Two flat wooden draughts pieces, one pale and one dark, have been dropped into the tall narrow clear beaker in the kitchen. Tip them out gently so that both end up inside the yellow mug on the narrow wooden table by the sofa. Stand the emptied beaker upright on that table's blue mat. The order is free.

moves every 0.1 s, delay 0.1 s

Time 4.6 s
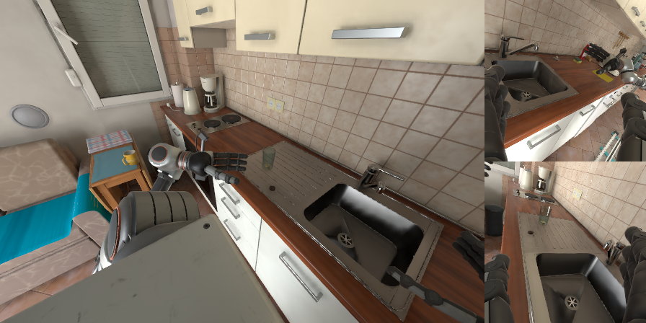C536 R598590284478507597590463523126t500425645i523574647m500574647r477574647e621601144 L500579341598507482485468406126t500576645i523426647m500426647r477426647e413632298 E556537

hold
B500504505
B500515517
B499530533
B499543547
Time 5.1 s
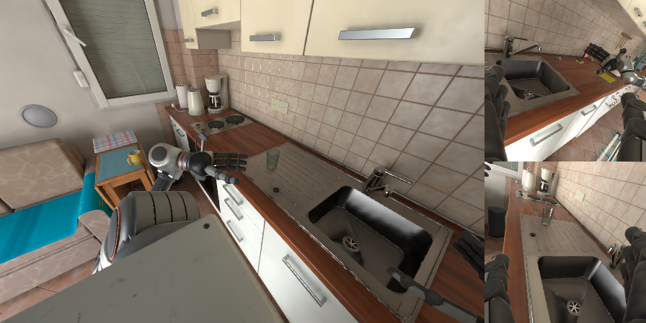C536 R597590285478506597590463523126t500425645i523574647m500574647r477574647e620601143 L499579341598507482485469406126t500576645i523426647m500426647r477426647e414632300 E556537

B501552557
B504557561
B506556561
B507550556
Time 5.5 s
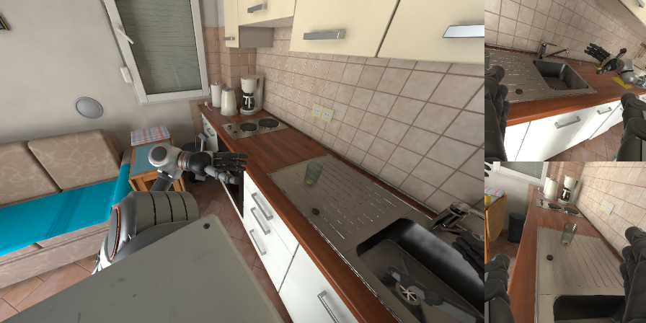C537 R598590284478507597590463523126t500425645i523574647m500574647r477574647e622601144 L500579341598507482485468406126t500576645i523426647m500426647r477426647e413632298 E556537

B509540547
B508528533
B503515517
hold
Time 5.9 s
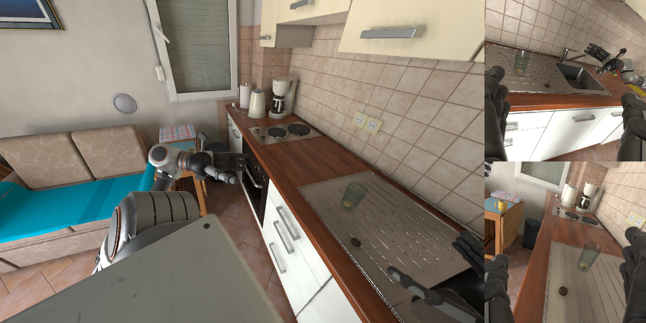C537 R598590284478507597590463523126t500425645i523574647m500574647r477574647e621601141 L500579341598507482485468407126t500576645i523426647m500426647r477426647e414632296 E556537

hold
hold
hold
hold
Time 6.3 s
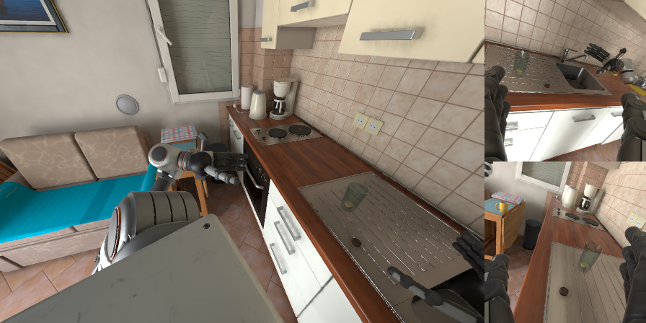C536 R598590284478507597590463523126t500425645i523574647m500574647r477574647e621601145 L500579341598507482485468406126t500576645i523426647m500426647r477426647e413632299 E556537

hold
hold
hold
hold
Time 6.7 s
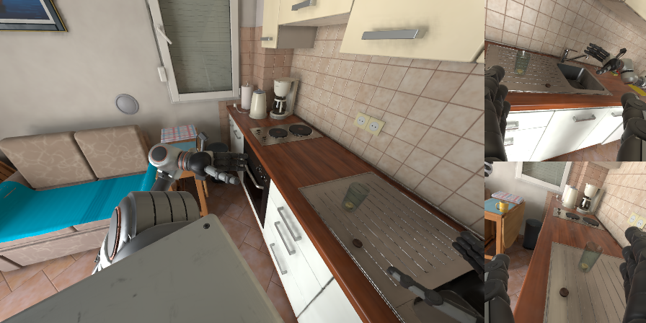C536 R598590284478507597590463523126t500425645i523574647m500574647r477574647e621601144 L500579341598507482485468406126t500576645i523426647m500426647r477426647e413632298 E556537

hold
E490501
E466502
E433505
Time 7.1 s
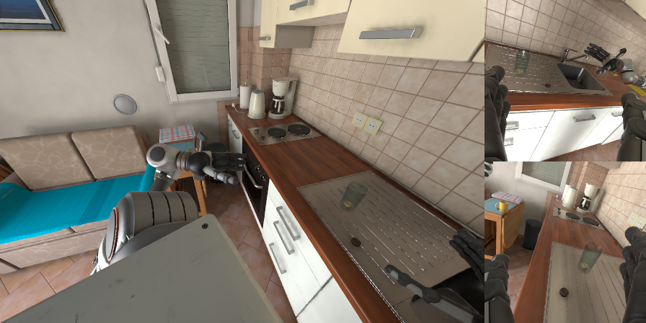C537 R596590286476507597589463525126t500425645i523574647m500574647r477574647e623601147 L497579341599507484487468406126t500576645i523426647m500426647r477426647e412632296 E555537

E401507
E380509
E375509
E386508
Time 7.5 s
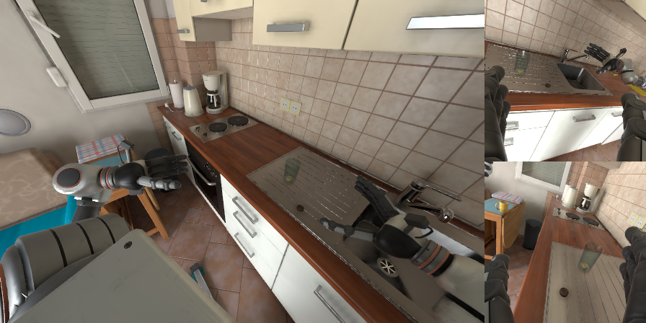C538 R570589315444507583575463554126t500425645i523574647m500574647r477574647e643600194 L458578332598507519521468407126t500576645i523426647m500426647r477426647e393631260 E535538

E413506
E448504
hold
hold
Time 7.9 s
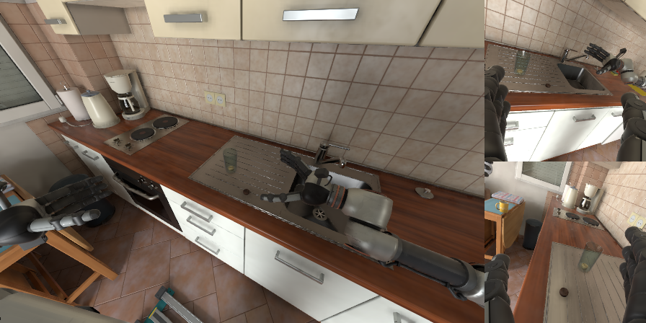C540 R527589335415507551546463581126t500425645i523574647m500574647r477574647e644600256 L418578304581507559558468425126t500576645i523426647m500426647r477426647e389630211 E510540

hold
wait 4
Ri500506498r500506498
Ri500516492r500516492
Ri500516492r500516492
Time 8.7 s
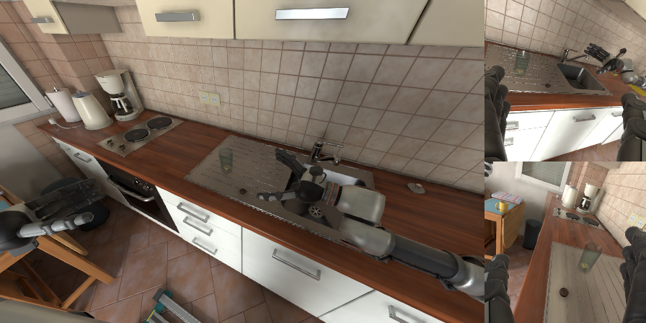C540 R525589336414507550544463582126t500425645i523574647m500574647r477574647e643600258 L417578302580507560559468426126t500576645i523426647m500426647r477426647e389630209 E509540

Ri500521486r500521486
Ri500515489r500515489
Ri500511491r500511491
hold
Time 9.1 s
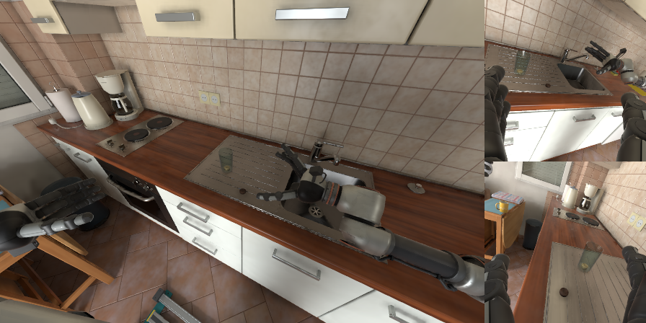C540 R525589336414507550544463582126t500424645i523595635m500574647r477595635e643600258 L417578302580507560559468426126t500576645i523426647m500426647r477426647e389630209 E509540

hold
R498505505497501498500t500503500m500497500 L501502508
R495511511495502495500t500509500m500491500 L502505518501499501500
R492517517492504492500t500512500m500488500 L503510531501498503500
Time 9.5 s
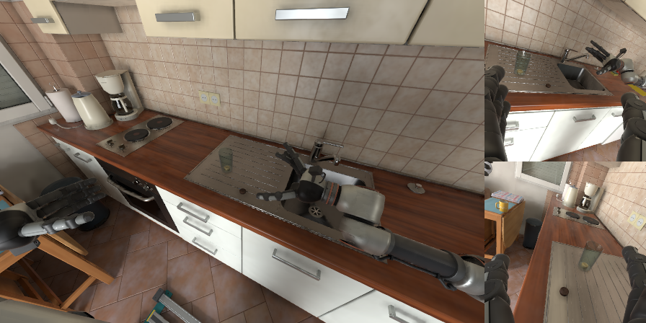C540 R525589336414508550544463582126t500425645i523602629m500574647r477602629e643599259 L417578303580507560559468426126t500576645i523426647m500426647r477426647e389631211 E509540

R491521520489505489500t500511500m500489500 L505512540502497503500
R490522517488505489500t500508499m500490499 L508513545502497503500
R490522514489505489500t500507499m500489499 L510513546502497504500e490501529
R490522512489505488500t500506500m500489500 L513514546502496504500
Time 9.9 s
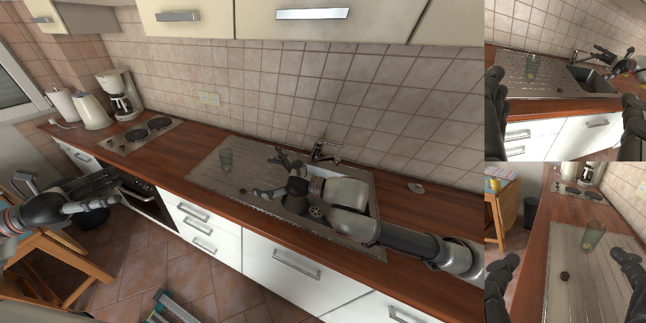C540 R521599344420528553545470584103t500438645i523603629m500558647r477603629e639596269 L419583320578508563562472427126t500576645i523426647m500426647r477426647e386632222 E509540

R490522510488506488500t500506500m500488498 L516514545502496504500
R490522512488506488500t500507500m500487493 L519513544502496504500
R490522514488505489500t500509499m500487488e480487529 L521513543502496504500
R489522515489505489500t500509500m500488487e478486529 L524514542502496504500
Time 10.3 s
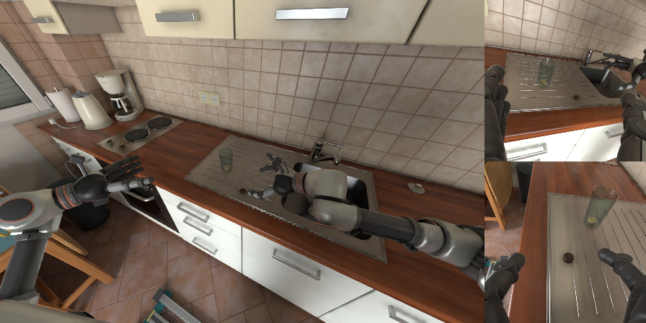C540 R516609349431550552547477585080t500445645i523603629m500542644r477603629e632593281 L426589340574511566567479429126t500576645i523426647m500426647r477426647e383633236 E509540

R490522515489505488500t500509497m500496493 L527514540502496504500
R490522515488505488500t500509494m500497496 L530515537502496504500
R489522516488505489500t500510491m500497498 L533516534502496504500
R489522516489505489500t500510488 L537516530502496504500
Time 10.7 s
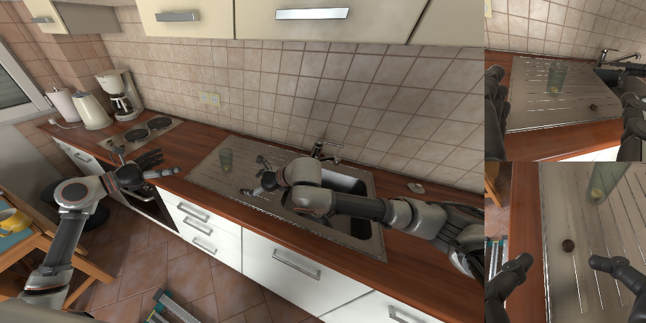C540 R512620356445569546550484585059t500455643i523603629m500532632r477603629e621588293 L438595358570513570571485432126t500576645i523426647m500426647r477426647e386634250 E509540

R490521515489505489500t500510491m500501500 L539517526502496504500
R491518513491505490500t500505499i500498502m500492497r500498502 L539518526503496505500e525510522
R493514510493504492500t500497502i500500501m500499500r500500501 L537518528503496505500e529510523
R497508506496502496500t500500497 L533517531502496504500e528508524
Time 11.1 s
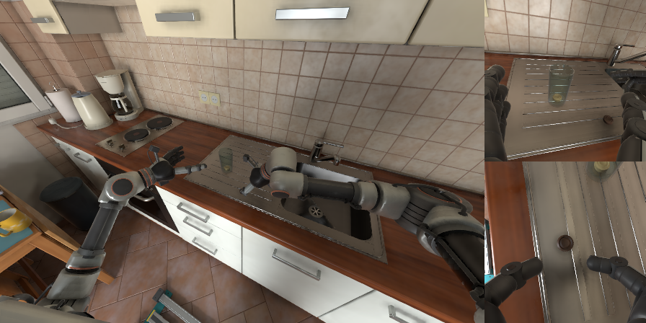C540 R508628362458582538554489584045t500467632i523603629m500530631r477603629e608584303 L452602370566514574575491435126t500576645i523426647m500426647r477426647e394638261 E509540

Rt500502496 L528515531502496504500e525505524
Rt500502498m500499500 L521512525502497504500e520503519
Rt500506499i500499501m500489496r500499501 L514508518
R499499499t500500499i500502498m500501500r500502498 L507504509500499501500
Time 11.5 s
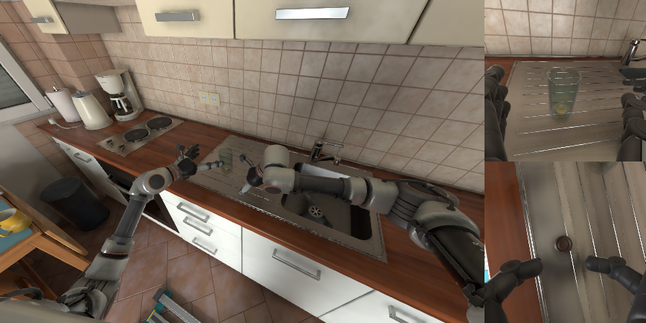C540 R507631364463586535555490583043t500468630i523601631m500528631r477601631e604583304 L466609384561515578579499439126t500576645i523426647m500426647r477426647e404640270 E509540

Rt500501499i500502498
L500499500
hold
Ri500503497 L500500500
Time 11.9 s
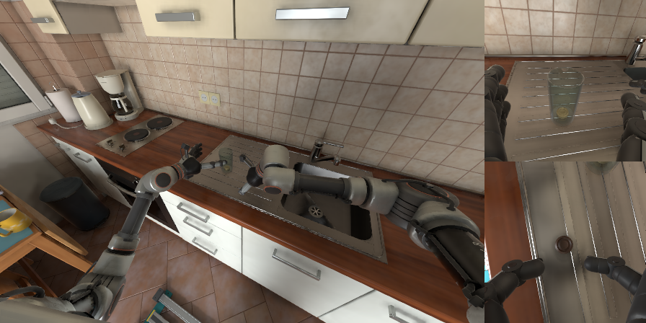C540 R507631364463586535555490583041t500469629i523601631m500528630r477601631e605583304 L468610387560516579580500439126t500576645i523426647m500426647r477426647e407640272 E509540

hold
R500500501
R500501501
hold
hold
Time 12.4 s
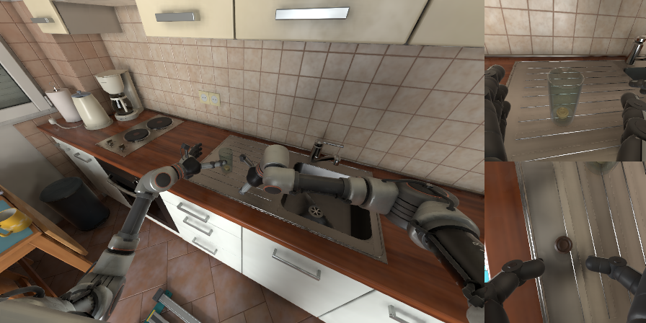C540 R507631364463586535555490583041t500470629i523601631m500529631r477601631e604583304 L468610387560516579580500440126t500576645i523426647m500426647r477426647e406640272 E509540

hold
L504506505t500497500i500501500m500501500r500501500
L509513511t500493503i500504502m500504502r500504502
L513519517t500498500i500502500m500502500r500502500
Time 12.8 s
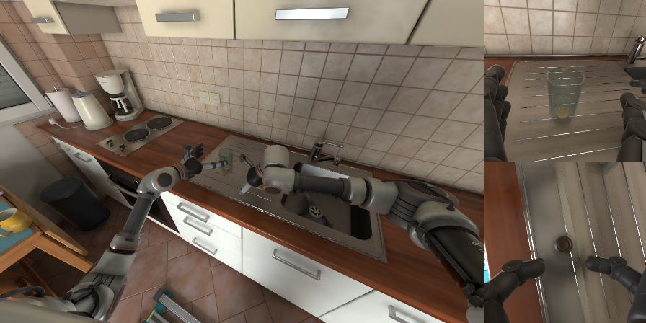C540 R507631364463586535555490583041t500470629i523601631m500529631r477601631e604583305 L469611388560516579580500439126t500575645i523426647m500426647r477426647e407640273 E509540

R501500501 L516524520t500495500i500507500m500507500r500507500
L517525521501500500500t500491499i500510499m500510499r500510499e519502509
L516524520t500491499i500510499m500510499r500510499
L513519516t500492499i500510499m500510499r500510499
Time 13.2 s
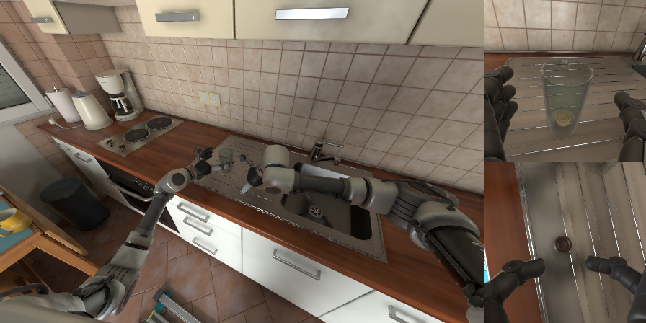C540 R507631364463586535555490583041t500470629i523601631m500529631r477601631e604583304 L475621396560515578579500439115t500568646i523435647m500435647r477435647e413641277 E509540

L510513513t500493499i500511500m500511500r500511500
L510510512t500494499i500512500m500512500r500512500
L508508511t500493500i500505500m500505500r500505500
L504505506t500493500i500505500m500505500r500505500
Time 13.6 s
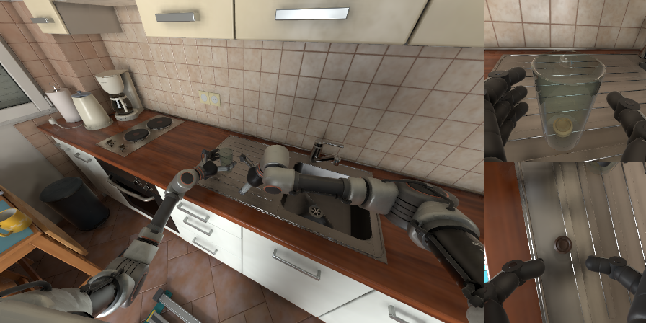C540 R507632364463586535555490583041t500470629i523601631m500529631r477601631e604583304 L481628403560515579579501439090t500558645i523450647m500450647r477450647e419640281 E509540

Lt500492500i500503500m500503500r500503500
Lt500497500i500504500m500504500r500504500
Lt500486500i500510500m500510500r500510500
Lt500498500i500501500m500501500r500501500
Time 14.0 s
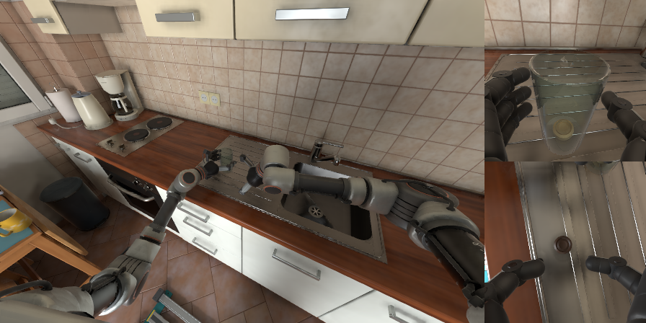C540 R507632364463586535555490583041t500470629i523601631m500529631r477601631e604583304 L481629404560515579580500439080t500551645i523454647m500454647r477454647e420640282 E509540

R500500500 L501500500t500497500i500502500m500502500r500502500
Lt500502500i500502500m500502500r500502500
Lt500497500i500505500m500505500r500505500
Lt500496500i500505500m500505500r500505500
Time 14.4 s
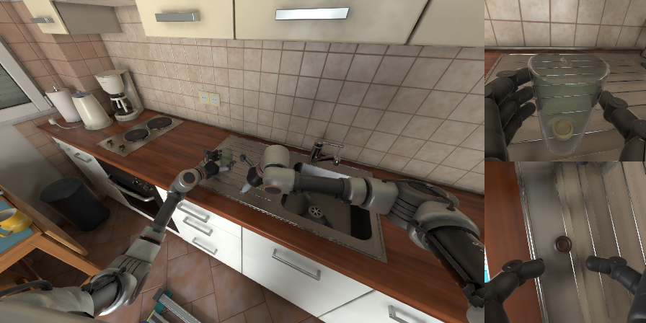C540 R507632364463586535555490583041t500470629i523601631m500529631r477601631e604583304 L481629404560515579580501439072t500548645i523458647m500458647r477458647e420640282 E509540

Li500505500m500505500r500505500
Lt500496500i500505500m500505500r500505500
Lt500496500i500505500m500505500r500505500
Lt500496500i500505500m500505500r500505500
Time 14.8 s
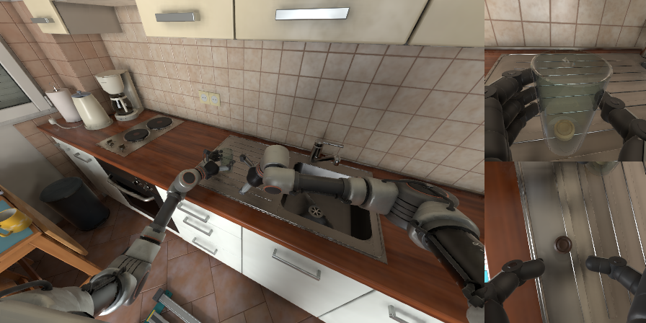C540 R507632364463586535555490583041t500470629i523601631m500529631r477601631e604583304 L481629404560515579580500439063t500544645i523463647m500463647r477463647e420640282 E509540

Lt500498500i500501500m500501500r500501500
Lt500487498i500506499m500506499r500505499
Lt500477495i500511498m500510498r500510498
Lt500472493i500513497m500513497r500513497
L500498500t500474494
L499492500t500473494i500516497m500515497r500516497
L499483500
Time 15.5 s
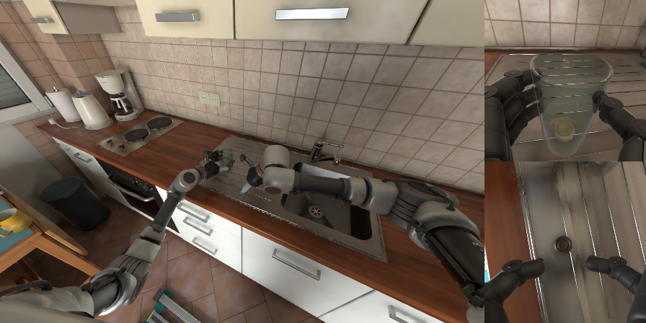C540 R507632364463586535555490583041t500470629i523601631m500529631r477601631e604583304 L482628404560515579580501439058t500541645i523465646m500465646r477466646e420640282 E509540

L500476499499500501500e499496507
L499472497497501502500e498495509
L498475493493502505500
L497481489490503508500
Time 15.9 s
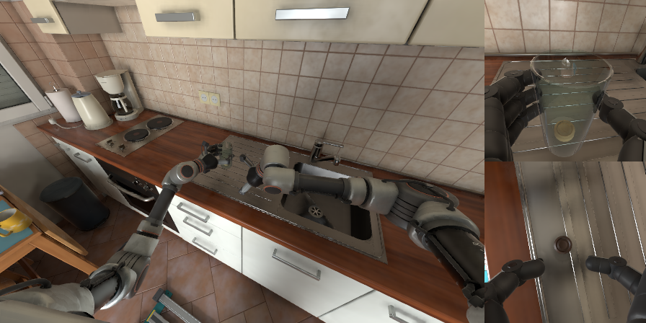C540 R507631364463586535555490583041t500470629i523601631m500529631r477601631e604583304 L481620403560518578579500439058t500541645i523466646m500466646r477466646e419638285 E509540

L495486487488503510500
L495488487487503510500
L496490489489503509500
L497492491491502507500
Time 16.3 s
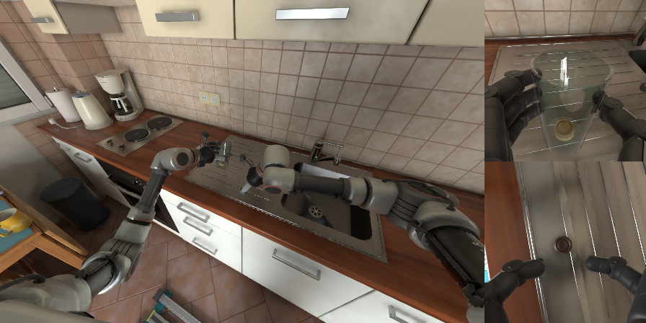C540 R507631364463586535555490583041t500470629i523601631m500529631r477601631e605583304 L479613397559541570577500436058t500541645i523466646m500466646r477466646e413632292 E509540

L498495494494501504500
L499497498498501502500
hold
hold
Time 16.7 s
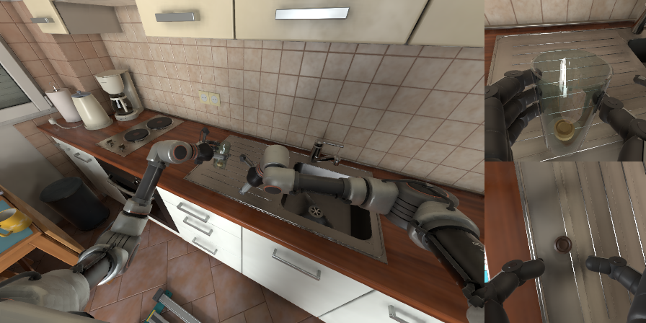C540 R507631364463586535555490583041t500470629i523601631m500529631r477601631e604583304 L479611395557549566576500434058t500541645i523466646m500466646r477466646e411629296 E509540

hold
hold
L501500500
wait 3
R497508503t500501500m500499500 L500499499
R493518506
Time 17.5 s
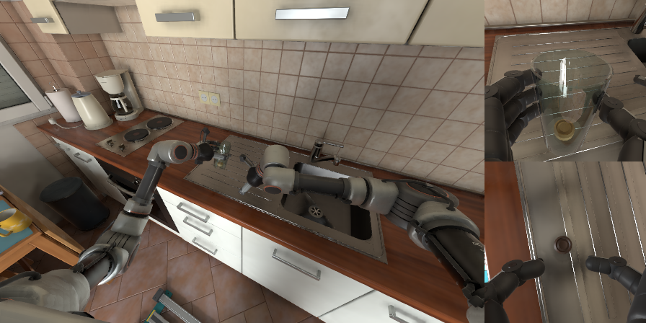C540 R507631364463586535555490583041t500470629i523601631m500529631r477601631e604583304 L479612395557549566575500434058t500541645i523466646m500466646r477466646e411628296 E509540

R491524508e488510502
R491525508
R494521505
R498515502
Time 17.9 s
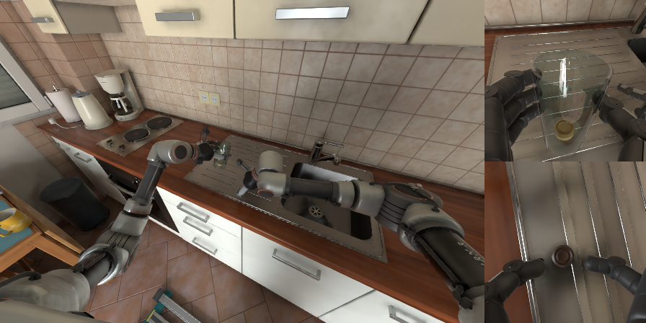C540 R503641367463586534555490583040t500470629i523601631m500528631r477601631e599587305 L479611395557549566575500434058t500541645i523466646m500466646r477466646e411628296 E509540

R500513500
R500512500
R500507500
hold
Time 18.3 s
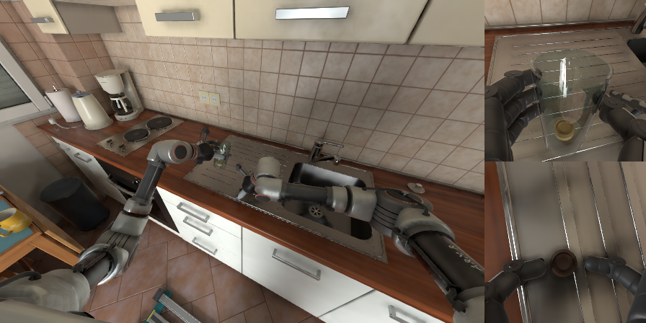C540 R503646368463586535555490583040t500471629i523601631m500528631r477601631e598591304 L479611395557549566575500434058t500541645i523466646m500466646r477466646e411628296 E509540

Rt500499501
hold
Rt500501501i500502498m500497500r500502498
Rt500504501m500495500
Rm500495500
Rt500504501m500495500
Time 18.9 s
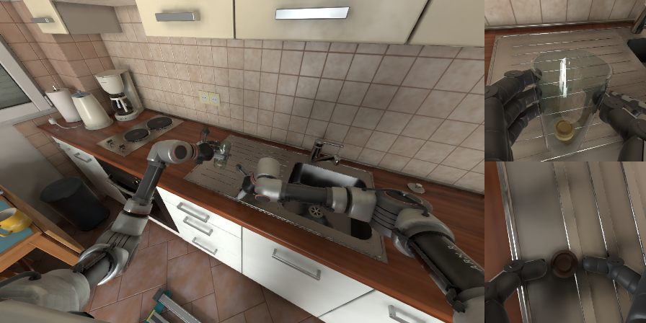C540 R502647368463586535555491583037t500471628i523600631m500527631r477601631e598591304 L479611395557548566575500434058t500541645i523466646m500466646r477466646e411628296 E509540

Rm500495500
Rt500502501m500495500
Rt500503501m500495500
Rt500499500m500499499
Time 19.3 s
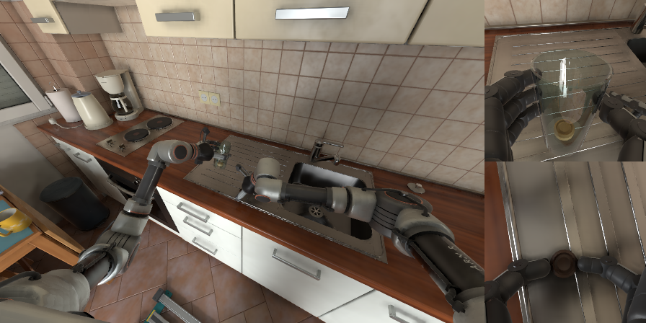C540 R502647368463586535555491583027t500475628i523600631m500520631r477600631e598591304 L479611395557548566575500434058t500541645i523466646m500466646r477466646e411628296 E509540

Rt500501499i500501499m500497498r500501499
Ri500497502m500495497r500497502
Rt500503499i500495504r500495504
Rt500503500i500495504m500495499r500495504
Rr500495504
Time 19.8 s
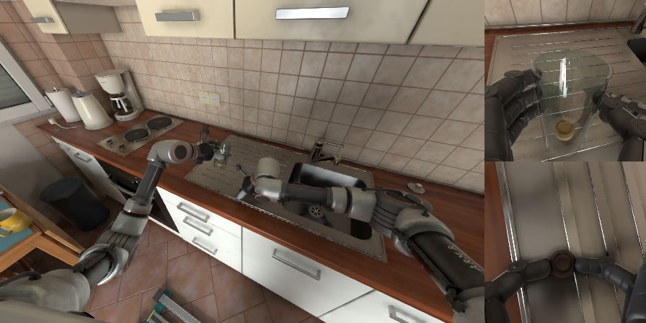C540 R503647368463586535555490583025t500475628i523595636m500518629r477597634e598591304 L479611395557548566575500434058t500541645i523466646m500466646r477466646e411628296 E509540

Ri500499501
Rt500504499r500496503
Rr500496503
R500500499
R499496499498500501500
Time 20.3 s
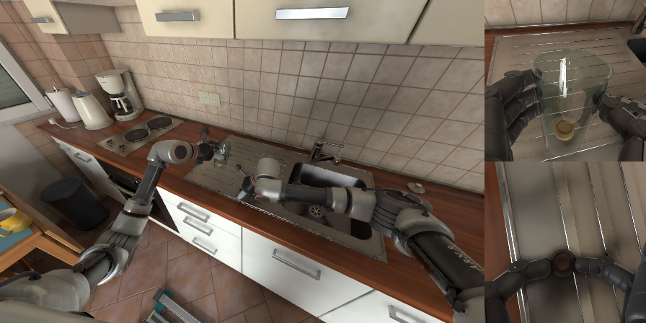C540 R503647368464586536555489583024t500476628i523592638m500518630r477595636e598591304 L479611395557548566575500434058t500541645i523466646m500466646r477466646e411628296 E509540

R499491500 L500500501502503503500
R499486500t500504499m500494498 L500499501505507506500
R500483501t500503500m500496499e502488503 L500499500506509508500e495495503
R500482502500499501500i500502498r500502498e502487504 L500500500507509510500
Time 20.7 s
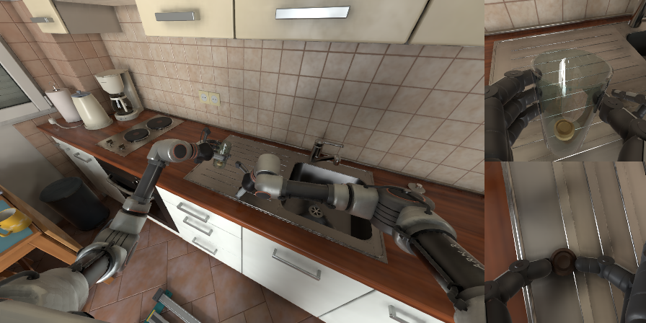C540 R502642368463586534555491583024t500477629i523592638m500518631r477591639e598589305 L479611396559549564570508429058t500541645i523466646m500466646r477466646e409627297 E509540

R499474504500498502500t500502499i500503498r500504497e502485504 L500500501508509510500
R498465507500497502500e502481505 L501500501507510510500
R498461509499496503500i500500499r500505496e501478506 L500499501507510510500
R497458511499495504500i500501499e500477506 L500500501507510509500
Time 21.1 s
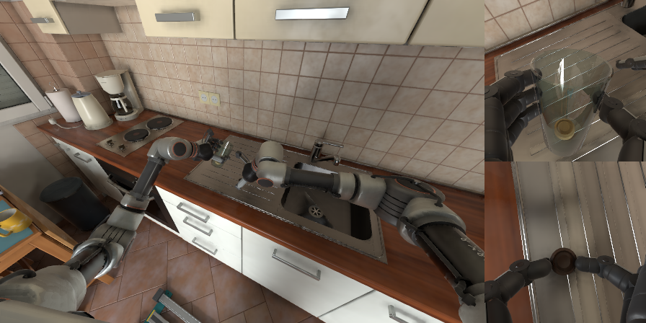C540 R502632370460585533553492584024t500477629i523594636m500518631r477592638e599583307 L479612396560551562559524423058t500541645i523466646m500466646r477466646e407625299 E509540

R496457516500493504500i500500499 L500500501507510509500
R494458522500492505500i500497502r500504497 L501499501507509510500
R493458526500492506500 L500500501507508509500
R492459528500492506500 L500500500506507507500
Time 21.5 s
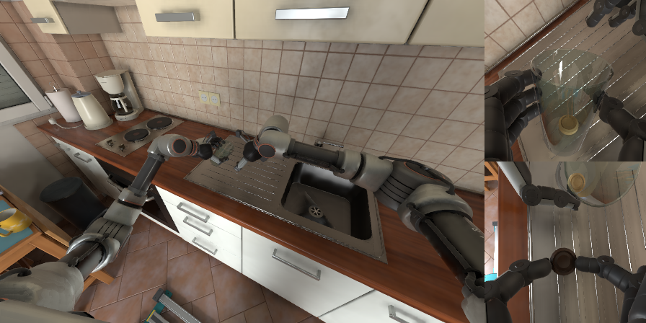C540 R499611379450582528544496590024t500477629i523592637m500518631r477592638e597573310 L480612397561554558540542419058t500541645i523466646m500466646r477466646e404621301 E509540

R493460528500493506500 L500499500503505504500
R492465526500493505500
R489480520500495504500
R487496514500497503500
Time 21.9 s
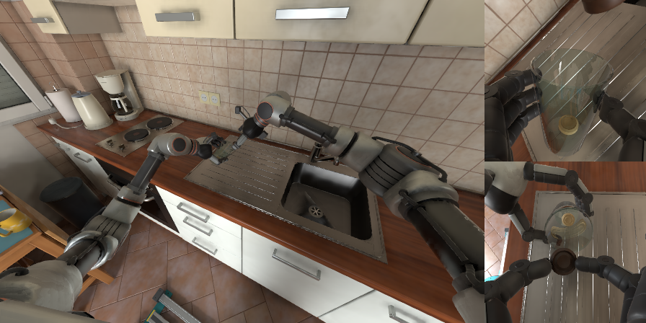C540 R496596389441578522534500594024t500477629i523590639m500518631r477594637e587565313 L480612397562554557533547418058t500541645i523466646m500466646r477466646e403619302 E509540

R487508509
R487514506
R487516504
R489514504
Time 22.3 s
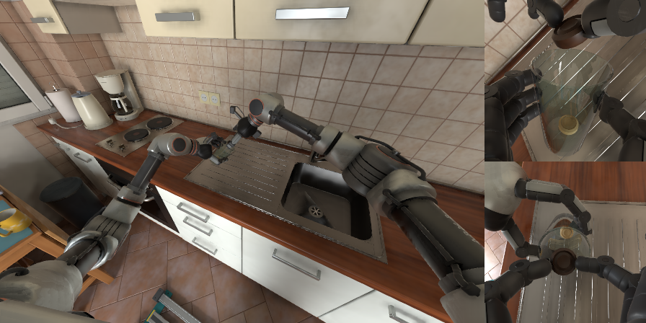C540 R489599394439577519531501595024t500477629i523590639m500518631r477594636e578566315 L480612397562554557533547418058t500541645i523466646m500466646r477466646e403619302 E509540

R494508502
R498503500
hold
hold
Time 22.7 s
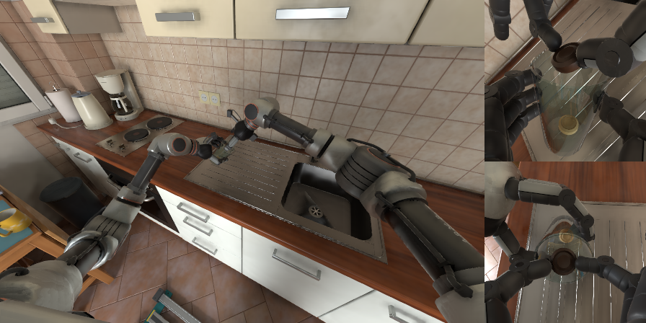C540 R487602395439577520532501595024t500477629i523590639m500518631r477594636e574567315 L480612397562554557533547418058t500541645i523466646m500466646r477466646e403619302 E509540

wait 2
Rt500501500m500498499r500501499
Rt500500501m500499500r500501500
Rt500499500m500501500
Rt500498500i500501499m500503500
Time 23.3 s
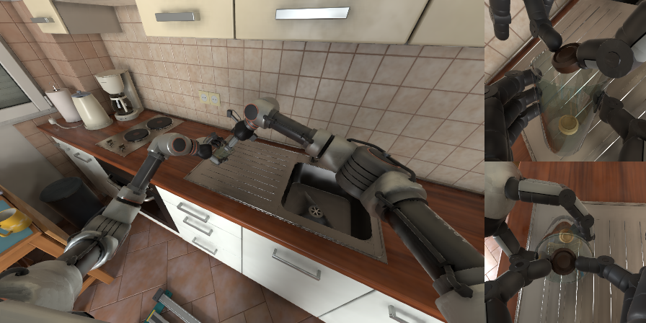C540 R487602395439577520532501595024t500477629i523590639m500518631r477593637e574567315 L480612397562554557533547418058t500541645i523466646m500466646r477466646e403619302 E509540

Rt500493500i500506496m500510500r500505496
Rt500493500i500509493m500510499r500507495
Rt500495500i500509493r500507495
Rt500498500i500506495
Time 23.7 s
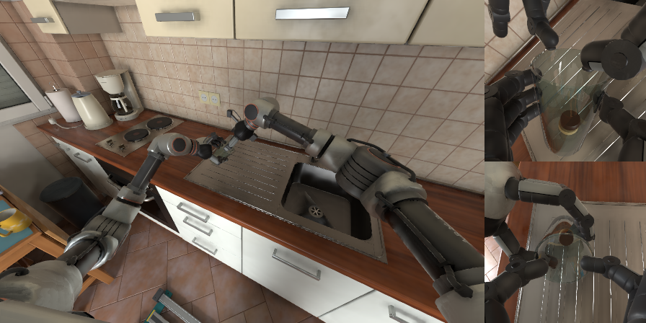C540 R487602395439577520532501595036t500472629i523595635m500525631r477598633e574567315 L480612397562554557533547418058t500541645i523466646m500466646r477466646e403619302 E509540

Ri500504497m500501500r500502498
Rr500502498
R503496499i500501499e504493501
R508490497e511491500
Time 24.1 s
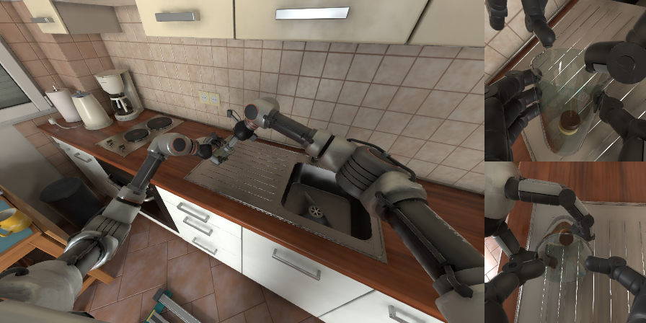C540 R487602395439577520532501595041t500470629i523602630m500528630r477602630e574567315 L480612397562554557533547418058t500541645i523466646m500466646r477466646e403619302 E509540

R515482495e517492499
R521476493i500501499
R525475491500501500500t500496500m500504500 L499499497500498498500
R529480488500504500500 L496500493500496494500
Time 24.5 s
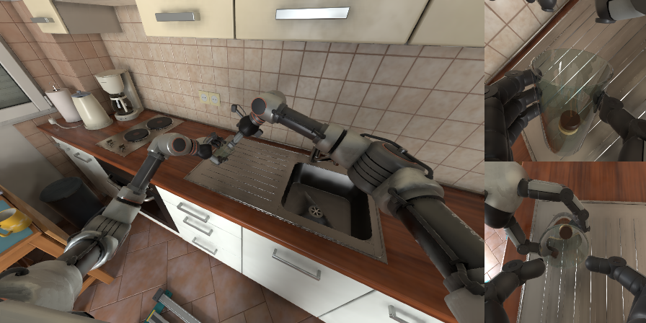C540 R492596393439577520532500595041t500470629i523602630m500528630r477602629e582563314 L480612397562554557533547418058t500541645i523466646m500466646r477466646e403619302 E509540

R533485485500506501500t500496502m500505503 L494500489500494491500
R536490483501508501500t500493507m500507508 L492499486499492488500
R538493483501509501500t500497504m500503504 L492499485499491486500e498520473
R538495483500509501500t500495507m500506508 L493500484499492486500e501521472
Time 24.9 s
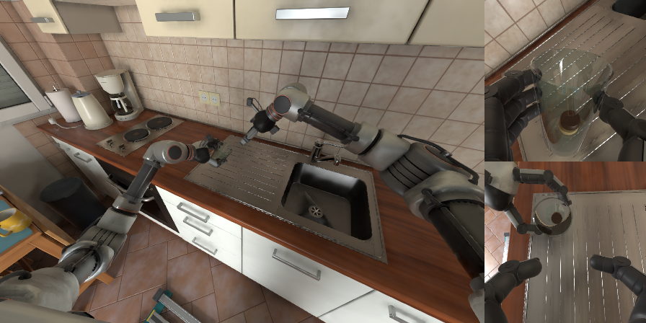C540 R507588387441576527541499591052t500465631i523602629m500535634r477602629e600563310 L477612392563546562547541422058t500541645i523466646m500466646r477466646e401625295 E509540

R538495483500509501500m500503505 L493501485499492486500
R538495483500509501500t500493510m500508509e539498478 L492501485499491486500
R537495482500509501500t500498503m500501503 L492500485499491486500
R537495482501509501500t500496504m500505504 L492499485499492486500
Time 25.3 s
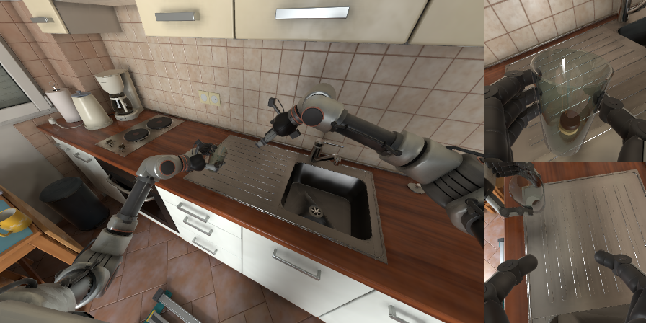C540 R522585380444575535552499585063t500460639i523602629m500540641r477602629e618563301 L474612387564535569562530427058t500541645i523466646m500466646r477466646e401634282 E509540

R537494483501509501500t500499502m500501502 L492499485499492486500
R538495483500510501500t500492502m500507502 L493500485498491486500
R538495483500510501500t500497501m500501501 L493501486499492487500e515513469
R537495483500509501500t500493500m500506500 L494500488499493489500
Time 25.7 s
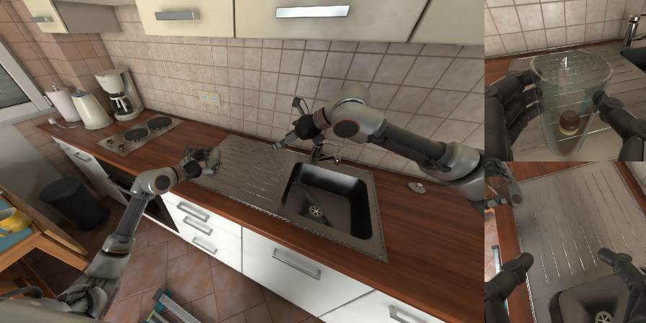C540 R539582373448573545564499577074t500454644i523602629m500545646r477602629e632563290 L470611380560523576576513436058t500541645i523466646m500466646r477466646e404640270 E509540

R536495483501509501500t500495500 L496500492499495492500
R536495483501509501500t500490500m500510500 L498500497
R532495486500508501500t500497500m500503500
R525497490500506501500t500493500m500506500 L500500500
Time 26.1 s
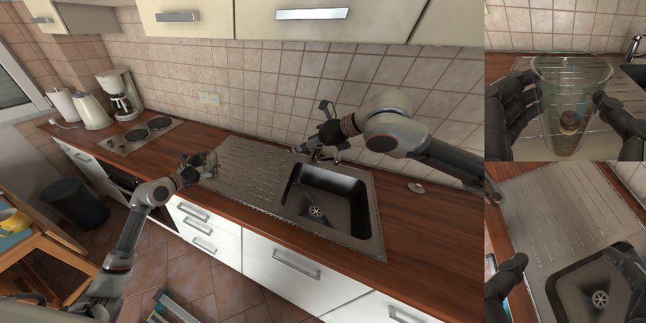C540 R556581366454571553575499566086t500447645i523602629m500551647r477602629e644564277 L468611376556516581582500443058t500541645i523466646m500466646r477466646e409644262 E509540

R515498494500504500500t500490500m500509500
R506499497t500484500m500515500
Rt500485500m500515500
hold
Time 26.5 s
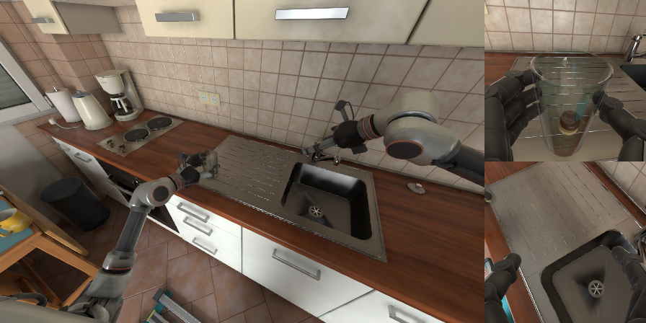C540 R565579362458571557580500560111t500436645i523602629m500564647r477602629e648564271 L468611376556516581582501443058t500541645i523466646m500466646r477466646e409644262 E509540

Rt500495500
Rt500497500
L501499500
B501502504
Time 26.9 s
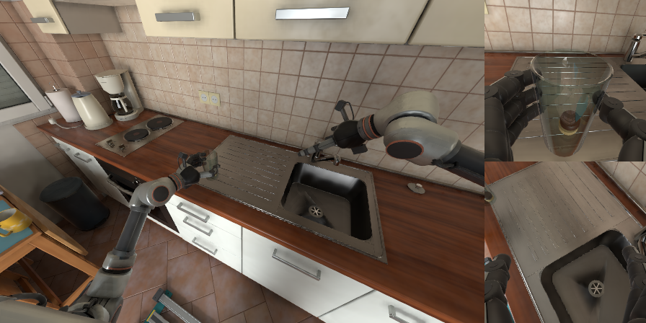C540 R565579361458571557580500560126t500426645i523602629m500574647r477602629e648564270 L468612376556516581582500443058t500541645i523466646m500466646r477466646e409644261 E509540

B502506511
R499500501 B504511519
B506516527
B507521535
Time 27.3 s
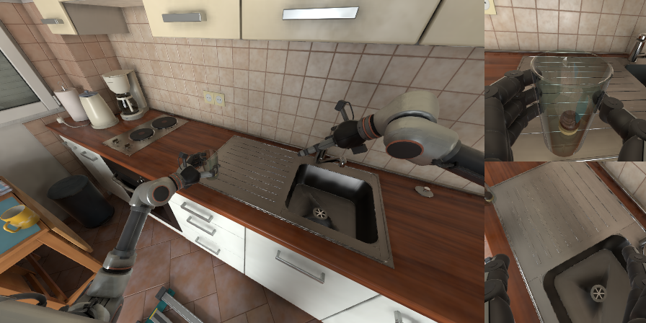C540 R565579362458571557580500560126t500424645i523602629m500574647r477602629e646564273 L468611376556516581582501443058t500541645i523466646m500466646r477466646e407644262 E509540

B510526542
B513530549
R499500501 B515534556
B519538562
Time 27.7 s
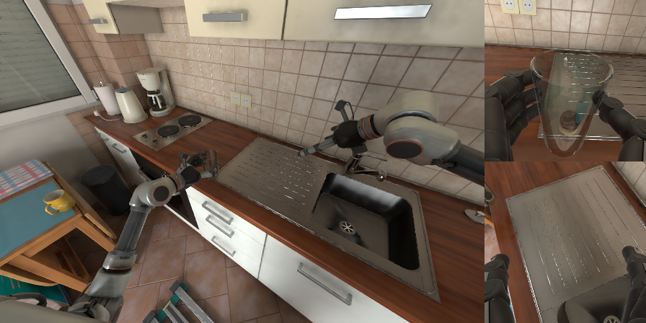C540 R565579362458571557580500560126t500424645i523602629m500574647r477602629e647564271 L468611376556516581582501443058t500541645i523466646m500466646r477466646e408644262 E509540

B523541567
B527543571
B531544574
B535544577
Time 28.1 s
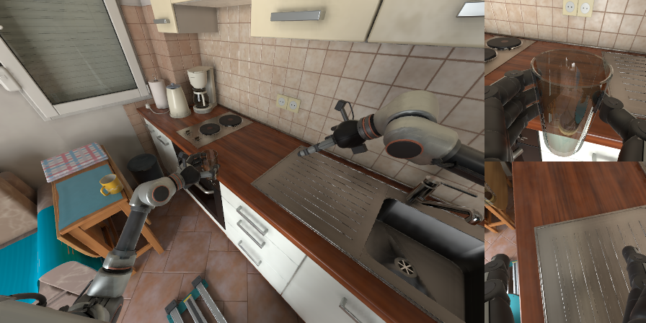C540 R565579362458571557580500560126t500424645i523602629m500574647r477602629e648564271 L468611376556516581582501443058t500541645i523466646m500466646r477466646e409644262 E509540

B539543580
B543542581
B546540581
B547537580
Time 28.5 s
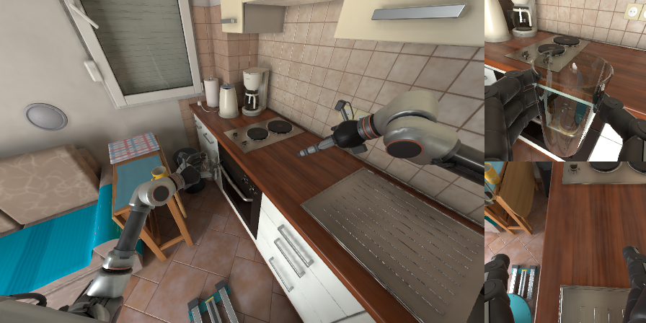C540 R565579362458571557580500560126t500424645i523602629m500574647r477602629e648564271 L468611376556516581582501443058t500541645i523466646m500466646r477466646e409644262 E509540

B548533579
B549528577
B548523574
B546520571
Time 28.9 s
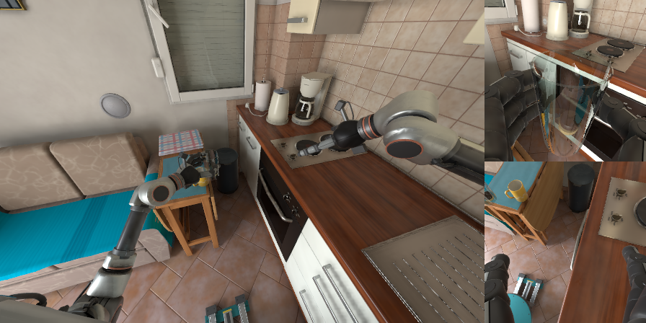C540 R565579362458571556580500560126t500424645i523602629m500574647r477602629e648564271 L468611376556516581582500443058t500541645i523466646m500466646r477466646e409644262 E509540

B543516566
B539512561
B535509555
B531506548
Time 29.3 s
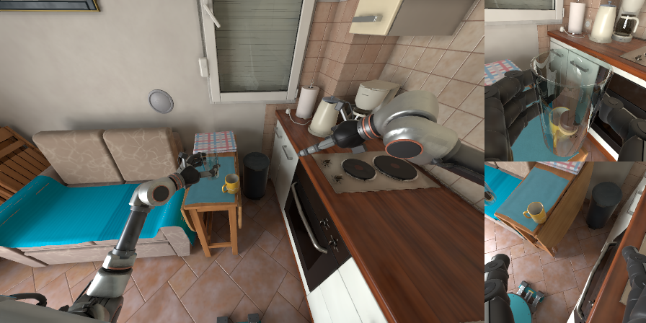C540 R565580362458571556580500560126t500424645i523602629m500574647r477602629e648564270 L468612376556516581582500443058t500541645i523466646m500466646r477466646e409644261 E509540

B527504541
B521503534
B516502526
B511501518
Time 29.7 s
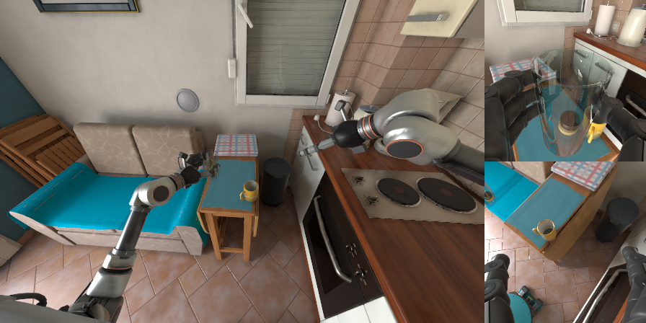C540 R565580362458571556580500560126t500424645i523602629m500574647r477602629e647564270 L468612376556516581582500443058t500541645i523466646m500466646r477466646e409644261 E509540

L500498498 B506500510
hold
hold
hold
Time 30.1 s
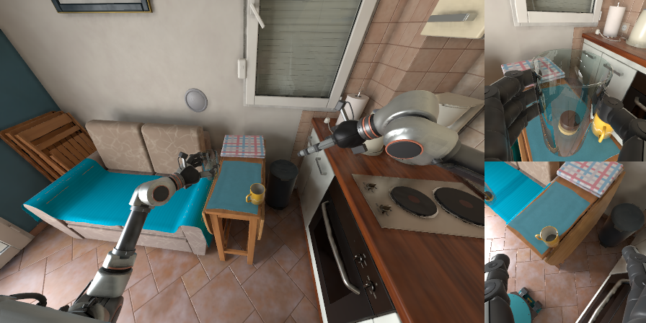C540 R565579362458571557580500560126t500424645i523602629m500574647r477602629e648564270 L468612376556516581582500443058t500541645i523466646m500466646r477466646e409644261 E509540

hold
hold
hold
hold
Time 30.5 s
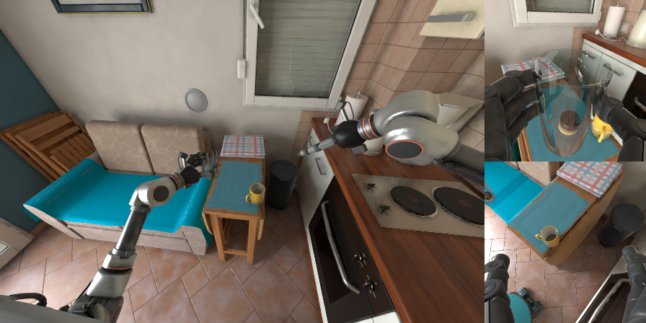C540 R565579362458571557580500560126t500424645i523602629m500574647r477602629e648564271 L468611376556516581582500443058t500541645i523466646m500466646r477466646e409644262 E509540

hold
hold
hold
L508504499496499499500
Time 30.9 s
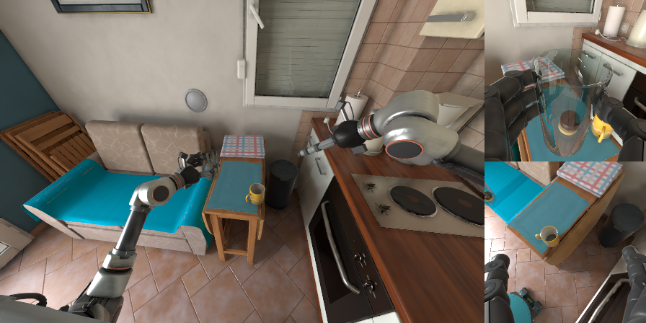C540 R565579362458571557580500560126t500424645i523602629m500574647r477602629e648564271 L468611376556516581582501443058t500541645i523466646m500466646r477466646e409644262 E509540

L517509499491498498500
L524514499487497497500
L529517498484496496500
L531517497483495496500e541506507
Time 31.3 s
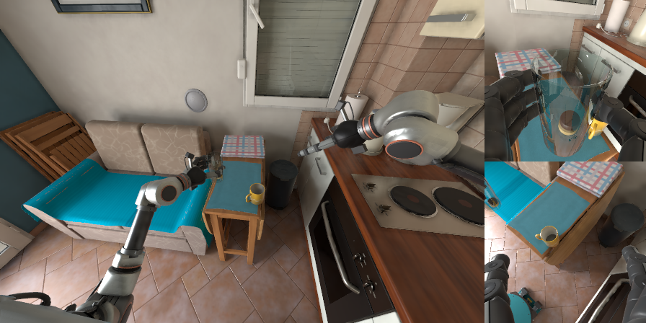C540 R565579362458571557580500560126t500424645i523602629m500574647r477602629e648564271 L474616376555524580583491446058t500541645i523466646m500466646r477466646e416646263 E509540

L531517497483496496500e541504507
L532518498483496496500e538502508
L531518499483496496500e536500509
L531518498483496496500e535498508
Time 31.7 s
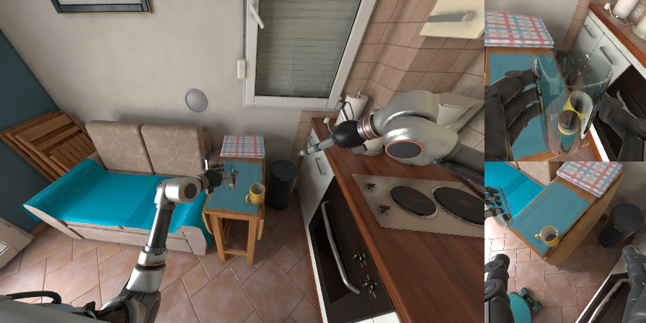C540 R565579362458571557580500560126t500424645i523602629m500574647r477602629e648564271 L488624375552540575586473456058t500541645i523466646m500466646r477466646e434648266 E509540

L531517498483496496500e534496508
L530517498482496496500
L530517498482496496500e522494513
L529516498483496496500e508493518
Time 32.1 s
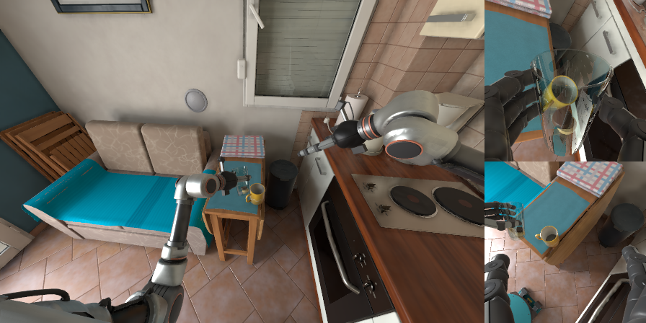C540 R565579362458571557580500560126t500424645i523602629m500574647r477602629e648564271 L502633374551556566585457471058t500541645i523466646m500466646r477466646e448647270 E509540

L526515499483496496500e500492522
L524515499483496496500e498491524
L524514499483496496500e498490524
L524514499483496496500e498489524
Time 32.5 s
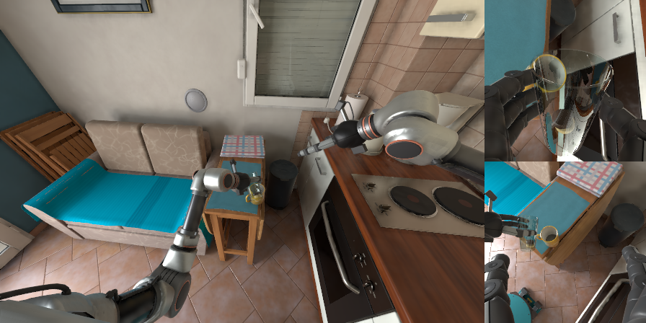C540 R565579362458571557580500560126t500424645i523602629m500574647r477602629e648564271 L514640373551568553584446489058t500541645i523466646m500466646r477466646e450643278 E509540

L524514499483496496500e499488523
L521513499485497496500e500489520
L516510500488497496500e500491516
L509505500e500495509
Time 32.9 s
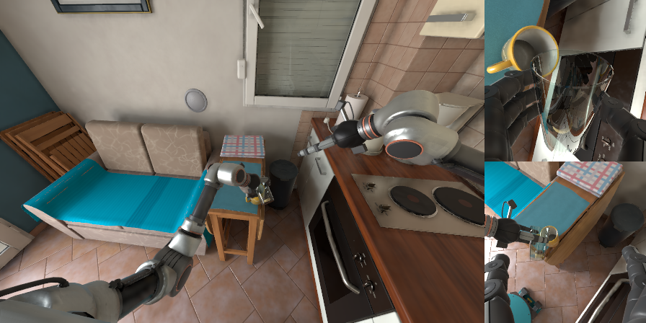C540 R565579362458571557580500560126t500424645i523602629m500574647r477602629e648564271 L525647373552576538580441508058t500541645i523466646m500466646r477466646e450638288 E509540

L503500499498500499500
hold
hold
hold
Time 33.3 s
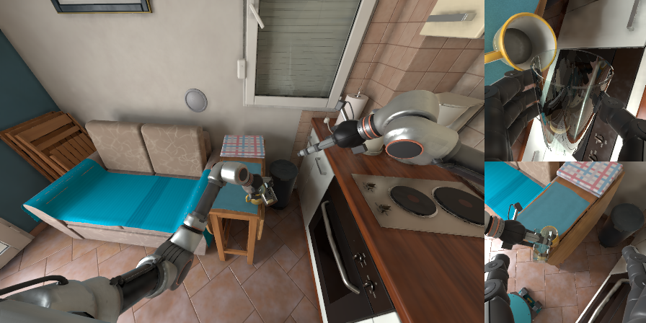C540 R565579362458571557580500560126t500424645i523602629m500574647r477602629e648564271 L527648372553577534579440513058t500541645i523466646m500466646r477466646e450637291 E509540

hold
L499500500
L498500500
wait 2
L500499500
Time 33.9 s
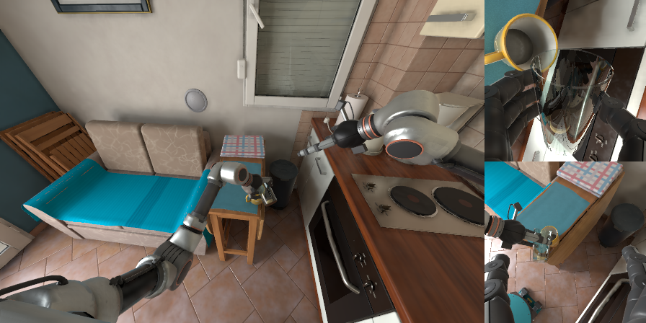C540 R565579362458571557580500560126t500424645i523602629m500574647r477602629e648564271 L527649373553577534579440513058t500541645i523466646m500466646r477466646e450637291 E509540

hold
L501501499497500499500
L503504498492499497500e495495507
L503505498489499494500e494494510
L501505500487500493500
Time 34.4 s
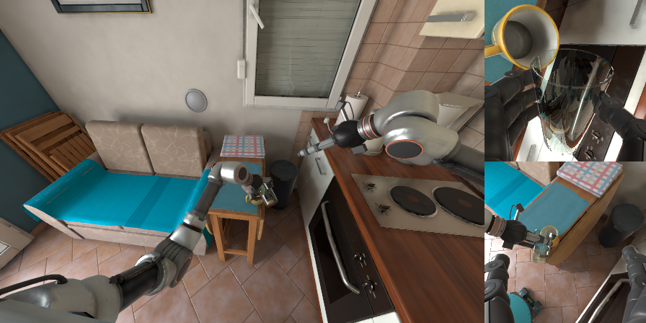C540 R565579362458571557580500560126t500424645i523602629m500574647r477602629e648564271 L528650372556578529577438518058t500541645i523466646m500466646r477466646e449636292 E509540

L501505500486500493500
L500503501487500494500
L499502502490500495500
L498501503492500496500
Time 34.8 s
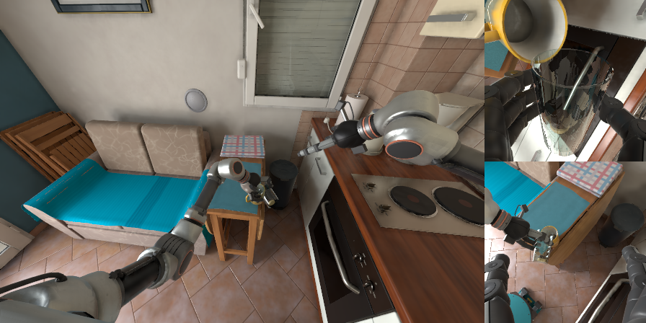C540 R565579362458571557580500560126t500424645i523602629m500574647r477602629e648564271 L528652372563577515571436529058t500541645i523466646m500466646r477466646e450634295 E509540

L498499503493500497500
L499498502493500497500
L499499502493500497500
L499498503494500497500
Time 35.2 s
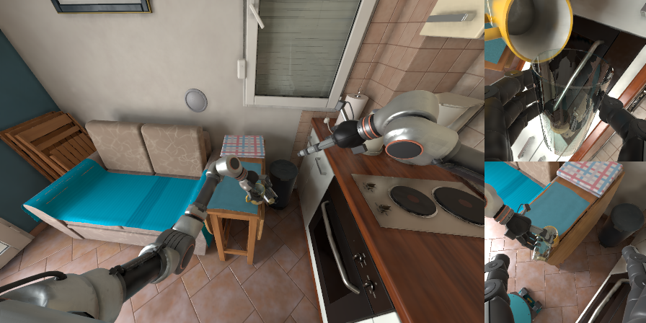C540 R565579362458571557580500560126t500424645i523602629m500574647r477602629e648564271 L528652373567574505567436538058t500541645i523466646m500466646r477466646e451632298 E509540

L498498503494500497500
L498498502493500497500
L498498503493499497500
L499498503494499497500
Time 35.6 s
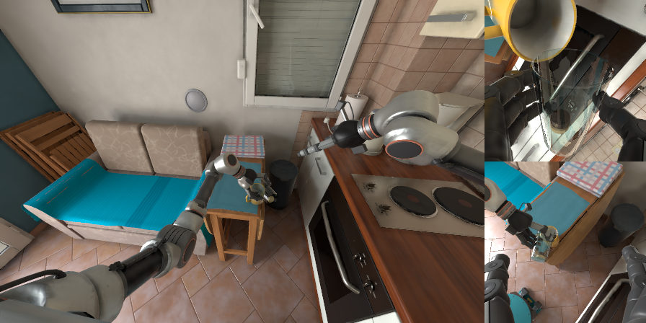C540 R565579362458571557580500560126t500424645i523602629m500574647r477602629e648564271 L527651374571571498564437544058t500541645i523466646m500466646r477466646e452629301 E509540

L499498503494500497500
L498498503493500496500
L498498504493500497500
L498498504494500497500
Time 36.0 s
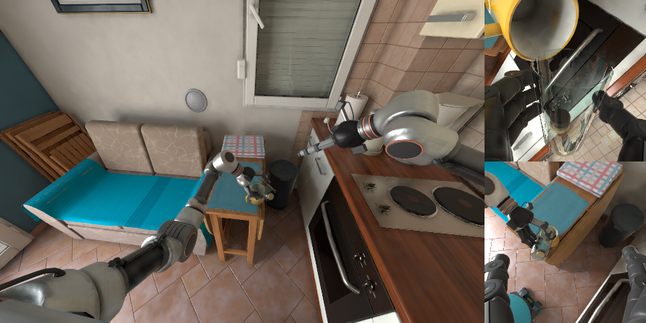C540 R565579362458571557580500560126t500424645i523602629m500574647r477602629e648564271 L526651375574567493561438550058t500541645i523466646m500466646r477466646e453627304 E509540

L498498503494500497500
L498498503494500497500
L498498503493500497500
L498499503493500497500
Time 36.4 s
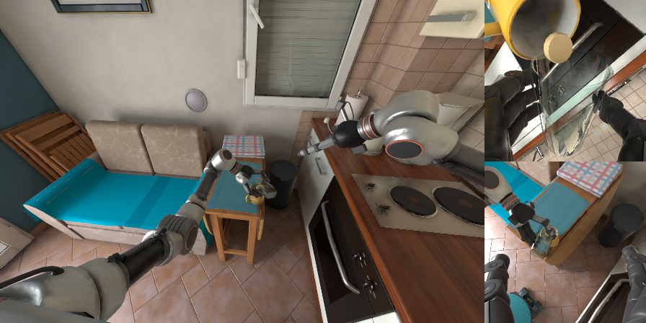C540 R565579362458571557580500560126t500424645i523602629m500574647r477602629e648564271 L526650377577563486558441555058t500541645i523466646m500466646r477466646e453624307 E509540

L498498504494500497500
L498498504494500497500
L498498504494500497500
L498499503493500497500
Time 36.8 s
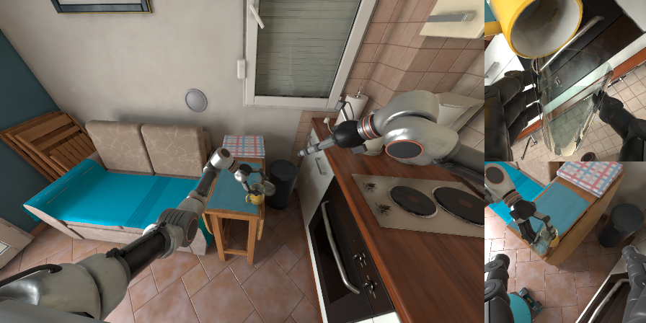C540 R565579362458571557580500560126t500424645i523602629m500574647r477602629e648564271 L525649378580556479555444562058t500541645i523466646m500466646r477466646e454620310 E509540

L498499503495500498500
hold
hold
hold
hold
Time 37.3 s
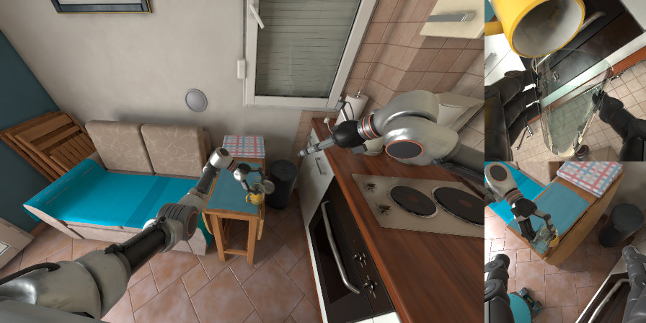C540 R565579362458571557580500560126t500424645i523602629m500574647r477602629e648564271 L524649379581553476554446565058t500541645i523466646m500466646r477466646e454616313 E509540

L500495500505500502500
L500490499510500504500e502512490
L500487498513500506500
L501485499515500507500
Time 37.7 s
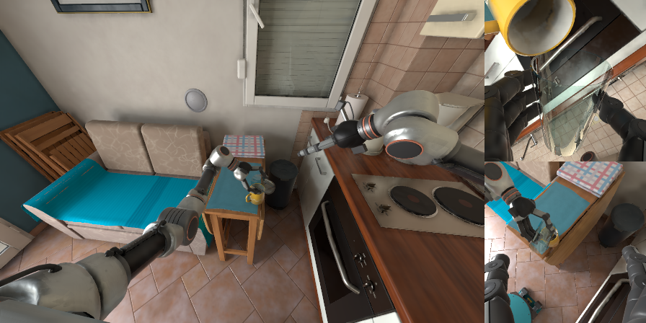C540 R565579362458571557580500560126t500424645i523602629m500574647r477602629e648564270 L524646379579559482556443559058t500541645i523466646m500466646r477466646e454619311 E509540

L501485499516500508500
L499485499516500507500
L496489500516501506500
L492493502516501506500
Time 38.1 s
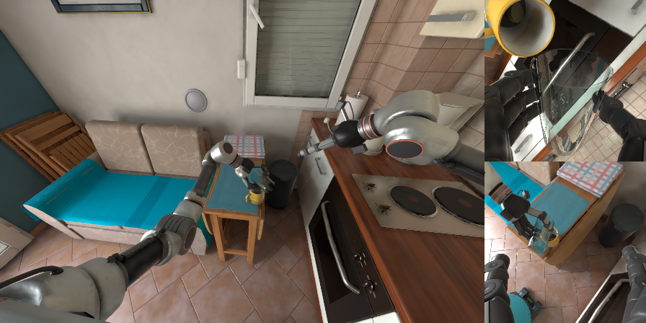C540 R565579362458571557580500560126t500424645i523602629m500574647r477602629e648564271 L524640379571570499563437544058t500541645i523466646m500466646r477466646e452624307 E509540

L488496503516502505500
L485498504516503505500e488509491
L484500505516503505500
L485501504517502504500
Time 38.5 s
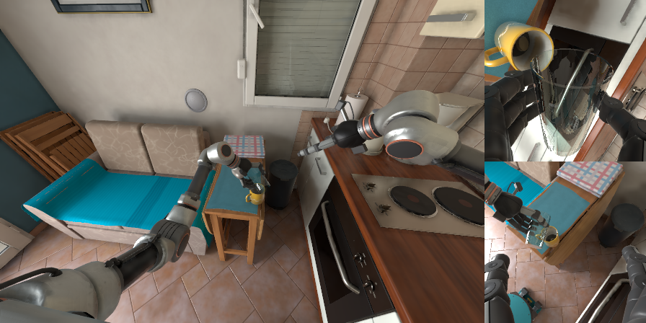C540 R565579362458571557580500560126t500424645i523602629m500574647r477602629e648564271 L519639381566574513570434528058t500541645i523466646m500466646r477466646e447627304 E509540

L484501505517502505500
L484500505516502505500
L484500505516502505500
L484500505517503505500
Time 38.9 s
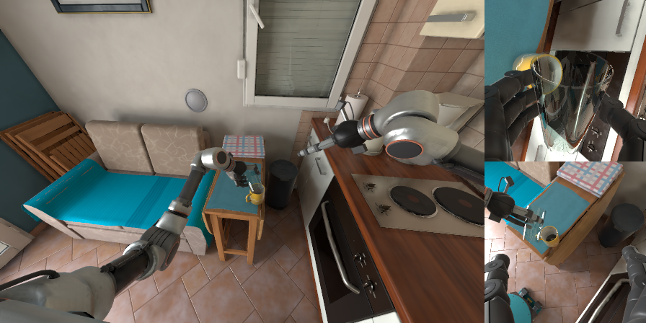C540 R565579362458571557580500560126t500424645i523602629m500574647r477602629e648564271 L511640384560573532576435506058t500541645i523466646m500466646r477466646e439631300 E509540

L484501504517503504500e484509486
L484501504517502504500e485509485
L484501505517502505500e483508486
L484501505517502505500
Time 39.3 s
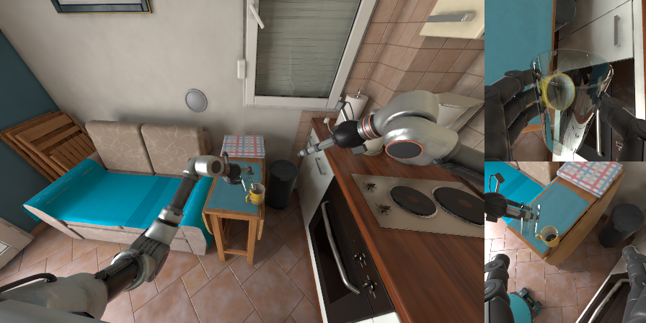C540 R565579362458571557580500560126t500424645i523602629m500574647r477602629e648564271 L504640386556567549581443486058t500541645i523466646m500466646r477466646e431635294 E509540

L484501505517502505500
L484501505516502505500
L484502505516503505500
L484501504517503505500
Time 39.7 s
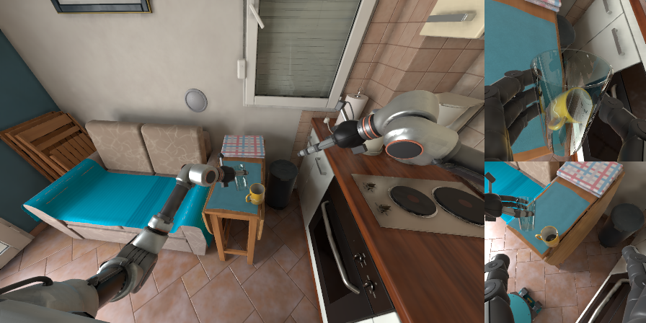C540 R565579362458571557580500560126t500424645i523602629m500574647r477602629e648564271 L497641389553557563584455470058t500541645i523466646m500466646r477466646e423637289 E509540

L484502504517502504500
L484501505517502504500e484503485
L484502505517502505500
L484505505517502505500
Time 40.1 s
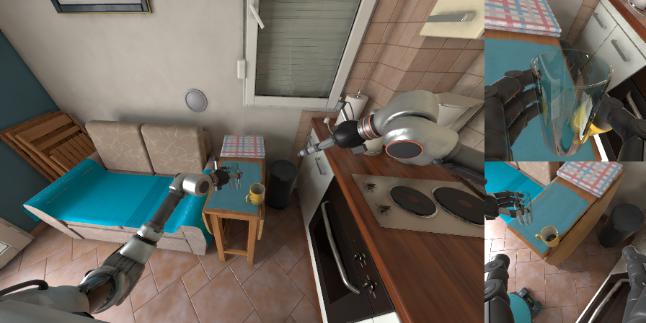C540 R565579362458571557580500560126t500424645i523602629m500574647r477602629e648564271 L491641391552545573585469458058t500541645i523466646m500466646r477466646e415639283 E509540

L486515505515502504500
L490526503513502503500
L492533503512502503500
L493536502511502503500
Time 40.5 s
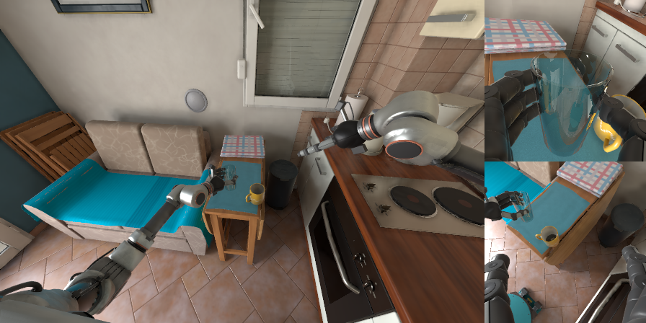C540 R565579362458571557580500560126t500424645i523602629m500574647r477602629e648564271 L485647394552530580586486450058t500541645i523466646m500466646r477466646e407638279 E509540

L493535502510501503500
L493532502508501502500
L495524501506501501500
L497516500503500501500
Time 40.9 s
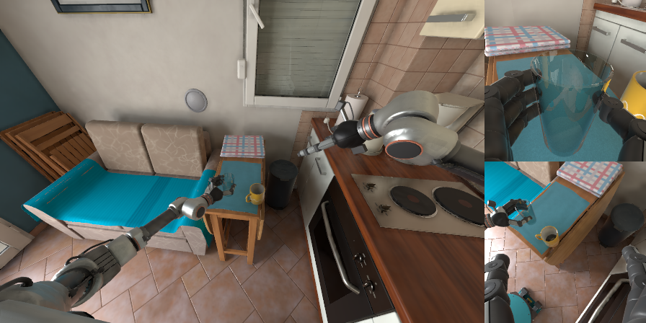C540 R565579362458571557580500560126t500424645i523602629m500574647r477602629e648564271 L482664395552519583585498447058t500541645i523466646m500466646r477466646e400631284 E509540

L500511499501500501500
L500509499
L500505500
hold
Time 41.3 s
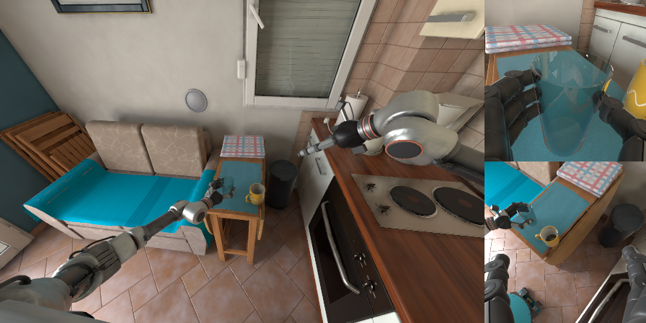C540 R565579362458571557580500560126t500424645i523602629m500574647r477602629e648564271 L481669395552518583585500447058t500541645i523466646m500466646r477466646e400630287 E509540

hold
Lt500480497i500512498m500512498r500512497
Lt500493500i500504500m500504500r500504500
Lt500501500i500499500m500499500r500499500
Lt500501500
L500500500501500500500t500501500i500498500m500498500r500498500
Lt500501500i500497500m500498500r500498500
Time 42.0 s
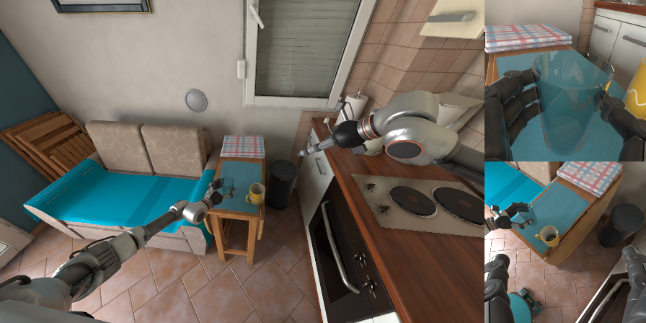C540 R565579362458571557580500560126t500424645i523602629m500574647r477602629e648564271 L481669395552518583585500447061t500543645i523464646m500464646r477464647e400630287 E509540

Lt500505500i500493500m500493500r500493500
Lt500512500i500487500m500487500r500487500
Lt500512500i500487500m500486500r500486500
Lt500507500
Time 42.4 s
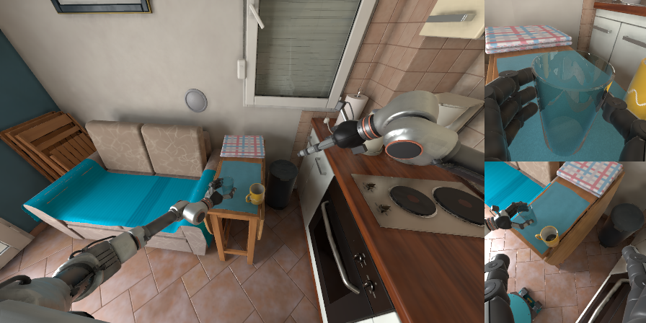C540 R565579362458571557580500560126t500424645i523602629m500574647r477602629e648564271 L481669395552518584585500447073t500548645i523457647m500458647r477458647e400630287 E509540

Lt500502500i500495500
hold
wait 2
L500500499t500502500i500498500m500498500r500498500
L496495494500501501500t500507500i500492500m500492500r500492500
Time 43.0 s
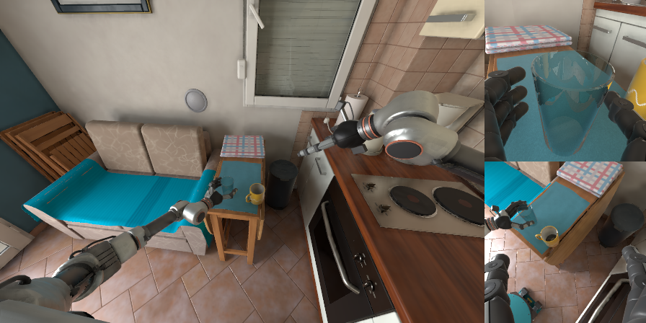C540 R565579362458571557580500560126t500424645i523602629m500574647r477602629e648564271 L481669395552518584585500447088t500554645i523448647m500448646r477448647e400630287 E509540

L492490488t500513500i500487500m500487500r500487500
L488485481t500517500i500485500m500484500r500485500
L486480476t500513501i500489501m500485500r500489501
L490476474498501501500i500492500r500492500
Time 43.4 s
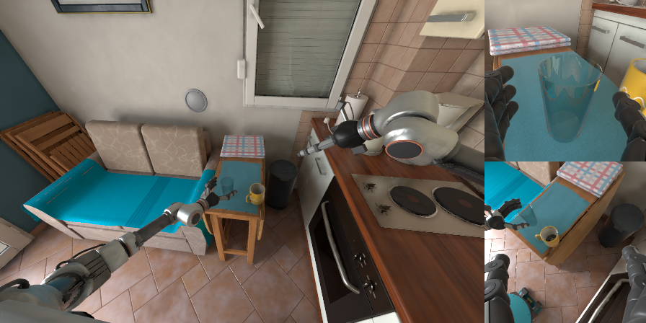C540 R565579362458571557580500560126t500424645i523602629m500574647r477602629e648564271 L477664388553518583584501446118t500568646i523433647m500432647r477433647e395631281 E509540

L498473473495501503500t500505499i500495500r500495500
L509470473491502506500i500497499e522525462
L517468474488503509500t500503499e528521478
L520467476486503510500
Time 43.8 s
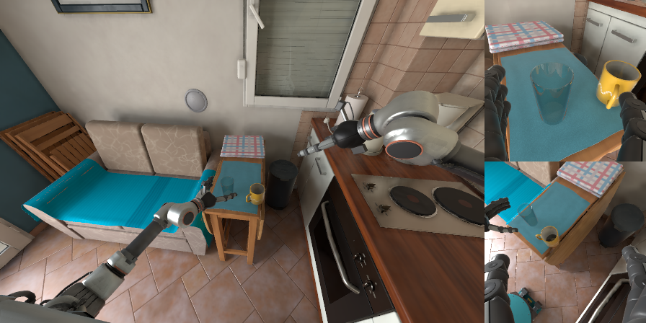C540 R565579362458571557580500560126t500424645i523602629m500574647r477602629e648564271 L478653377553528580583501444126t500573646i523426647m500426647r477426647e397639264 E509540

L521467476485502510500
L522467477485502510500
L521468478486502510500
L517474482488502508500
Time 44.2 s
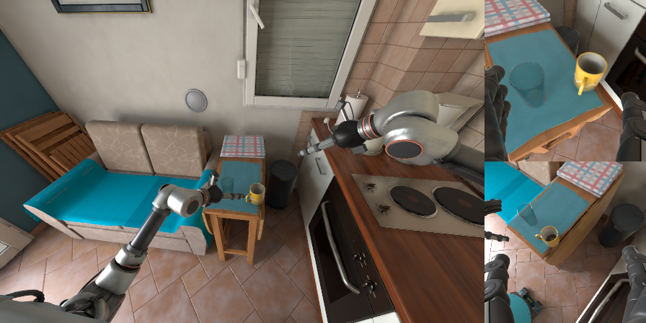C540 R565579362458571557580500560126t500424645i523602629m500574647r477602629e648564271 L487638365549554568581501441126t500576645i523426646m500426647r477426647e408642266 E509540

L513482487491502506500
L508490493
hold
hold
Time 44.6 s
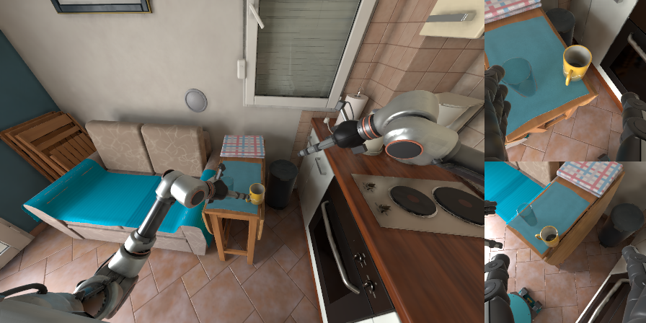C540 R565579362458571557580500560126t500424645i523602629m500574647r477602629e648564271 L491631360546564562580501439126t500576645i523426646m500426647r477426647e412641277 E509540

hold
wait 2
L501500501
hold
L501500500
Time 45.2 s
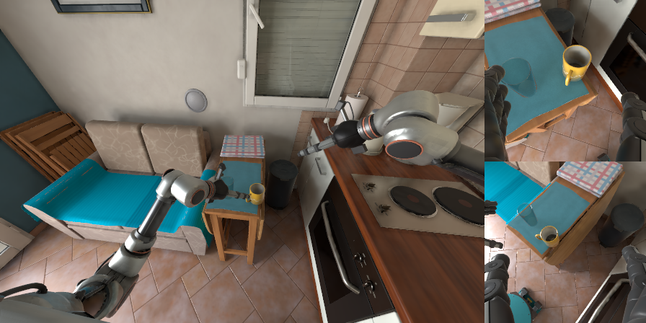C540 R565579362458571557580500560126t500424645i523602629m500574647r477602629e648564271 L492631360546564561579500439126t500576645i523426646m500426647r477426647e413640277 E509540

hold
hold
hold
hold
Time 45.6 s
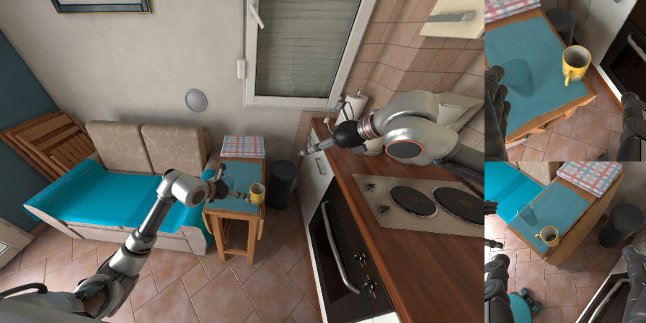C540 R565579362458571557580500560126t500424645i523602629m500574647r477602629e648564271 L492631360547564561579500439126t500576645i523426646m500426647r477426647e413640277 E509540

hold
hold
hold
hold
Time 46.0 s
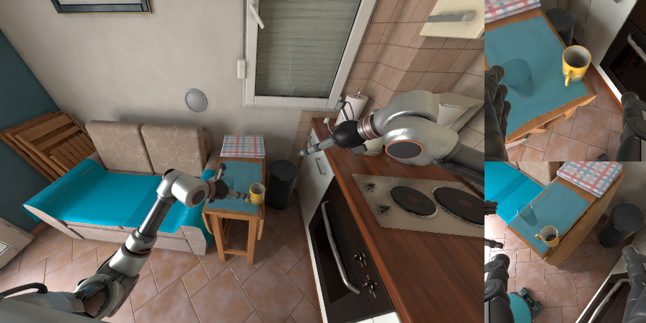C540 R565579362458571557580500560126t500424645i523602629m500574647r477602629e648564271 L492631360547564561579500439126t500576645i523426646m500426647r477426647e413640277 E509540

done
